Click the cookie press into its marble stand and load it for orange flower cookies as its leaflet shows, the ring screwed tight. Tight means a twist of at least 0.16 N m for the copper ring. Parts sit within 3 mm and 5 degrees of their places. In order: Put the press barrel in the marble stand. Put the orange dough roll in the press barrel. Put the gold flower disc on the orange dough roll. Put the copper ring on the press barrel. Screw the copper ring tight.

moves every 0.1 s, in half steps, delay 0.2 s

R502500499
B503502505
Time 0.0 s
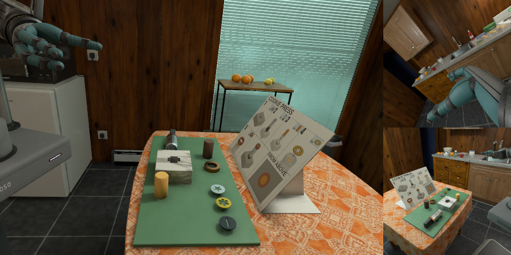C522 R459509338598517486484511402080t513490603i518589604m503590605e346483399

B512506519
B523513537
B533519552
B539523562
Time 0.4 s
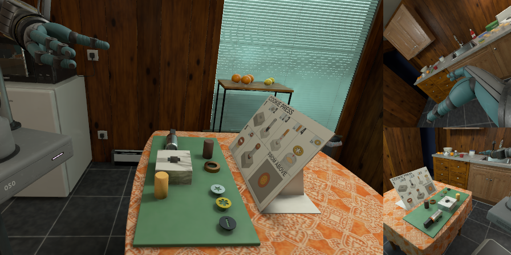C522 R463508342598517490488511401080t513490603i518589604m503590605e348483399

B541525567
B539524565
B534520556
B526515542
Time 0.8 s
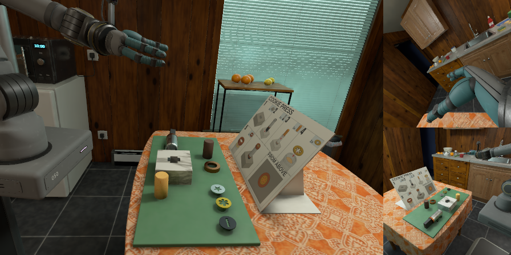C522 R489509369598517507506511401080t513490603i518589604m503590605e364483403

B516509524
hold
hold
hold
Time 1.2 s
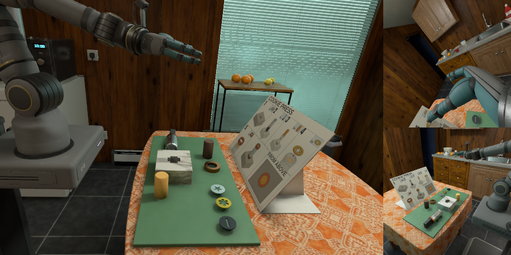C522 R501509386597517517516510402080t513490603i518589604m503590605e374483408

hold
hold
R511508508497496504500t500505501i500495501m500495500
R518516518495490507500
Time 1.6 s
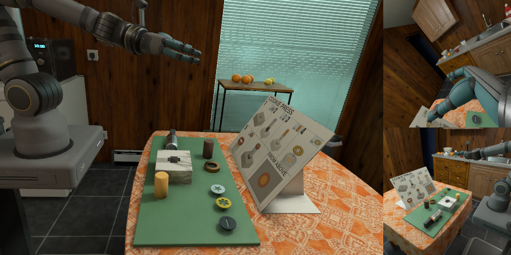C522 R500509386597517517516511402080t513490603i518589604m503590605e374483408

R533534537490480515500m500495500
R543552556485470519500t500505501i500498501m500499500
R549574581478460527500t500501500i500499500m500499500
R548592597474452532500
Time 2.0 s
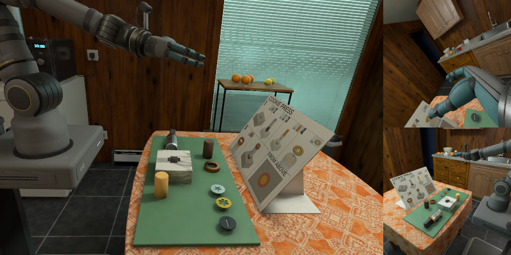C522 R503512389595522523522508403077t513495604i518584605m503585605e376483408

R539604608470448534500
R526612615470446534500t500499500i500501500
R514618617469444532500i500501500
R501620614468444530500
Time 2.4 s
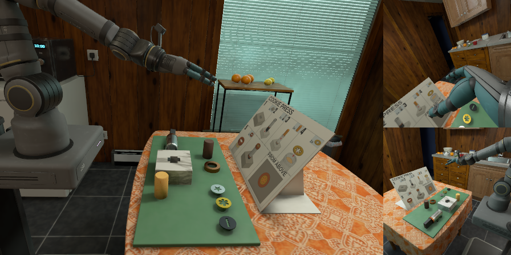C522 R510527406581542541545500411075t513496604i518583605m503584605e386480406

R491622613469444527500
R482624613468444526500
R475624612471444522500
R470624611473444521500
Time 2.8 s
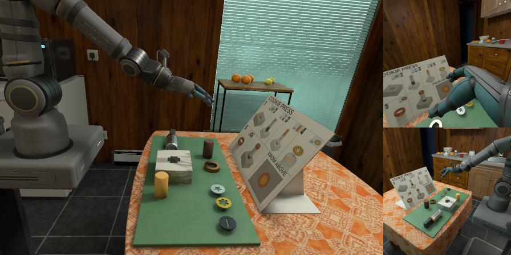C522 R510547425557562553571495430076t513495605i518584606m503584605e398479405

R462622608475442517500
R456622606479440516500
R451622605482438514500
R447618602486438512500
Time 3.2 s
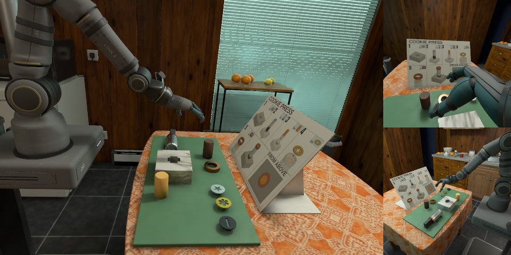C522 R504568443532576556590495456076t513495605i518584606m503584605e411480407

R448608590489444510500
R450592576495450507500
R462570556498462505500
R472548537499472503500
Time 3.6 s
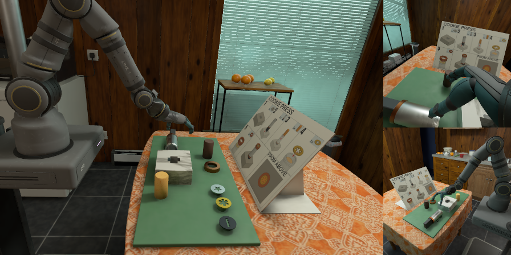C522 R495588459508583556599498488076t513495605i518584606m503584605e426485410

R484528522
hold
hold
hold
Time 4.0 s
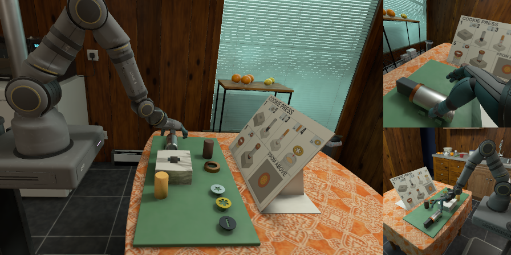C522 R490595465498583556600500503076t513495605i518584606m503584605e435490411

hold
R499506503t500505500i500496500m500495500
R498514505
R497528515i500496500m500495500
R496538522503498501500t500504500i500496500m500495500
R496546527t500504500i500496500m500495500
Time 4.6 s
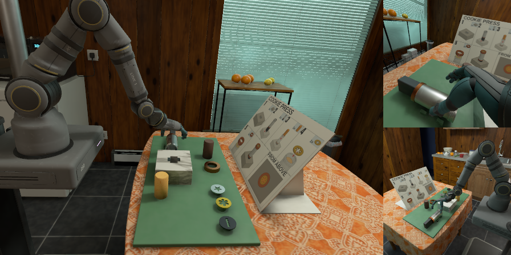C522 R489597466498583556600500504069t513499605i518580606m503581605e436491412

R497546529t500504500i500496500m500495500
R498540526500500500500t500504500i500496500m500495500
R499530521t500504500i500496500m500495500
R499518512t500504500i500496500m500495500
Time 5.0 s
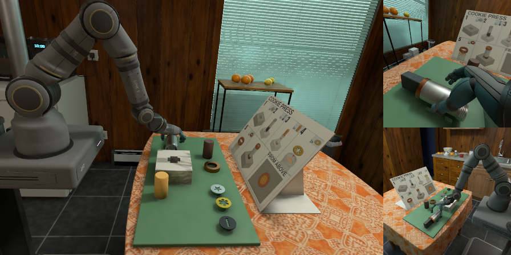C522 R489604470497583556600500505060t513503605i518576606m504575605e441496416

Rt500504500i500496500m500495500
Rt500504500i500496500m500495500
Rt500504500i500496500m500498500
Rt500504500i500496500m500501500
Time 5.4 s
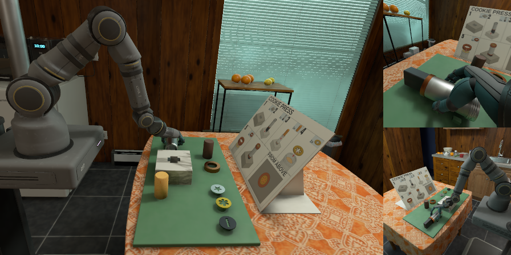C522 R488607473497583556600500505051t513507605i518572606m504570605e444499419

Rt500499500i500495500
Rt500507499m500497499
Rt501525495i500484497m500490498
R501494497496500500500t504541487i499475493m500485496
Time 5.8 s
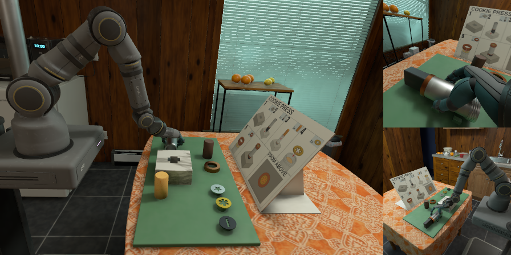C522 R488608473497583556600500504047t513509605i518567606m504569605e444499419

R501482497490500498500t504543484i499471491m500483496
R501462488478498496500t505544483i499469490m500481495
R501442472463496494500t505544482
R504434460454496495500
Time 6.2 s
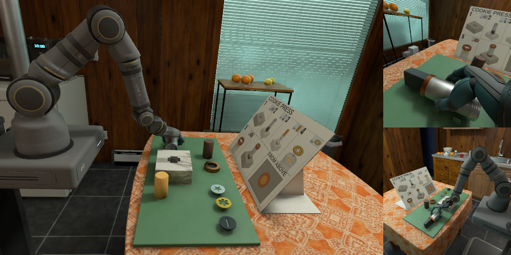C522 R489607473498584554600500504042t512512604i517566605m503567605e443498419

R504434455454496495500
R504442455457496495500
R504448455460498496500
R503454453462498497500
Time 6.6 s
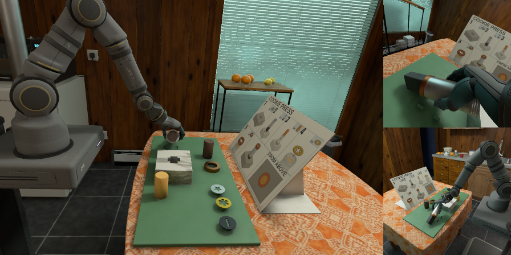C522 R489597466500595532600498507041t513512605i517566605m502565605e430489423

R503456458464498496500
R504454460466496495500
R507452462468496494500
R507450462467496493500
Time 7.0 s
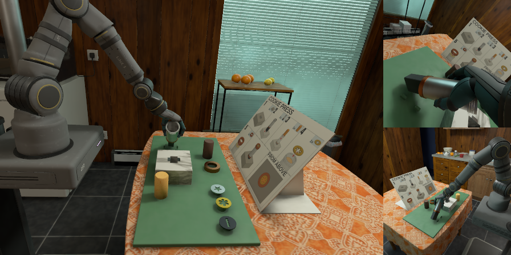C522 R489591458501599511600498509040t513512605i517566605m502564605e416486430

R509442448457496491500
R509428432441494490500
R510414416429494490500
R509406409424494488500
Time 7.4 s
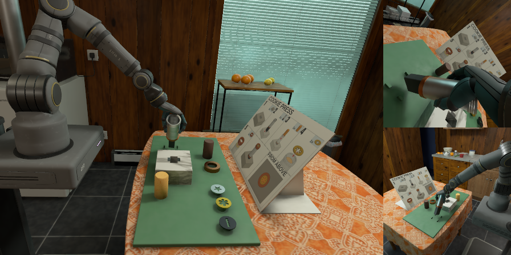C522 R490583451504599491599497512040t513512605i517566605m502564605e401490441

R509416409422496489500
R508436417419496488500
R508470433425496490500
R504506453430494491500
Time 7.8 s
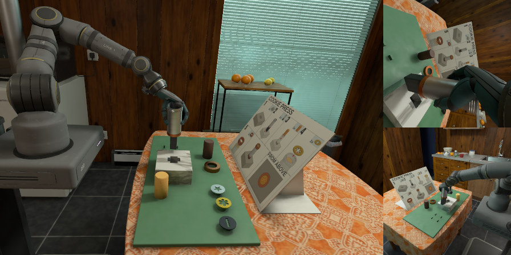C522 R491571437510590457599497516040t513512605i517566605m502564605e388501452

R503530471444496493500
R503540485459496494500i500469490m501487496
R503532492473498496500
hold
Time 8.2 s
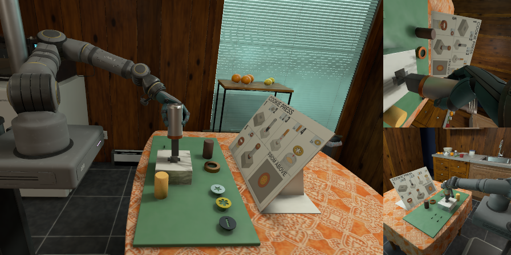C522 R492569427516563424598499520040t513512605i517566605m503564605e384517462

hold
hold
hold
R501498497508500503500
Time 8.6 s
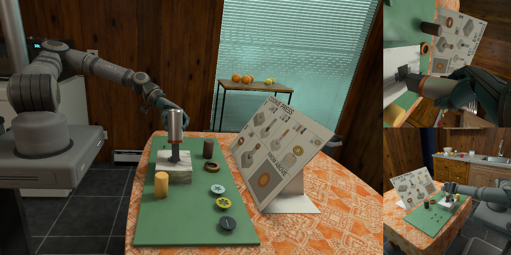C522 R493572427517556419598500521040t513512605i517566605m503564605e383526465

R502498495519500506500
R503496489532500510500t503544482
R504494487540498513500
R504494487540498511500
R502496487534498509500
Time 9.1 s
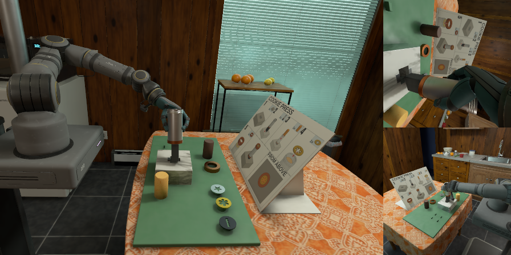C522 R493573426516563424598501521040t513512605i517566605m503564605e385520463

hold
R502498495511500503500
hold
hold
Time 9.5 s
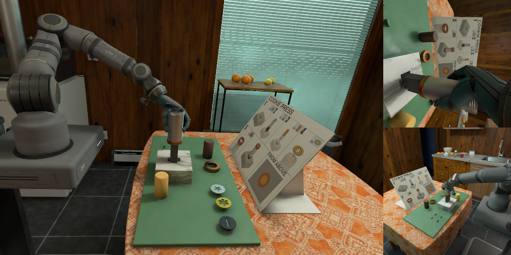C522 R493573425513577438598502522040t512512605i517566605m503564605e390505455

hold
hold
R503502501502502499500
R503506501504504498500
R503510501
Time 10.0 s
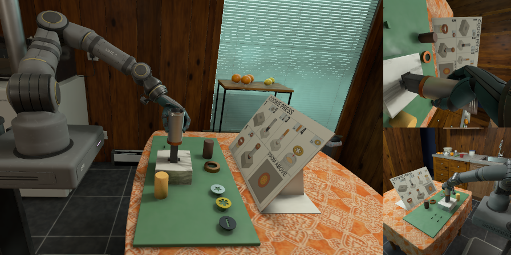C522 R493573425512578439598502522040t512512605i517566605m503564605e390504455

R502512499
R502512499502502499500
R499514498
R499510498
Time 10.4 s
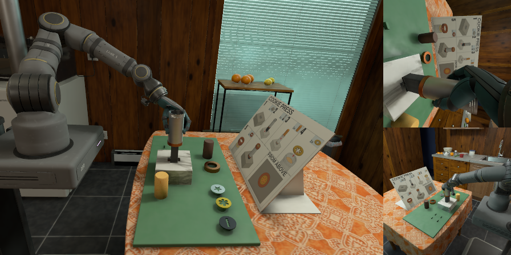C522 R493574425512579440598501520040t512512605i517566605m503564605e391505455

R499506498
hold
hold
hold
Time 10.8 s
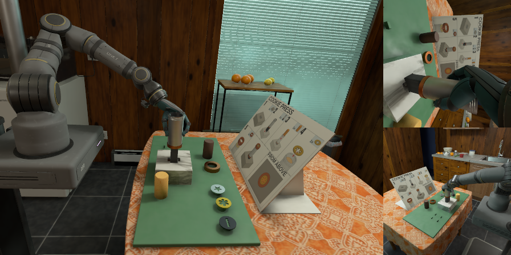C522 R493576425512579440598500520040t512512605i517566605m503564605e391505456

hold
hold
R502498499
R504498498
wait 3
R502500499
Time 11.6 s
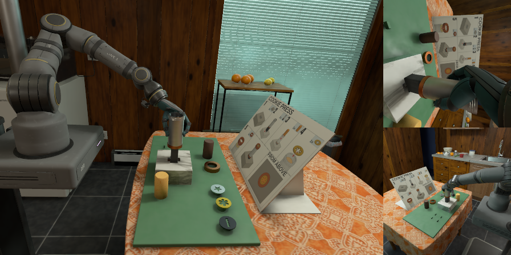C522 R493576425512579440598500520040t512512605i517566605m503564605e392505456

R500510500
R499524498
R499538498
R501544497
R500542500500498500500
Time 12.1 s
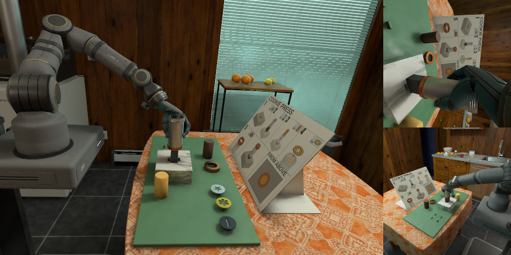C522 R493578426512579440598500520040t512512605i517566605m503564605e392506457

R499540498
R499536498m502485495
R498536496
hold
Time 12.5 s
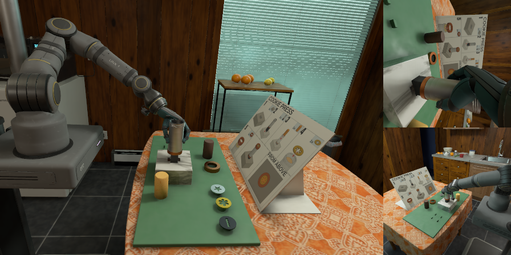C522 R493584426513579440598500520039t507513604i516566605m502564605e394508458

hold
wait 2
R499500498
R499492498
Rt510543482m501485495
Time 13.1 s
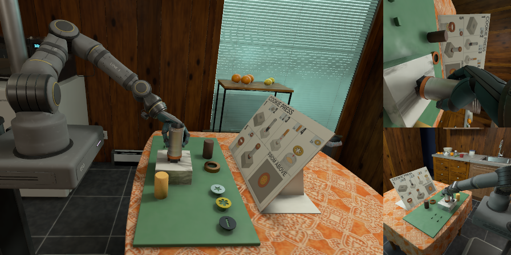C522 R493587425513579440598499520039t508513604i516566605m503564605e395510459

hold
hold
hold
Rt503524494i500484497m500492498
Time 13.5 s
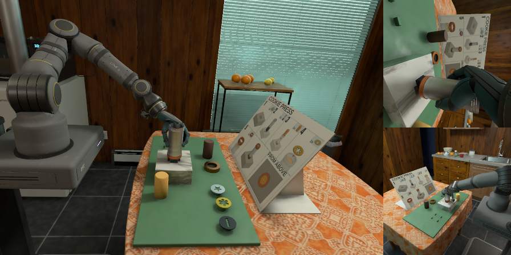C522 R493586425513579440598500521040t510513604i517566605m503564605e395509459

Rt499500500i500499500m500499500
Rt500499500i500501500m500501500
Rt500499500i500501500m500502500
Rt500499500i500502500m500502500
Rt500498500i500502500m500502500
Rt501492499i500508500m500508500
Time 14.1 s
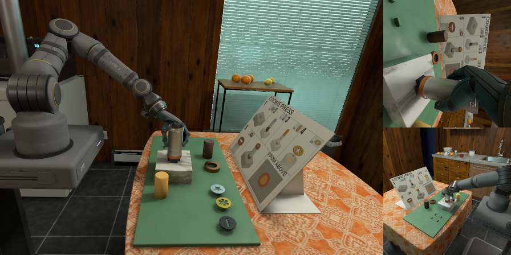C522 R493586425512579440598500520045t510510604i517569605m503566605e395509459

Rt502490500i500512500m500512500
Rt502492500i501509500m500509500
Rt502497501i501502500m501504500
R501492497500502500500t501500500i501497500
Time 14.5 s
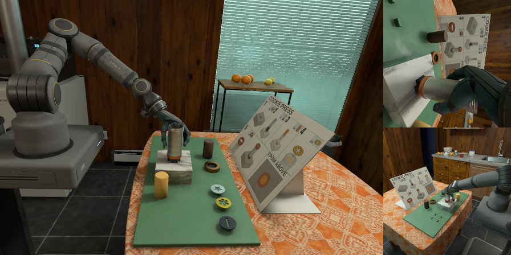C522 R493586425512579440598500520058t510504604i517576606m503573606e395509459

R501478497502504499500t501501500i500497500
R502452495504512500500
R502424490509520500500
R496422466513530500500e485488490
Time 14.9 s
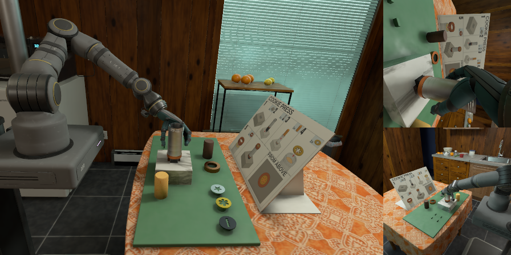C522 R493585425512579440598500520064t512501605i518578606m504577606e395509459

R486444426518542500500
R477486392521548501500
R472528373521546501500
R471556375518540500500
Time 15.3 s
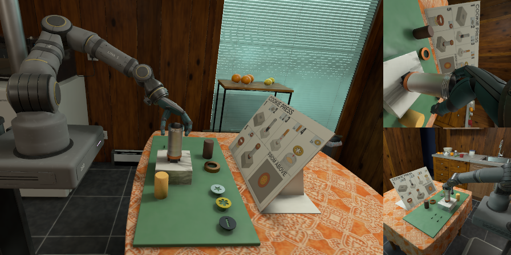C522 R492574421504583444600499505063t513501604i518577606m504577606e392506457

R473570388515534499500
R479568412511526499500
R486560444506516499500
R493542470503508501500
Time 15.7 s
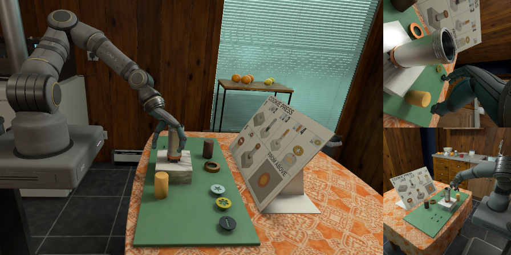C522 R487580402491589454598500481063t513501604i518577606m504577606e401502454

R498524488
hold
hold
hold
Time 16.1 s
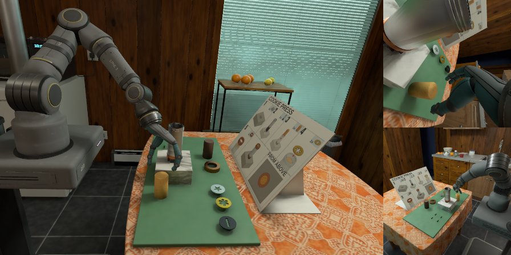C522 R485588395488590457597500474063t513501604i518577606m504577606e409501452

hold
R502508499t500505500i500495500m500495500
R501518497502500499500i500490500m500490500
R501532497t500505500i500496500m500495500
R501542497t500505500i500496500m500495500
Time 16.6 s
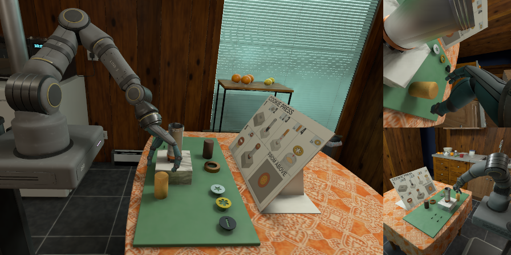C522 R485589395488590457597501474062t513502604i518576606m504577606e410501452

R501542497t500505500i500498500
R502534499
R502522499t500509499i500494499m500496499
Rt500501500i500499500m500499500
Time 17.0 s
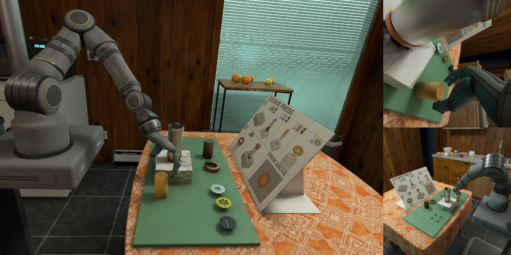C522 R485594394488590458597500474050t513507604i518570606m504570606e414502452

hold
R501500497
Rt500499500
hold
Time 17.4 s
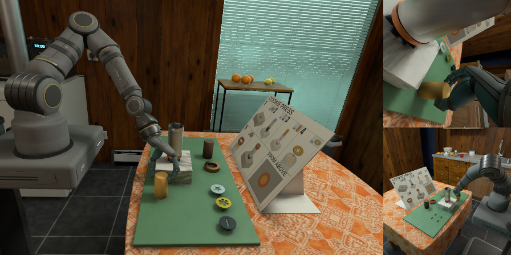C522 R485598395488590458597500474043t513512604i518567606m504567606e416503452

Rt500505500i500495500m500494500
hold
Rt500505500i500495500
Rt500501500i500499500m500499500
Rt500505499i500497499m500498499
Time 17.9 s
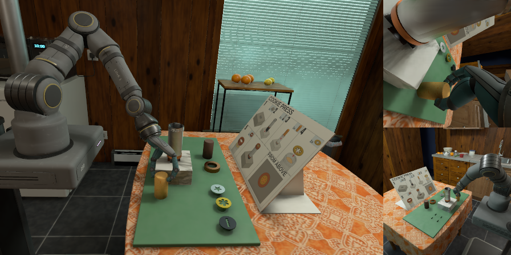C522 R485598394488590458597500474037t513514605i518564606m504563606e416503451

Rt500506499i500496499
R500492500t500507499i500495499m500497499
R502478499
R502452499
R501422497499500498500
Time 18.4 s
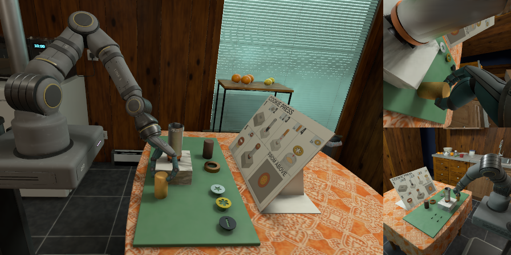C522 R485597394488590458597500474035t513515604i518563605m504562605e416503451

R499392498
R498368501
R502356512500496500500
R506352529500492500500e422496498
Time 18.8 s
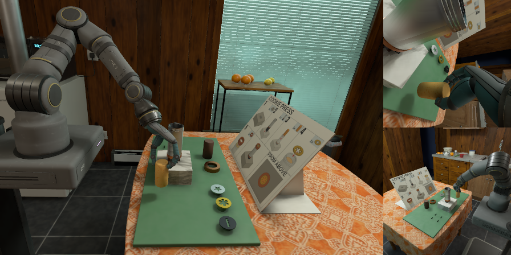C522 R485584394489590458597500474034t513516604i518562605m504562605e408500451

R513360554500484500500
R518372578498476501500
R523386601498468501500
R527398612498462501500
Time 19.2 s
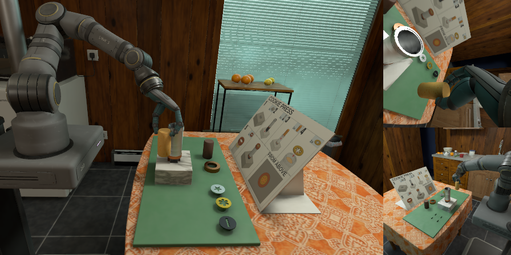C522 R487561400492590458598499479033t513516604i518562605m504562605e395498450

R527422612498460501500
R525460604500460500500
R519496580500466500500
R512524548500476500500i500496500m500497500
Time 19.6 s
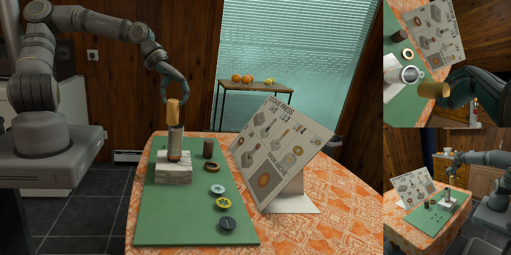C522 R491546418500590456600500500033t513516604i518562605m504562605e388497448

R507530521
R503522505
R502510499502498499500t501506499i500496499
hold
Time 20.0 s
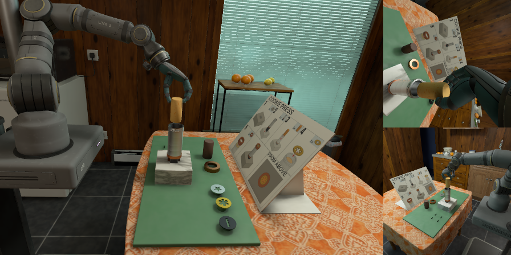C522 R493548426506590456599500513032t513516604i518561605m504561605e387495446

hold
hold
R503506501
R504516500499500503500
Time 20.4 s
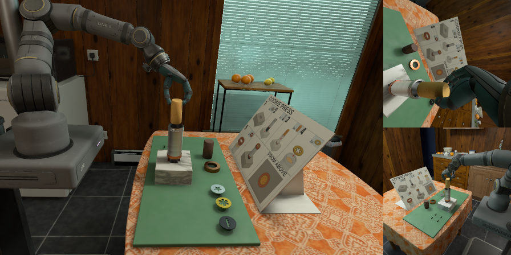C522 R493549426506590456599499514031t513517604i518561605m504560606e387495446

R504530500
R504540500
R502546499
R502548499
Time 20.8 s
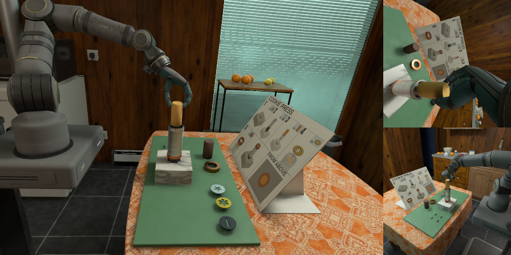C522 R493551426506590456599500514031t513517604i518561605m504560606e388495446

R501550497
R501548497
R500542500
R499532498
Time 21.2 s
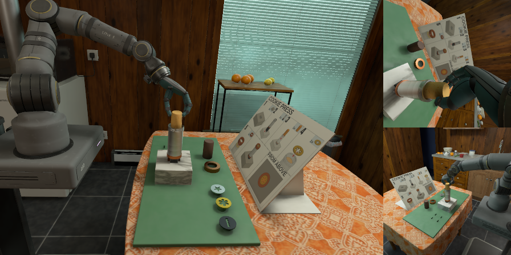C522 R493560426505590456599501514031t513517604i518561605m504560605e390496447

R499520498
hold
hold
R502500499
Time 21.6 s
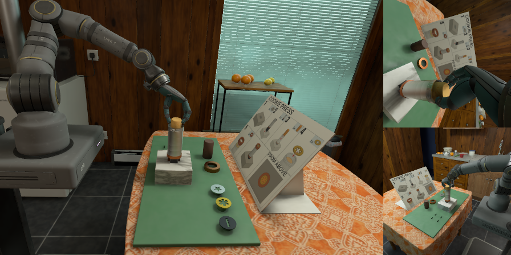C522 R493566427506590456599501514031t513517604i518561605m504560605e391497448

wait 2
Rt500503500i500498500
Rt501500500i500501500m500499500
Rt500499500m500501500
R501500497t500498500i500502500m500502500
Rt499498500i500502500m500503500
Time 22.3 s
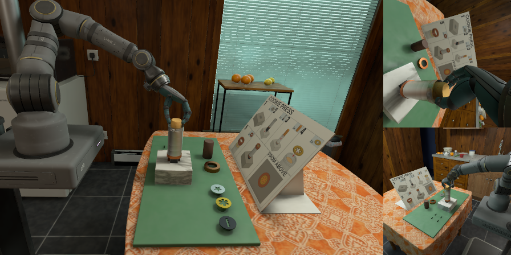C522 R493566427506590456599501514032t513516604i518561605m504560606e391497448

Rt499493500i500507500m500509500
Ri500507500
hold
hold
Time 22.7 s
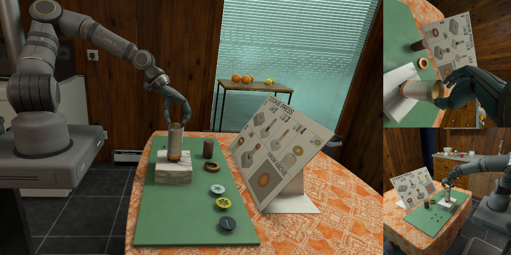C522 R493566427506590456599501514038t513514604i518564605m504564606e391497448

hold
R502492499
R502482499
R501478497
R501482497
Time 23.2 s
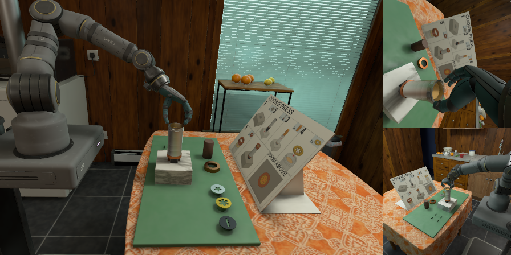C522 R493566427505590456599501514048t512509604i518570605m504570606e391497448

hold
hold
hold
hold
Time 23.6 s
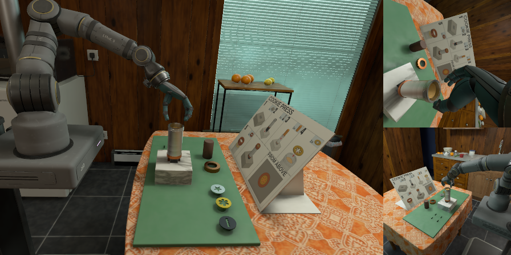C522 R493563427506590456599501514048t512509604i518570605m504570606e391496448

Rt500499500i499502500
Rt500495501i498506501m500491496
Rt500488501i497513501m500474483
Rt500484500i496516499m501470468
Rt500486498i496512497m501477465
hold
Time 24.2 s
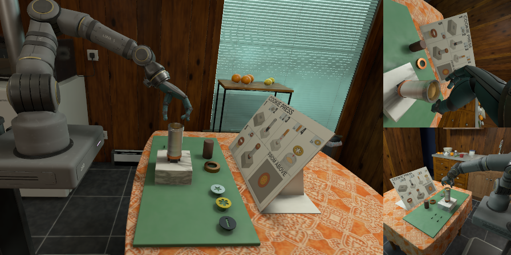C522 R493563426506590456599501514052t512501605i516580606m504552596e391496448

Ri499503499
Rm500499495
Rm500500496
R503500496t500507501i500497501
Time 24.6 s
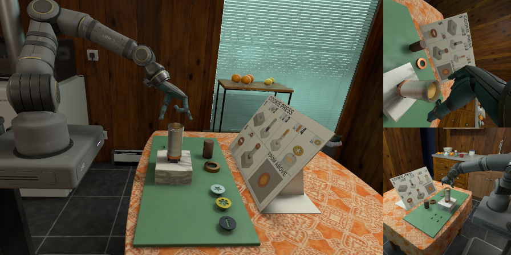C522 R493563426506590456599501514059t512490603i513587605m505536566e391496448

R510502488503498501500t501510498i500490499
R522506477503496501500t500514493i500488496
R540512456508494503500t500511490i500488489
R558518438511492503500t500504495i500497494
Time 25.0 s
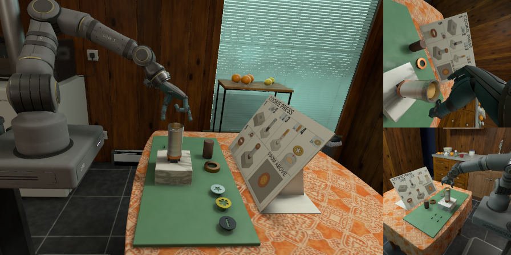C522 R494563426505590457599501514048t513498603i513581605m505536563e391496447

R571524420516490505500t500503495i500497494
R580524411518488504500t500503498i500498500e613454396
R584522406520488503500t500500499i500500499e612470394
R586518405519488501500t500502500i500497500e607490408
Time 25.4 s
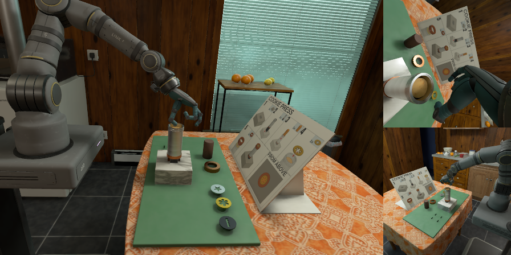C522 R501566418505592461598502518037t513506596i513574597m505536562e403489439

R587520403519488501500t500508500i501491498m501500498e606506418
R589524399520486503500t501515498i502484496m501500497
R589534399522486504500t500498500i500502500m501500500
R586558405525484505500t500494499i499507499m500500502
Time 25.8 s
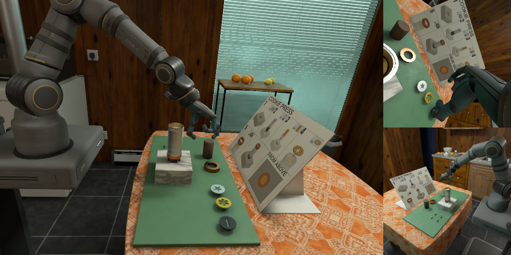C522 R515570404504595471597503524031t513509595i513569596m505536562e421486424

R573586419527484504500t499491499i498510500
R549616443527484504500
R527632466525484505500t500498499
R512630485522486504500i500501500
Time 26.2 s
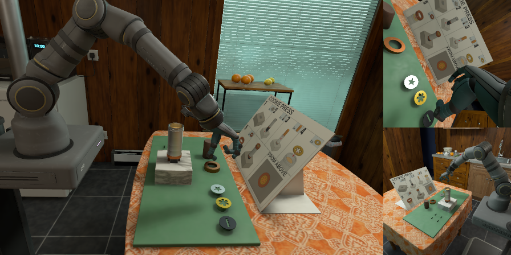C522 R530580387503599484594503533032t513509593i513570594m505536563e440494413

R505616493520488503500
R501590497515492503500
R499564498510494502500e527542482
hold
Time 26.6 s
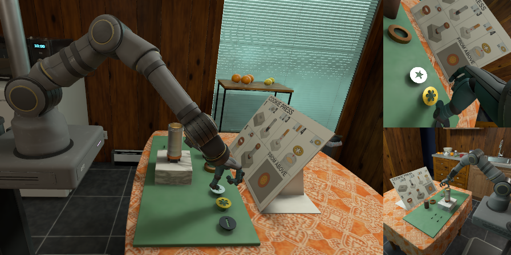C522 R532600384501600496591501541034t513507593i512571594m505537563e452506403

R498516501
hold
hold
R500500500
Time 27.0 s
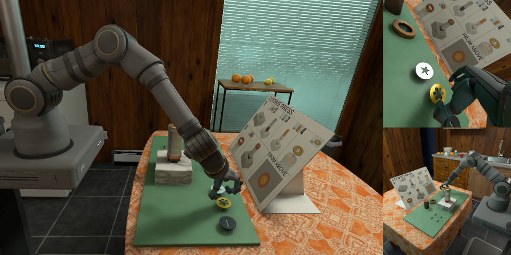C522 R532606385500600499591500542034t513507593i512572594m505537563e455511400

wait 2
R500506500
R500514500503500501500
R499526498
R497534499
R497534499
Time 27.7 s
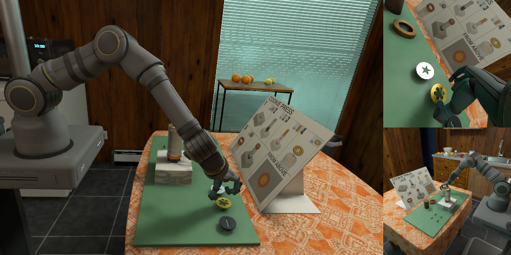C522 R532607385500600499591500542034t513507593i512572594m505537563e456511400

R498528501
R500518500
hold
hold
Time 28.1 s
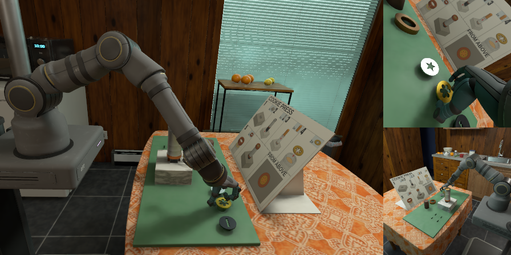C522 R532612385500600500591500542034t513507593i512572594m505537563e457514399

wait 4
R498500501
hold
hold
hold
Rt500502499i500497498
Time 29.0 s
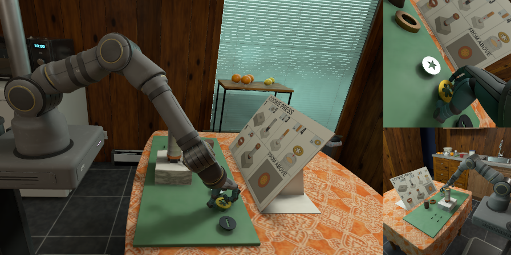C522 R531613385500600500591500542034t513507593i512572594m505537563e457515399

Rt501509498i501492498
Rt500506499i500499500
Rt500503499i501499500m500500498
Rt500501499i501498499m500500499
Rt500503499i501494498m500500498
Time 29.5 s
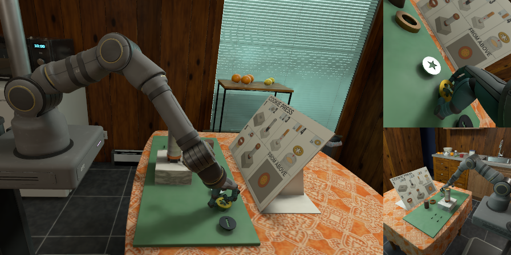C522 R531613385500600500591500542027t513513591i513568593m505537563e457515399

R499498498m500500497
R499490498500498500500
R499478498500494500500i500497499m500500497
R498458501500486500500m500500497
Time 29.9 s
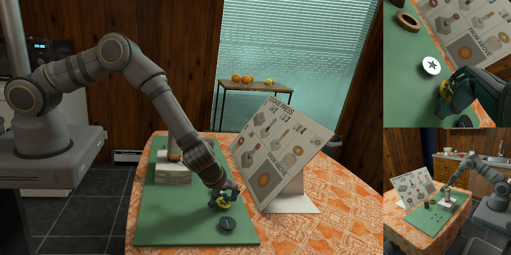C522 R531613385500600500591500542026t513513591i513566592m505537561e457515399

R496438505500480500500
R487420514500472500500
R477408525500464500500
R462404540500458500500
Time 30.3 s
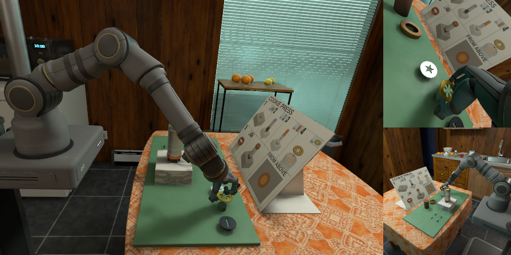C522 R531606385500600500587500549026t513513591i513566591m505537557e456512399

R449406554501454502500
R439414564501452502500
R432420569501452502500e449442527
R432424574501452502500
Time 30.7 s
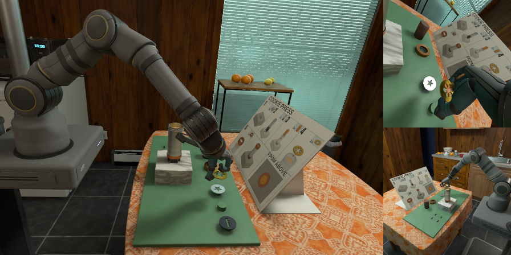C522 R525591392500600500574500568025t513513591i513566591m505537556e450503401

R431424575501454502500
R431424575501454502500
R430424573501454502500
R430424573501452502500
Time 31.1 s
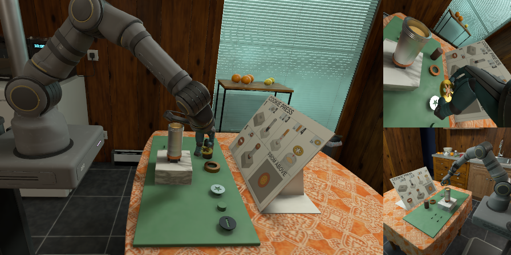C522 R514579403500600500554500584025t513513591i513566591m505537556e441494405

R431426575501452502500
R429432576501452502500
R432444574501454502500
R443478559501462502500
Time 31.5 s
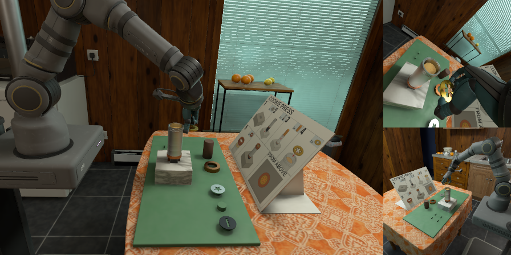C522 R503567415500600500530500595025t513513591i513566591m505537556e431487406

R458512545501472502500
R477532525501484502500
R489534513
R497522504500496500500
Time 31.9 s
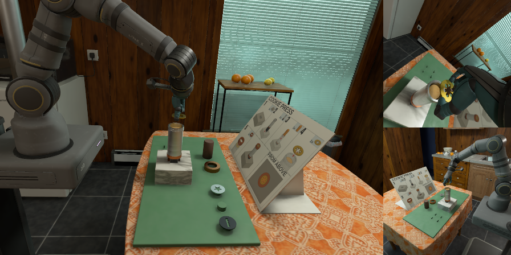C522 R494564425500600500510500599025t513513591i513566591m505537556e424484407

R500512500
hold
hold
hold
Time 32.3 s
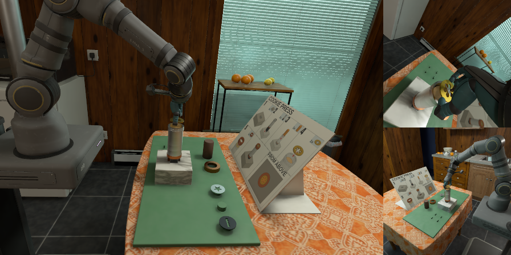C522 R493567426500600500507500600025t513513591i513566591m505537556e426484408

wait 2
R497502499500502500500
R497506499500504500500
R497510499
R497512499498504501500
hold
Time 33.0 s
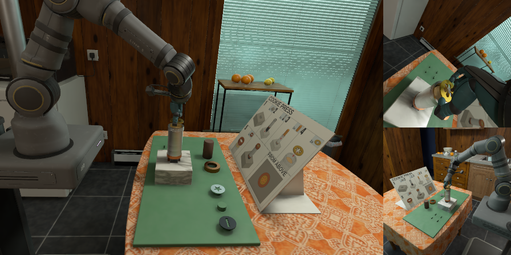C522 R493568426500600500508500600025t513513591i513566591m505537556e425484408

hold
hold
hold
hold
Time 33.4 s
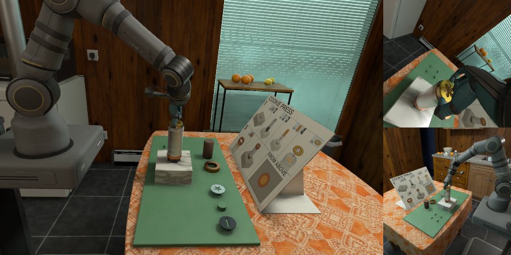C522 R492569426499600499510501599025t513513591i513566591m505537556e425484408

hold
hold
R502500499
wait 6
Rt500502500i500499500
Rt499500500i500499500
Rt499499500i500501500
Rt499498500i500502500
Rt500497500i500503500
Rt501497501
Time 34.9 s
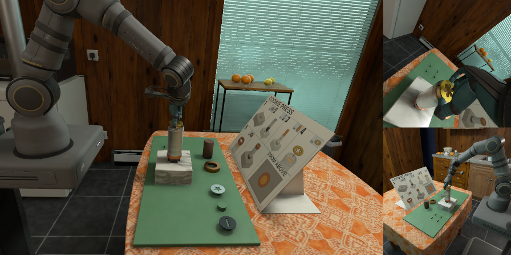C522 R492570426499600499510501599026t513512591i513567592m505537556e426484408

Rm500500502
Rm500500504
R502492499t500499500m500500505
R502478499
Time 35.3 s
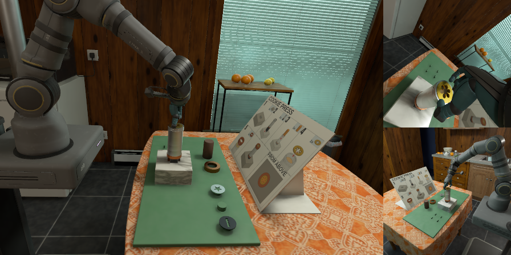C522 R492569426499600499510501599031t513509592i513569592m505537557e426484408

R502464499
R500456500m500500501
R499462498
R499476498
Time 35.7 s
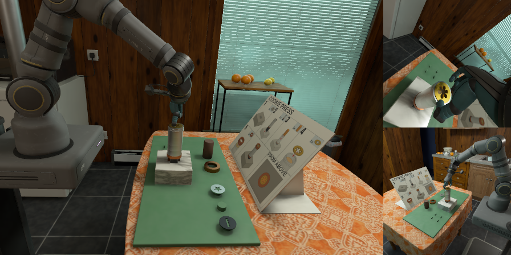C522 R493567426499600499510501599032t513508592i513569592m505537561e425484408

hold
hold
R502498499
hold
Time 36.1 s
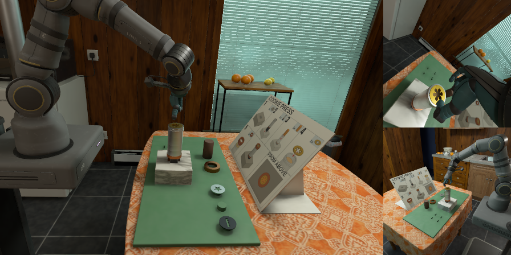C522 R492562426499600499510501599032t513508592i513569592m505536562e422483407

Ri500501501
Rt500499503i500503505m500500504
Rt501494509i501509511m499502518
Rt501487512i503515512m498519536
Rt501484509i504513508m498546538
Rt501487503i504509501m499546525
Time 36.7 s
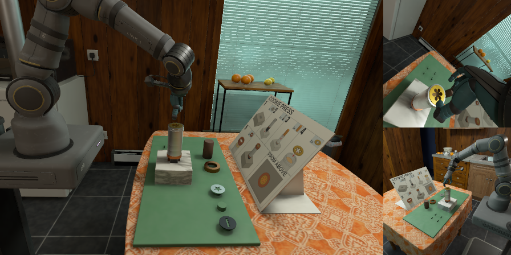C522 R492562426499600499510501599035t513507595i513574597m505536568e422483407

Rt499493500m500532509
Rm500517500
Rm500509499
R502498499t499502501i500499500m500499499
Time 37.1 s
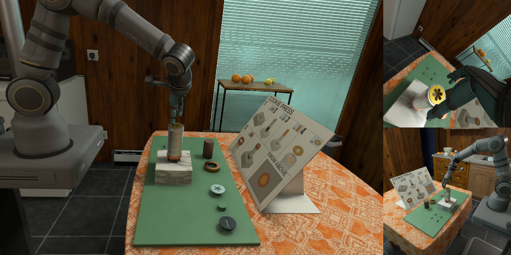C522 R492562426499600499510501599080t514490604i517587605m503581606e422483407

R504488500t500504501i500498500
R515480503500502500500t500508502m500499500
R541496510502504499500t500521503i500493501m500497501
R571522519502506499500t500502500i501502499m500499500
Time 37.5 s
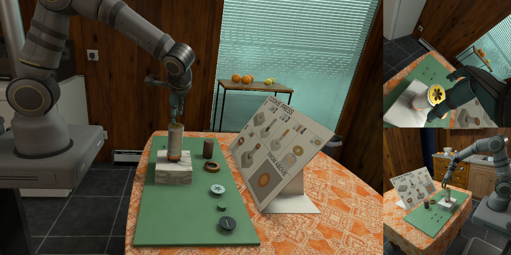C522 R493562426499600499510501599080t513491604i517583606m503585605e422483407

R598556528501510502500t500510501i500497500m500493500
R613578531500510500500t500491498i501509498m500500499
R619592533502512499500i500507498m500501500e608584529
R619600533501512497500m500503500
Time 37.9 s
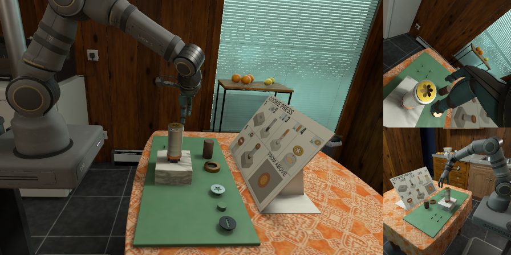C522 R502563428499600500513500599065t513502606i517577608m503582605e430487409

R606612530501512497500
R588624526501512497500
R558630517501512497500
R534624509501512497500
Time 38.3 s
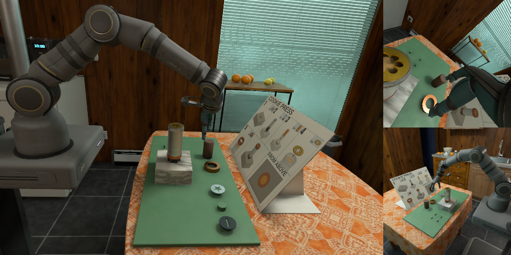C522 R518576433499600500518500598073t513496605i517580607m503583605e448501413

R515600503
R506574499501506497500
R502542499
hold
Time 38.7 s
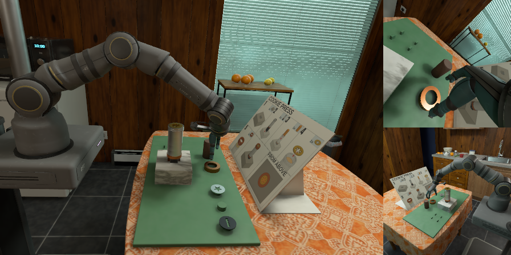C522 R528599436499600500525500597074t513495605i517580607m503583605e457515414

R500506500
hold
hold
hold
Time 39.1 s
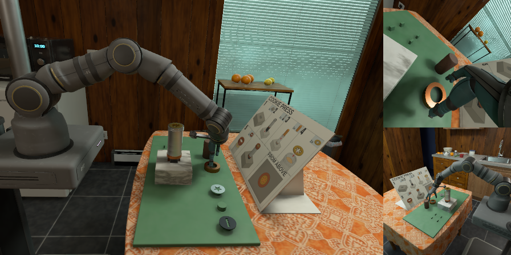C522 R529604436500600500526500597074t513495605i517580607m503583605e458517413

R499506498t500502500i500505499m500497500
R499514498t500504500i500499499m500495500
R499528498t500504500i500496499m500495500
R499534498t500504500m500496500
R499534498t500504500i500503499m500498500
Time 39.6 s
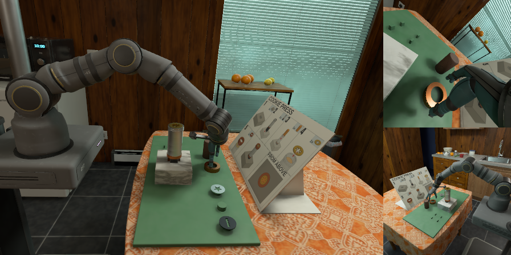C522 R529605436500600500526500597071t513497605i517581607m503581605e458518413

R499528498t500520500i500496501m500493500
R502518499t500501500i501500499m500499500
Ri501500499
R500504500t500500499i500505499m500498500
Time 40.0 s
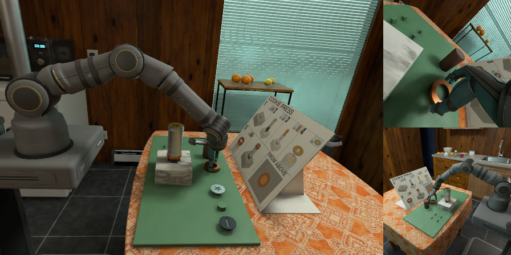C522 R528610436500600500526500597061t513504605i517579607m503576605e459521413

Rt500507500i500501501
Rt500498500i500498500m500501500
Rt500495500i500496499
Rt500494500
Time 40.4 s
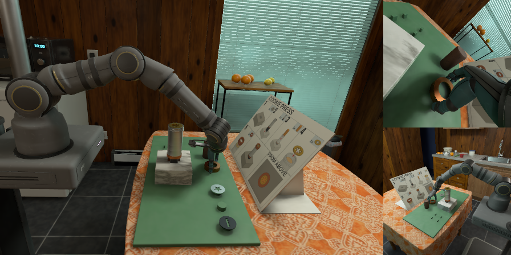C522 R529612436500600500526500597059t513506605i518580606m503575605e460522413

Rt500497499
Rt500499500
Rt500503500i500496500m500496500
Rt500505500i500494500m500495500
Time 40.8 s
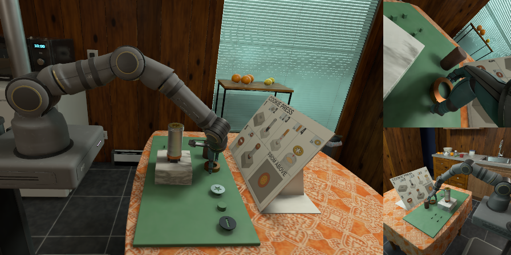C522 R529612436500600500526500597062t513502605i518576605m503577605e460521413

Ri500494500m500495500
Rt500501500i500499500m500495500
Rt500499500m500495500
Rt500506500i500496500m500499500
Rt500516500i500490500m500498500
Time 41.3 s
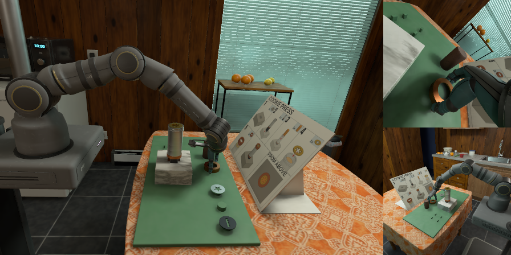C522 R529612436500600500526500597056t513503604i518573605m503572605e460521413

Rt501524498i500486499m500495499
R500496500i499486499m500494499
R500482500i499485499m500493499
R500462500e489478510
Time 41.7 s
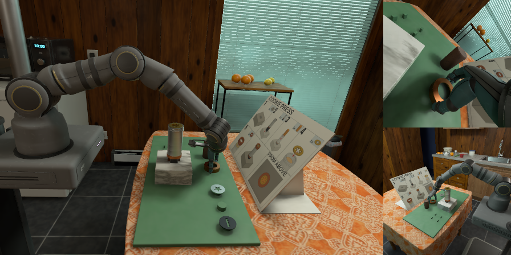C522 R529612436500600500526500597053t512506605i518572605m503572605e460521413

R499430498
R499402498
R499374498500498500500
R492360497498490501500
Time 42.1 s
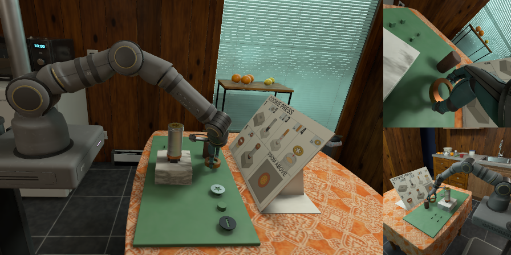C522 R529605436500600500526500597053t513506605i518572605m503571605e458519414

R478354493498470501500
R460366487498446501500
R445392481501422502500
R434418478501408502500
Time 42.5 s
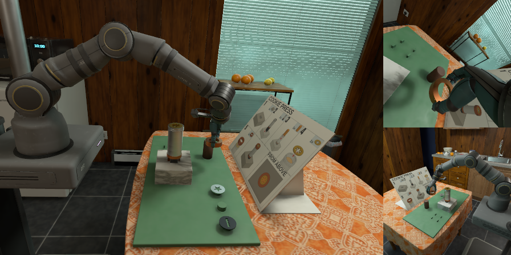C522 R527583436500600500517500598053t513506605i518572605m503571605e453508414

R429436476501400502500e503504496
R427444477499398503500
R426446475499396503500
R425446478499396503500
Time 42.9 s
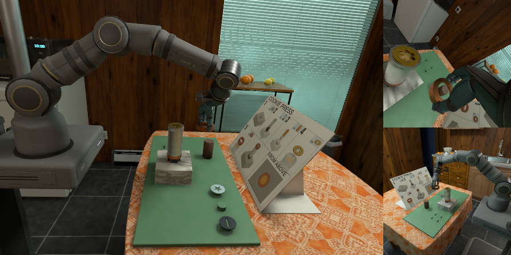C522 R516569433501600500468500595053t513506605i518572605m503571605e451505411

R425446478501396502500
R427450477501396502500
R430458478499396503500
R437474479499398503500
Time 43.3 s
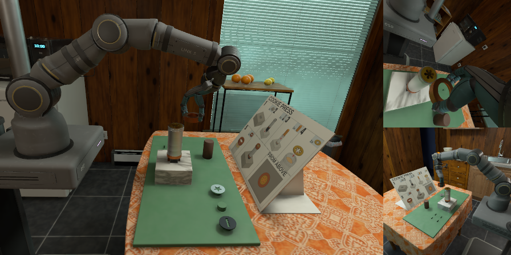C522 R504560429501600500422501562053t513506605i518572605m503571605e450504413

R450502486499404503500e478478505
R465528489499416503500e488486495
R481542494499436503500e498496492
R492540497500456500500e504502491
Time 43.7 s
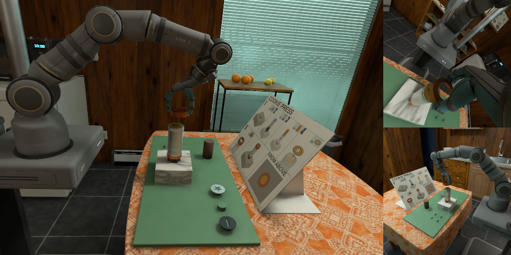C522 R495557427501600500402501518053t513506605i518572605m503571605e445499415

R497526499500476500500e505504493
hold
R499504498
hold
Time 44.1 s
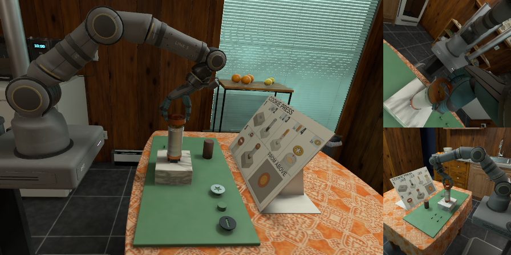C522 R493563426500600500401500488053t513506605i518572605m503571605e445499413

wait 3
R501506497499500503500
R501510497497500504500
R501514497496500505500
R501514497
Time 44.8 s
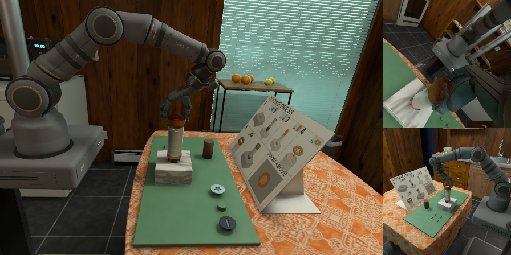C522 R493563426500600499401500487053t513506605i518572605m503571605e445499413

R499514498
R499514498
R499514498
R499512498
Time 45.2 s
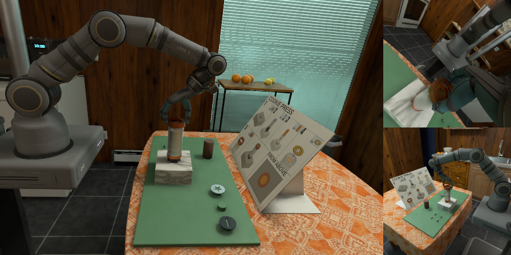C522 R493566426498600498401498487053t513506605i518572605m503571605e447500413

R499508498
R500498500
R502498499
hold
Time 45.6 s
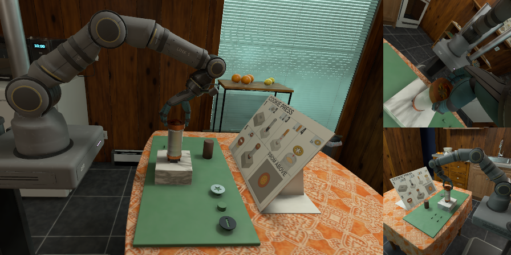C522 R493567426498600497401498487053t513506605i518571605m503571605e447501413

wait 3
R500500500500516500500
R500500500500534500500
R500500500500560500500
R499500498499582498500
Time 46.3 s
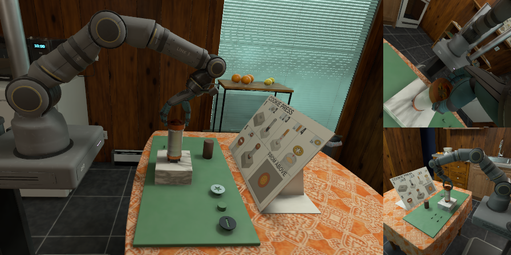C522 R493567426498600497401498488053t513506605i518572605m503571605e447501413

R499500498499606498500
R499500498499624498500
R500500500499634498500
R500500500499638498500
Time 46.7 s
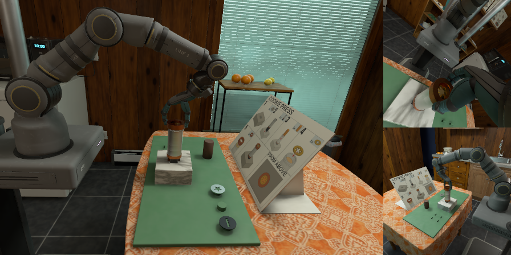C522 R493567426498600498404499528053t512506605i518571605m503571605e446499410

R500500500498640496500t503522498m501493499
R502500499498640496500
R501500497500640496500
R501500497501640497500
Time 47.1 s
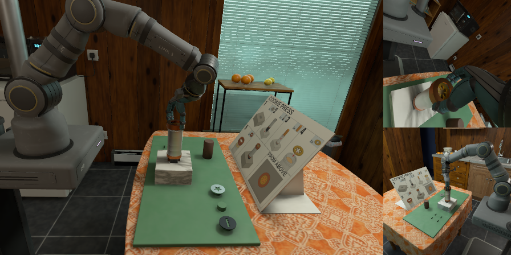C522 R493567426498600498450501587053t512506605i518571605m503571605e437491405

R499500498499640498500
R499500498499640498500
R499500498499632498500
R498502496497626499500
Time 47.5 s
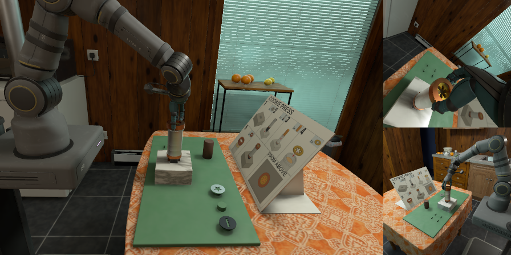C522 R493567426498600499526501596053t513506605i518571605m504571605e421483404

R499502498497608499500
R499500498499588498500
R500500500499572498500
R501500502499562498500
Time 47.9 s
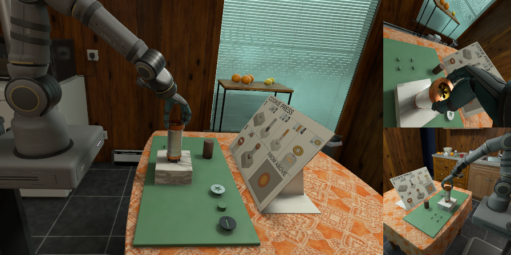C522 R493568426498600499584502554053t513506605i518572605m504571605e407479404

R501500502497560499500
R501500502498562501500
R501500502498566501500
R502500499497570499500
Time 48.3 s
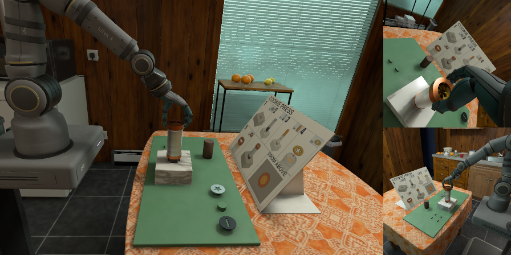C522 R493568426499600500598501518053t513506605i518572605m504571605e403479405

R504500498497576499500
R504500498497596499500
R504500498498616501500
R504500500496632500500
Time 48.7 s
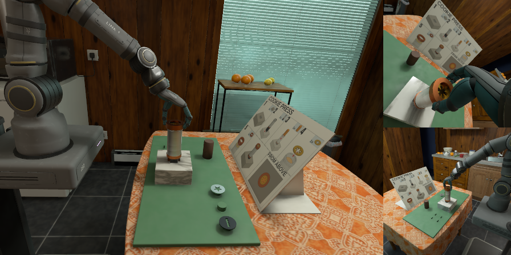C522 R492568426499600501598501480053t513506605i518572605m504572605e404479406

R504500500496638502500
R503500501496640502500
R502500499496640502500
R500500500496640502500
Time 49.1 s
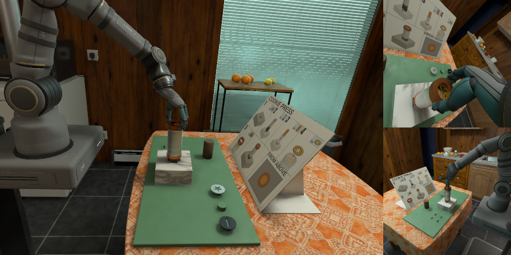C522 R493568426500600501563501422053t513506605i518572605m504571605e416481408

R500500500497640504500
R500500500499640503500
R500500500499640503500
R501500497499636503500
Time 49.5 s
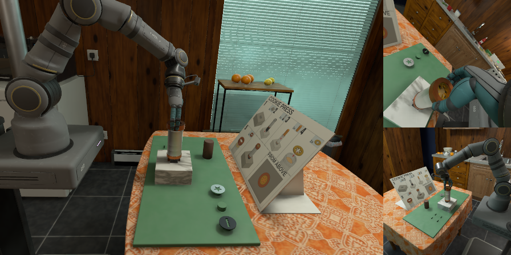C522 R493568426500600501489501401053t513506605i518572605m504571605e433489413

R499502498497630504500e543542518
R499502498497616504500e522534547
R499502498499600503500e504530577
R502500499500584500500e494532589
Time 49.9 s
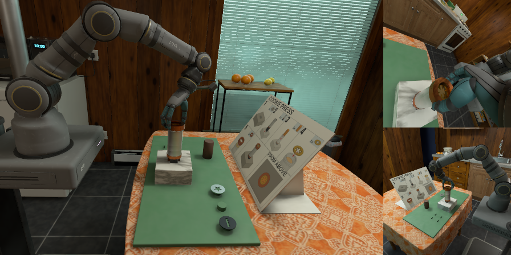C522 R493568426500600500423500436053t513506605i518572605m504571605e443497414

R502500499500570500500e495538586
R504500500499552498500e498536569
R504500500500530500500
hold
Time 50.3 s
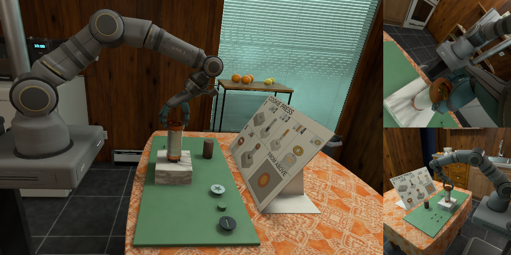C522 R492568425499600500401499484053t513505605i518571605m504571605e443502426

R502500499
hold
hold
Rt501512500i499492500m500496500
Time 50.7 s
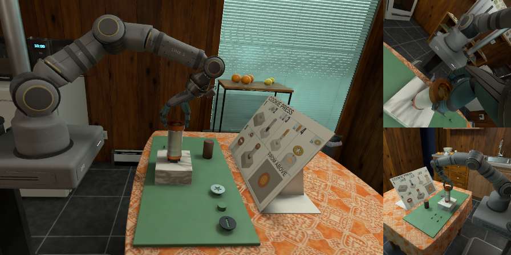C522 R493568426500600500400500497053t513506605i518571605m504571605e443504431

R499500498500496500500t500501500i500499500m500499500
R499500498500486500500t500499500i500501500m500501500
R499500498500470500500t500499500i500501500m500502500
R502500499500446500500t500499500i500502500m500502500
R502498499500422500500t500498500i500503500m500503500
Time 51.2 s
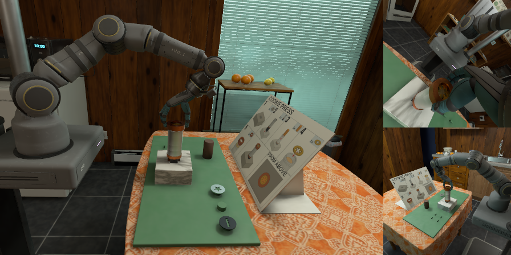C522 R493568426499600500400499495056t513504605i518572606m503572606e443504432

R502498499500396500500t499496500i500505500m500506500
R499498498500376500500
R499498498500364500500t500499500
R502498499500358500500
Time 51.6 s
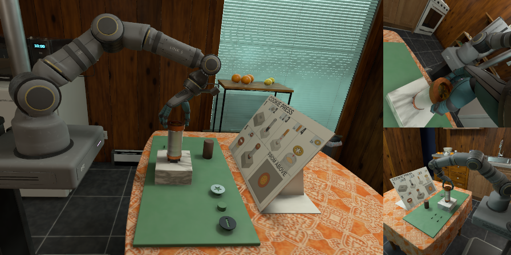C522 R493568426500600500409500458062t513501605i518576606m503575606e440503434

R502498499500356500500t500501500
R502498499499354498500
R500498500499354498500
R500498500500354500500
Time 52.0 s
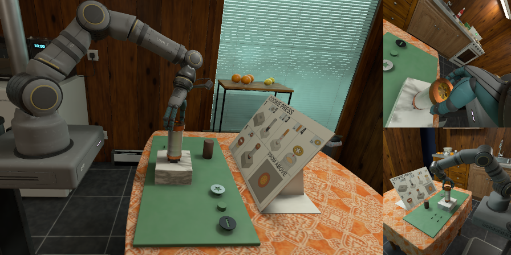C522 R493568425499600501464500407066t513500605i518578606m503579606e428495435

R501500502500356500500
R501500502500356500500
R499500503502356499500
R496500502502358499500
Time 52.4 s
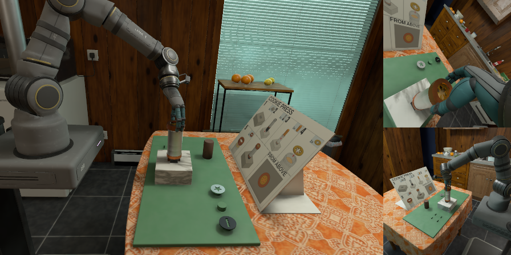C522 R493568425499600500543500410066t513500605i518578606m503579606e415484423

R498500501502368499500
R497500499502378499500e473496422
R499496498502390499500e488502421
R503494496501398497500e509512396
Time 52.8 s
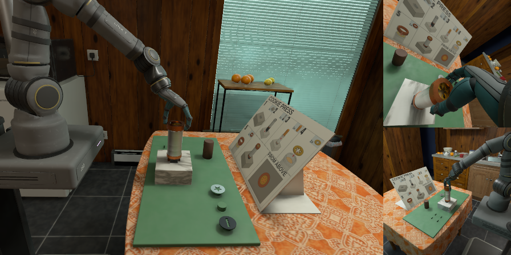C522 R493568426499600500591501459066t513500605i518578606m503579606e406479406

R503498496501402497500
R503504496500398500500e548554337
R501508497499386503500
R499508498499374503500
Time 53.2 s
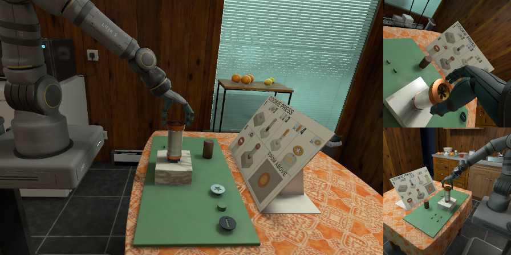C522 R493567426500600500596500527066t513500605i518578606m503579606e406480390

R499506498501364502500
R501506497503362501500
R502504499503372501500
R502502499503388501500
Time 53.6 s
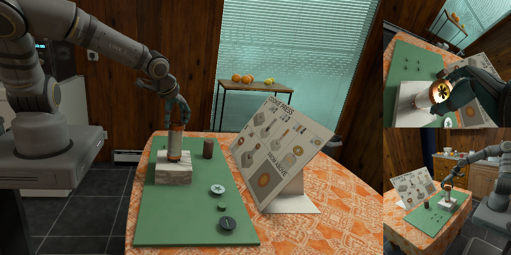C522 R493567426499600499559501581066t513500605i518578606m503579606e418498361

R500500500500410500500
R499500498500432500500
R499500498500460500500
hold
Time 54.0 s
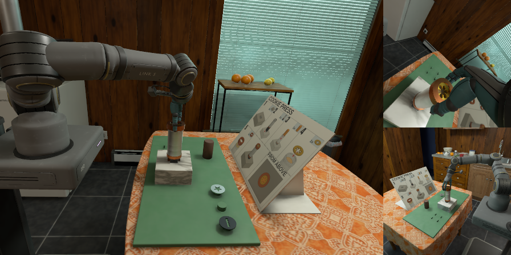C522 R493568426499600500496500600066t513500605i518578606m503579606e433517355

R500498500500494500500
hold
hold
Rm500499500
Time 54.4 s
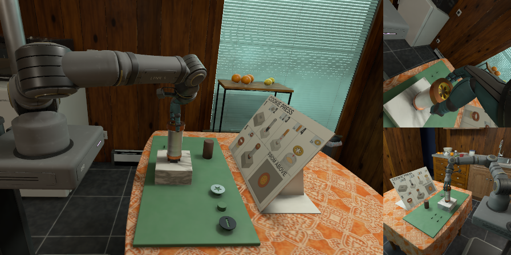C522 R493568426499600500479500598066t513500605i518578606m503579606e437520356

Rt500504500i500496500m500495500
hold
Rt500504500i500496500m500495500
Rt500504500i500496500m500495500
Rt500504500i500496500m500495500
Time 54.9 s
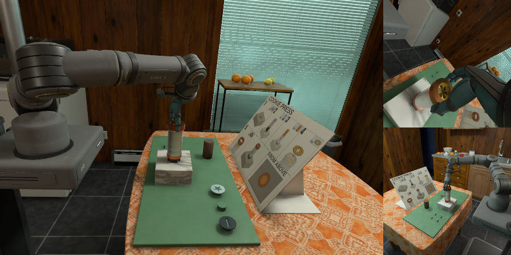C522 R493568426500600500479500598060t513503605i518575606m503575606e437520356

Rt500499500i500496500m500500499
Rt500505500i500498500m500498499
Rt500513500i500493500m500496499
Rt501522498i499488499m500493499
Rm500493499
R500500500500512500500t501521498i499487499m500491499
R500500500500528500500i500486499
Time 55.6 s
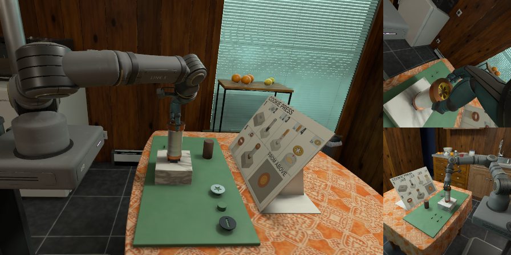C522 R493568426500600500479500598053t513506605i518572605m503572605e437520356

R502498499500554500500
R502498499500576500500
R502498499500600500500
R500498500499620498500
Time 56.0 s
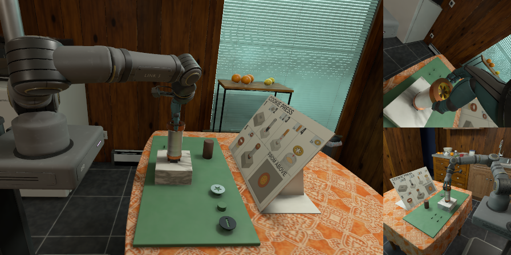C522 R493568426499600500496500600053t513506605i518572605m503572605e434518355

R500500500499632498500
R500498500502636499500
R500498500502628499500
R502498499501618497500
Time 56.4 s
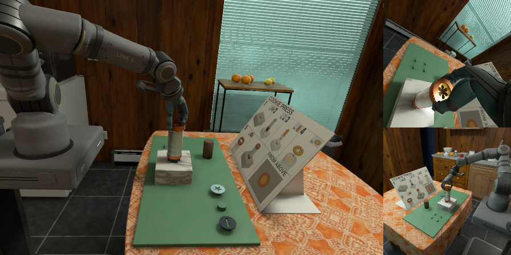C522 R493568426500600499550501586053t513506605i518571606m503572605e420501359

R502498499499608498500e441424693
R502502499500602500500
R500504500501598502500
R502504499502598499500
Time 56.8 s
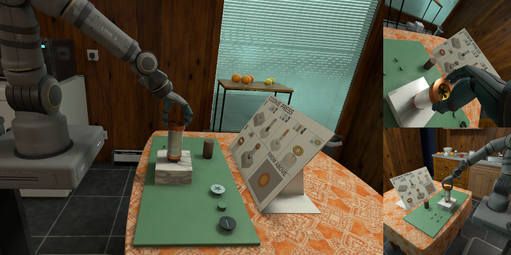C522 R493568426500600499596500528053t513506605i519571606m503572605e407481389

R501502497500608500500
R501502497499622498500
R502500499499634498500e537518605
R500500500499640498500
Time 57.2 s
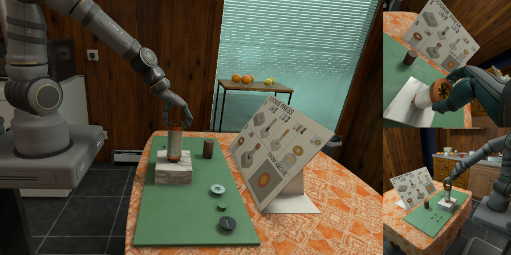C522 R493568426499600500598501480053t513506605i518571606m503571605e406479404

R500500500499642498500
R498500501500644500500
R498500501500644500500
R498500501500642500500
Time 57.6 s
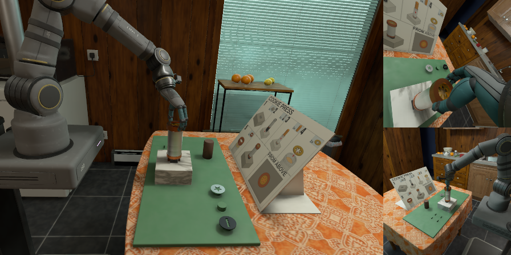C522 R493568425500600500557500418053t512506605i518571606m503571605e412482421

R498500501500642500500
R498500501501642502500
R498500501503642501500
R498500501503640501500
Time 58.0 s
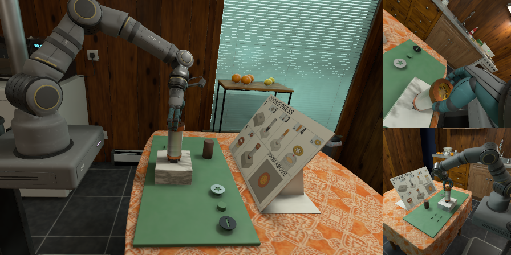C522 R493568425501600499471500404053t512506605i519571606m503571605e424493436

R499500503503630501500
R499500503503618501500t503522497i498488498m501492499
R501498502503596501500
R501498502503576501500
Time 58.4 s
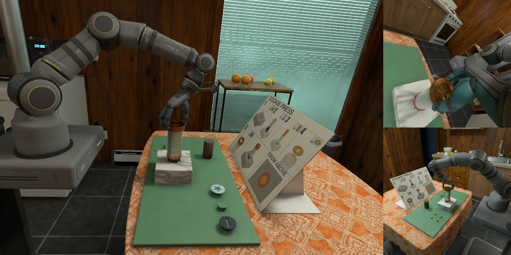C522 R493569425501600499413500451053t513506605i518571606m503571605e437503437

R501498502502548499500
R501498502502526499500
hold
Rt500521498
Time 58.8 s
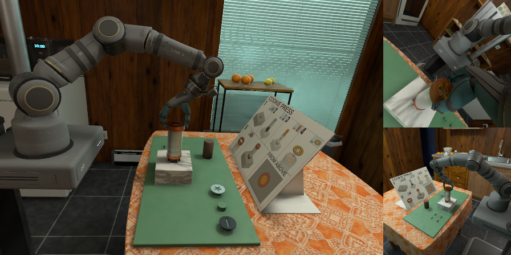C522 R493569425500600499401500490053t514506605i517571605m503571605e442505434

hold
hold
R502500499500500500500
hold
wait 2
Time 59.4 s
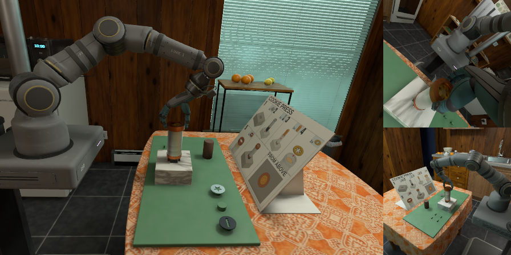C522 R493569425500600499400500493053t513506605i517571605m503571605e443506433

R501498502502498499500t501515499i500491500m500495500
R499498503502494499500t500504500i500497500m500498500
R499496503502484499500t500499500i500501500m500501500
R501496502502468499500t500499500i500501500m500501500
R501496502502444499500t500499500i500502500m500502500
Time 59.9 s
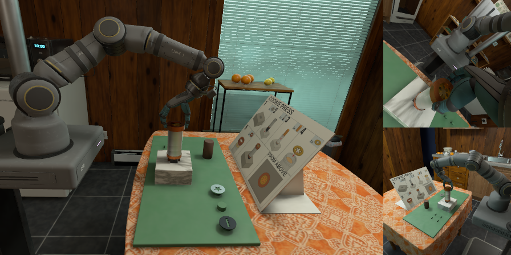C522 R493569425500600499400500493054t513505604i517572605m503572605e443506433

R501496502502420499500t499498500i500502500m500503500
R500496500502394499500t499495500i500506500m500506500
R500496500500374500500t499496500
R502496499500360500500t500498500
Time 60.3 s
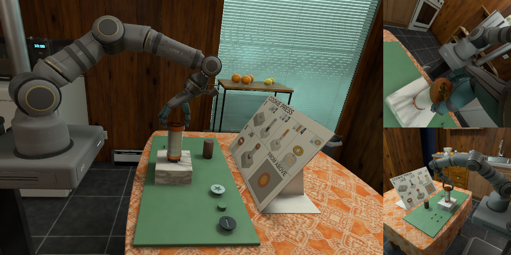C522 R493569426500600500405500468058t513503604i517574605m503574605e440505435

R500496500500354500500i500501500
R502496499499352498500t500501500
R500496500499352498500
R501498502499352498500
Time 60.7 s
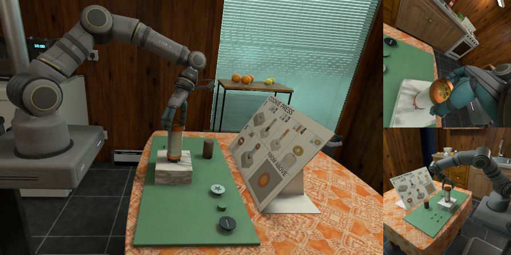C522 R493569426500600501451501413067t513499604i517579605m503579605e430497437

R499498503497352499500
R499500503499352498500
R499500503500352500500
R499500503500352500500
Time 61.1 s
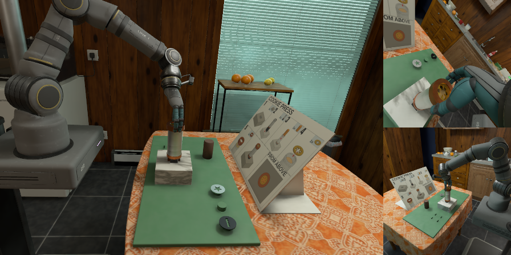C522 R493568425501600501520500402066t513500604i517579605m503579605e416486428

R498500501500354500500
R498500501502366499500
R500498500501380497500e483500407
R502494499501388497500
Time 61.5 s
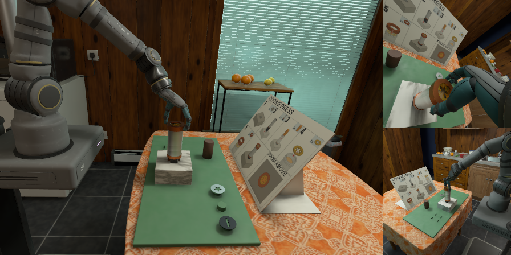C522 R493568426500600500591500459066t513500604i517579605m503579605e407479408

R503496496501382497500
R502502495500372500500e558578291
R500508496500362500500e582622281
R499512498498356501500e597658309
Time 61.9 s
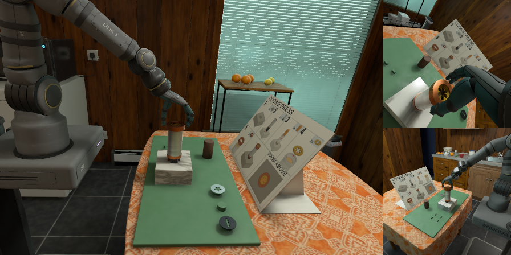C522 R493567427501600500597499524066t513500604i517579605m503579605e406480390

R500508500500352500500e607672358
R500506500500354500500e612662417
R499504498502366499500
R499502498500384500500
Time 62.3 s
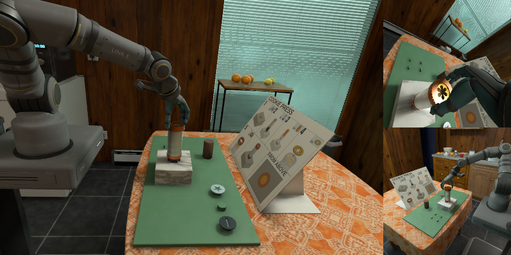C522 R493568426500600500551500586066t513500604i517579605m503579605e420502358

R499500498500406500500
R501498497500430500500e552518531
R502498499500456500500
hold
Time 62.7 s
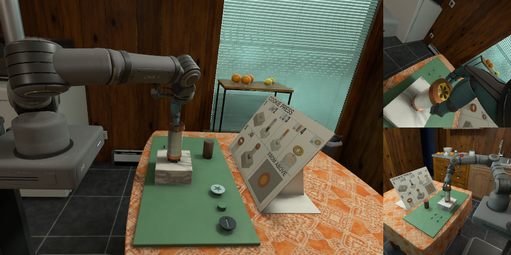C522 R493568426501600501491500600066t513500604i517579605m503579605e436520355

hold
hold
hold
Rt500504500i500495500m500497500
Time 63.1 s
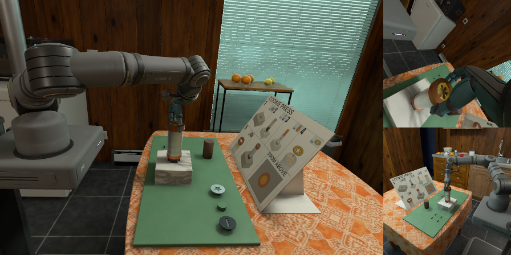C522 R493568426500600501466499594066t513500604i517579605m503579605e440520358

Rt500505500i500493500m500495500
Rt500505500
Rt500505500i500494500m500495500
Rt500499500i500494500m500495500
Rt500499500i500499500m500495500
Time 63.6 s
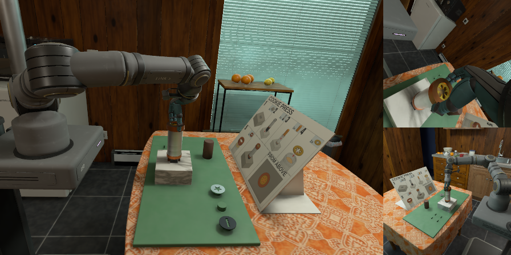C522 R493568426500600501466500594059t513503604i517574605m503576605e440520358

Rm500495500
Rt500502500i500499500m501500500
Rt500511500i500493500m500498499
Rt501519499i500488499m500496499
R499498498500504500500t501523498i500485499m500493499
R499498498500518500500
R499498498500536500500t501522498i500484499m501491499
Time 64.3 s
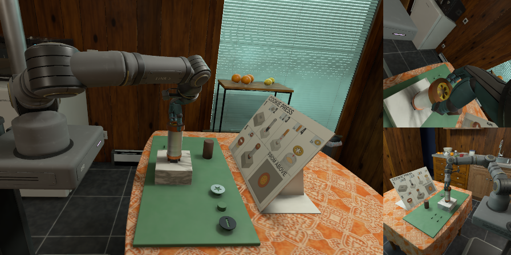C522 R493568426500600501466500594054t513505604i517571605m503571605e440520358

R500498500500560500500
R500498500500580500500i499484498
R500498500500602500500
R499498498500620500500
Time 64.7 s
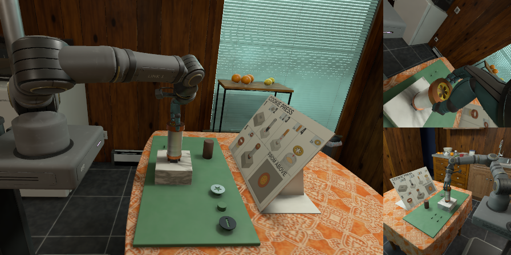C522 R493568426500600500482500598053t512505604i518571605m504570605e436518356

R499498498500630500500t503523498m500492499
R499498498502634499500
R499498498502636499500
R501496497502632499500
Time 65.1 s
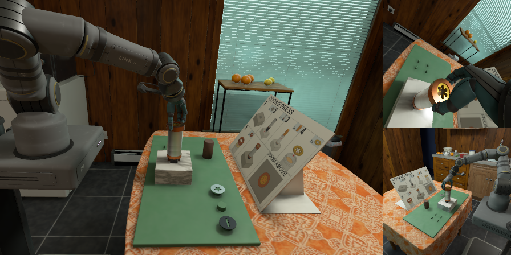C522 R493568426500600499551500586053t512505604i518570605m504570605e422503358

R502498499500620500500e432412711
R500502500500606500500
R500506500501600502500t504523497
R502506499501604502500
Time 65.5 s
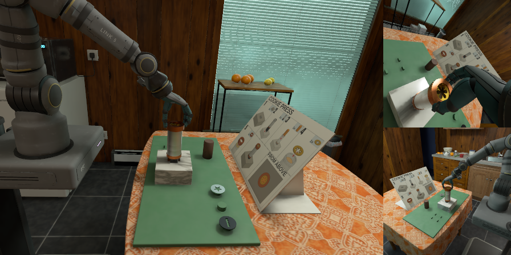C522 R493568426501600500595499532053t512505605i518570605m504570606e407481387

R502504499500614500500
R504502498499624498500
R501502497499630498500
R501502497499634498500
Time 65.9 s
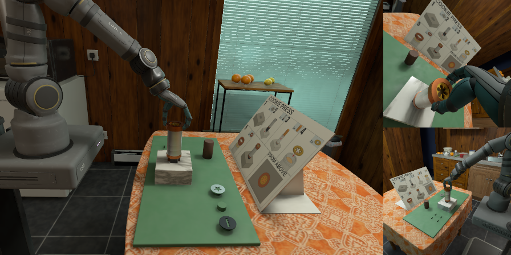C522 R493568426499600500597501474053t514505604i518571605m503570605e405479404

R499500498497636499500
R500500500498636501500
R498500501498634501500
R498502501500624500500
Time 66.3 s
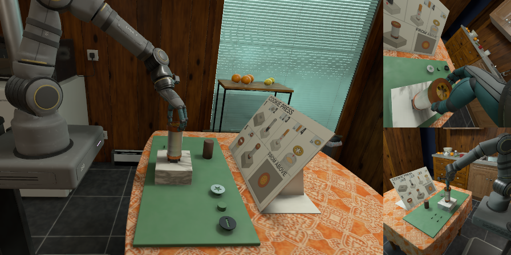C522 R493568425501600500553500415053t514504604i518570605m503569605e412482418

R498502501500610500500
R500500500500590500500
R500500500501570502500t501523498m500493499
R500500500501546502500
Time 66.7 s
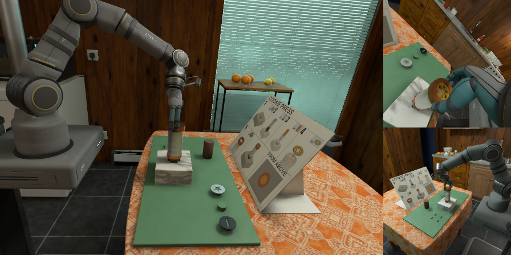C522 R493569425501600500488500401052t514505604i518570605m503569605e423489430

hold
hold
hold
R502500499
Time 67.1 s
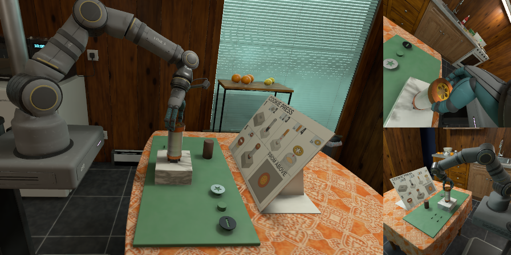C522 R493569425500600500463500407053t514505604i518570605m503569605e428494433

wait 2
R500500500500518500500
R500500500500538500500
R500500500500554500500
R500502500502560499500
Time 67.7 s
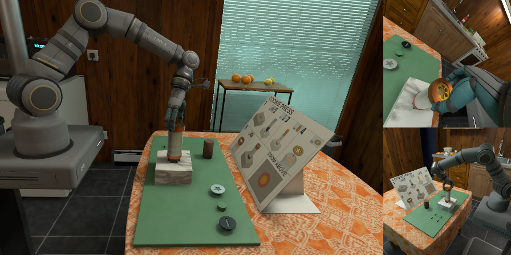C522 R493569425500600500463500407053t513505604i518570605m503569605e429494434

R500500500502560499500
R499500498502560499500
R500500500500558500500
R499502498500554500500
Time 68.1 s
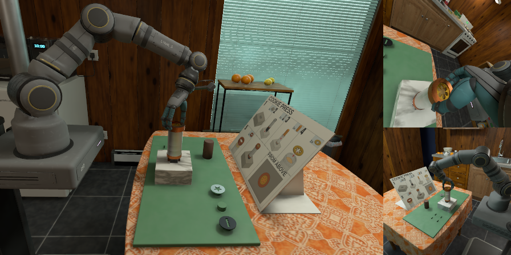C522 R493569426500600500435500424053t513505604i518570605m503570605e434498434

R500502500501548502500
R500500500501544502500
R502500499503538501500
R501500497502532499500t508523498
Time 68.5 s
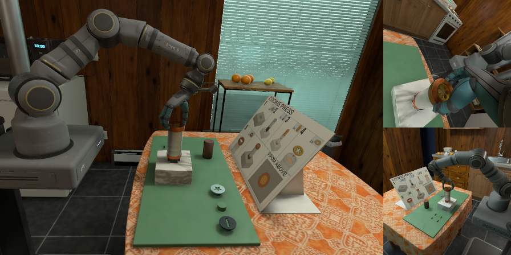C522 R492569426500600500415500447052t510505604i518570605m503570606e438501434

R499500498502524499500
R499500498500518500500
R499500498500512500500t510523498m500492498
R501500497500510500500
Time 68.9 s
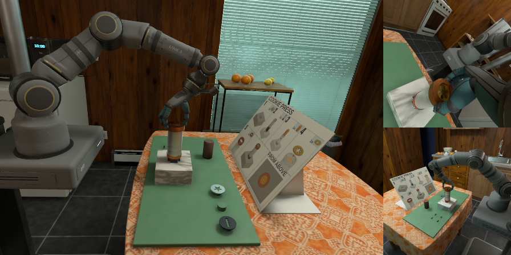C522 R492569426500600500407500464052t509505604i519570605m503570606e440502432

R501500497500510500500
R501500497500510500500t512523498
hold
Rt513523498
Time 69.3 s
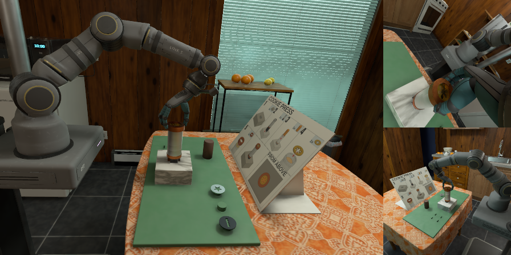C522 R492569426500600500405500468052t508505604i519570605m504570605e441503432

hold
R501500497500500500500t515524497i497485498
hold
hold
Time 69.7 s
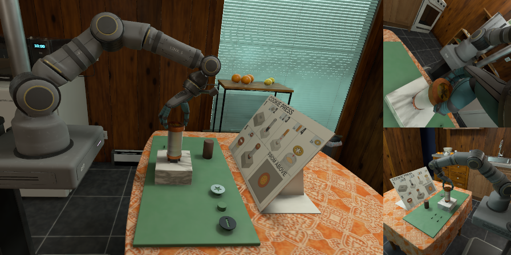C522 R492569426500600500405500470052t509505604i519570605m504570605e441503432

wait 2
Rt509514499i498491499m500495499
Rt501502500i500498500m500499500
Rt500499500i500501500m500501500
Rt500499500i500501500m500502500
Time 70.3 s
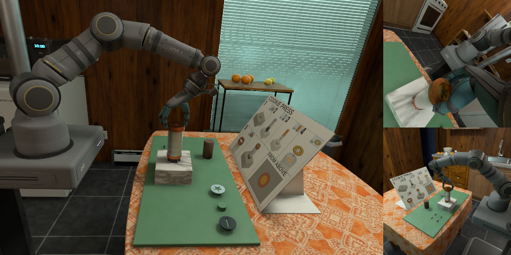C522 R492569426500600500405500469053t510504604i518570605m504570605e441503432

Rt501499500i500502500m500502500
Rt501498500i500502500m500502500
Rt501493500i500509500m500508500
Rt502492500i499509500m500509500
Rt502496500
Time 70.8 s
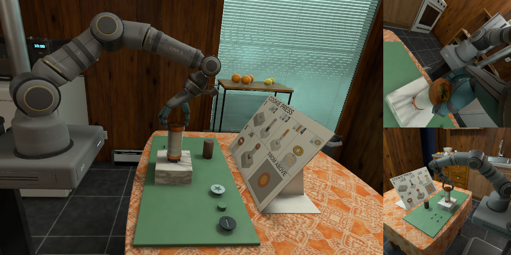C522 R492569426500600500405500470058t510502604i518573605m504572605e441503432

Rt502500500
R500494500500496500500
R500486500500488500500
R499472498500474500500
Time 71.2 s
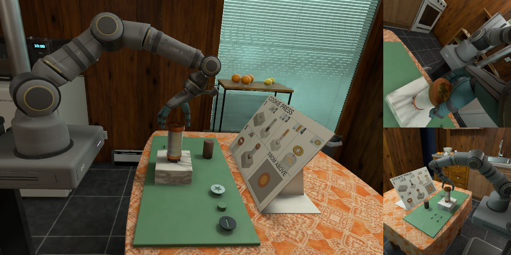C522 R492569426500600500405500470073t512495604i518581605m503581605e441503432

R499452498499456498500
R495440498497440495500
R487438498493426486500
R478444496486416478500
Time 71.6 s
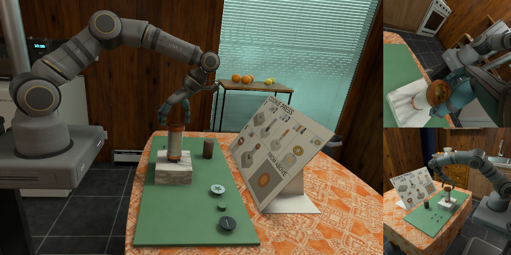C522 R492565426500600500409500459072t512497604i518582605m503581605e439501432

R469454493482412471500
R467460493481412467500
R464464492481412463500
R466468491483416464500
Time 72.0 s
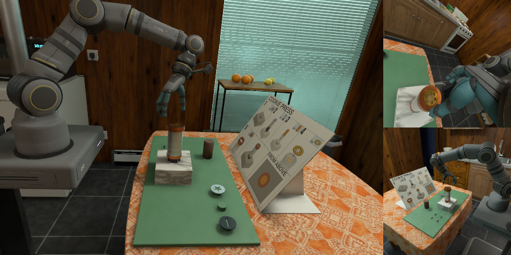C522 R490557425509600497430504428072t512497604i517582605m503581605e425491431

R469472492484420465500
R474478493487432471500
R482482496488448477500
R487488498492466484500
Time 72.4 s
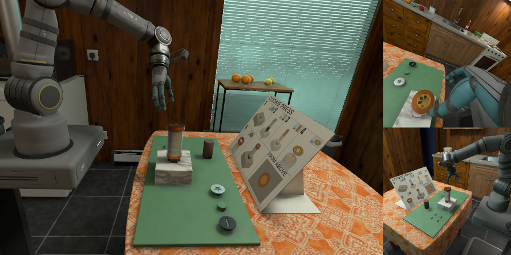C522 R485550424533594497479505402072t512497604i517582605m503581605e408480414

R495494498495482491500
R499498498498492496500
hold
R502498499
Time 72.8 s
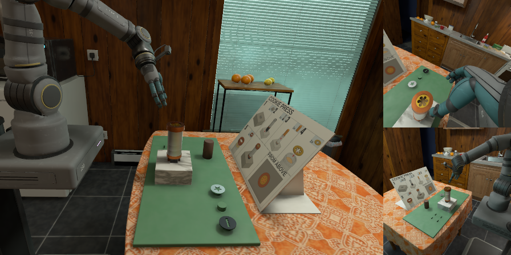C522 R482548424543590502503501400072t512497604i517582605m503581605e403479401

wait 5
R501500497
R503500496
hold
hold
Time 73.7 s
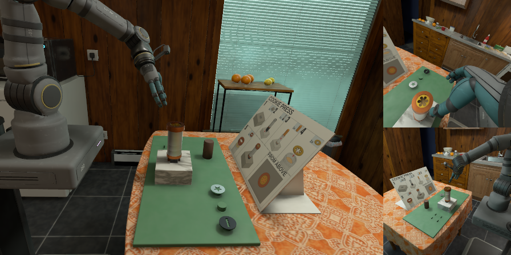C522 R482547424544590502504500400072t512497604i517582605m503581605e403479400

hold
hold
hold
hold
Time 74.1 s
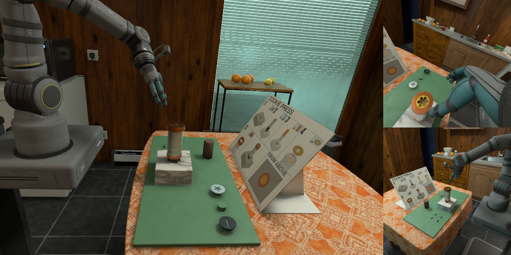C522 R483548423544590502504500400072t512497604i517582605m503581605e403479400

hold
hold
hold
hold
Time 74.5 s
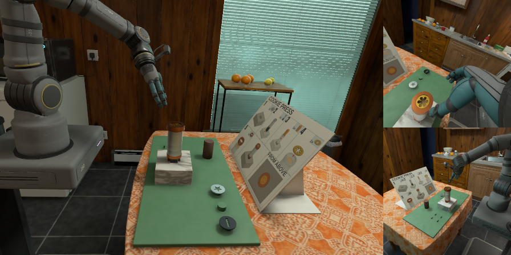C522 R483548423544590502504500400072t512497604i517582605m503581605e403479400

done
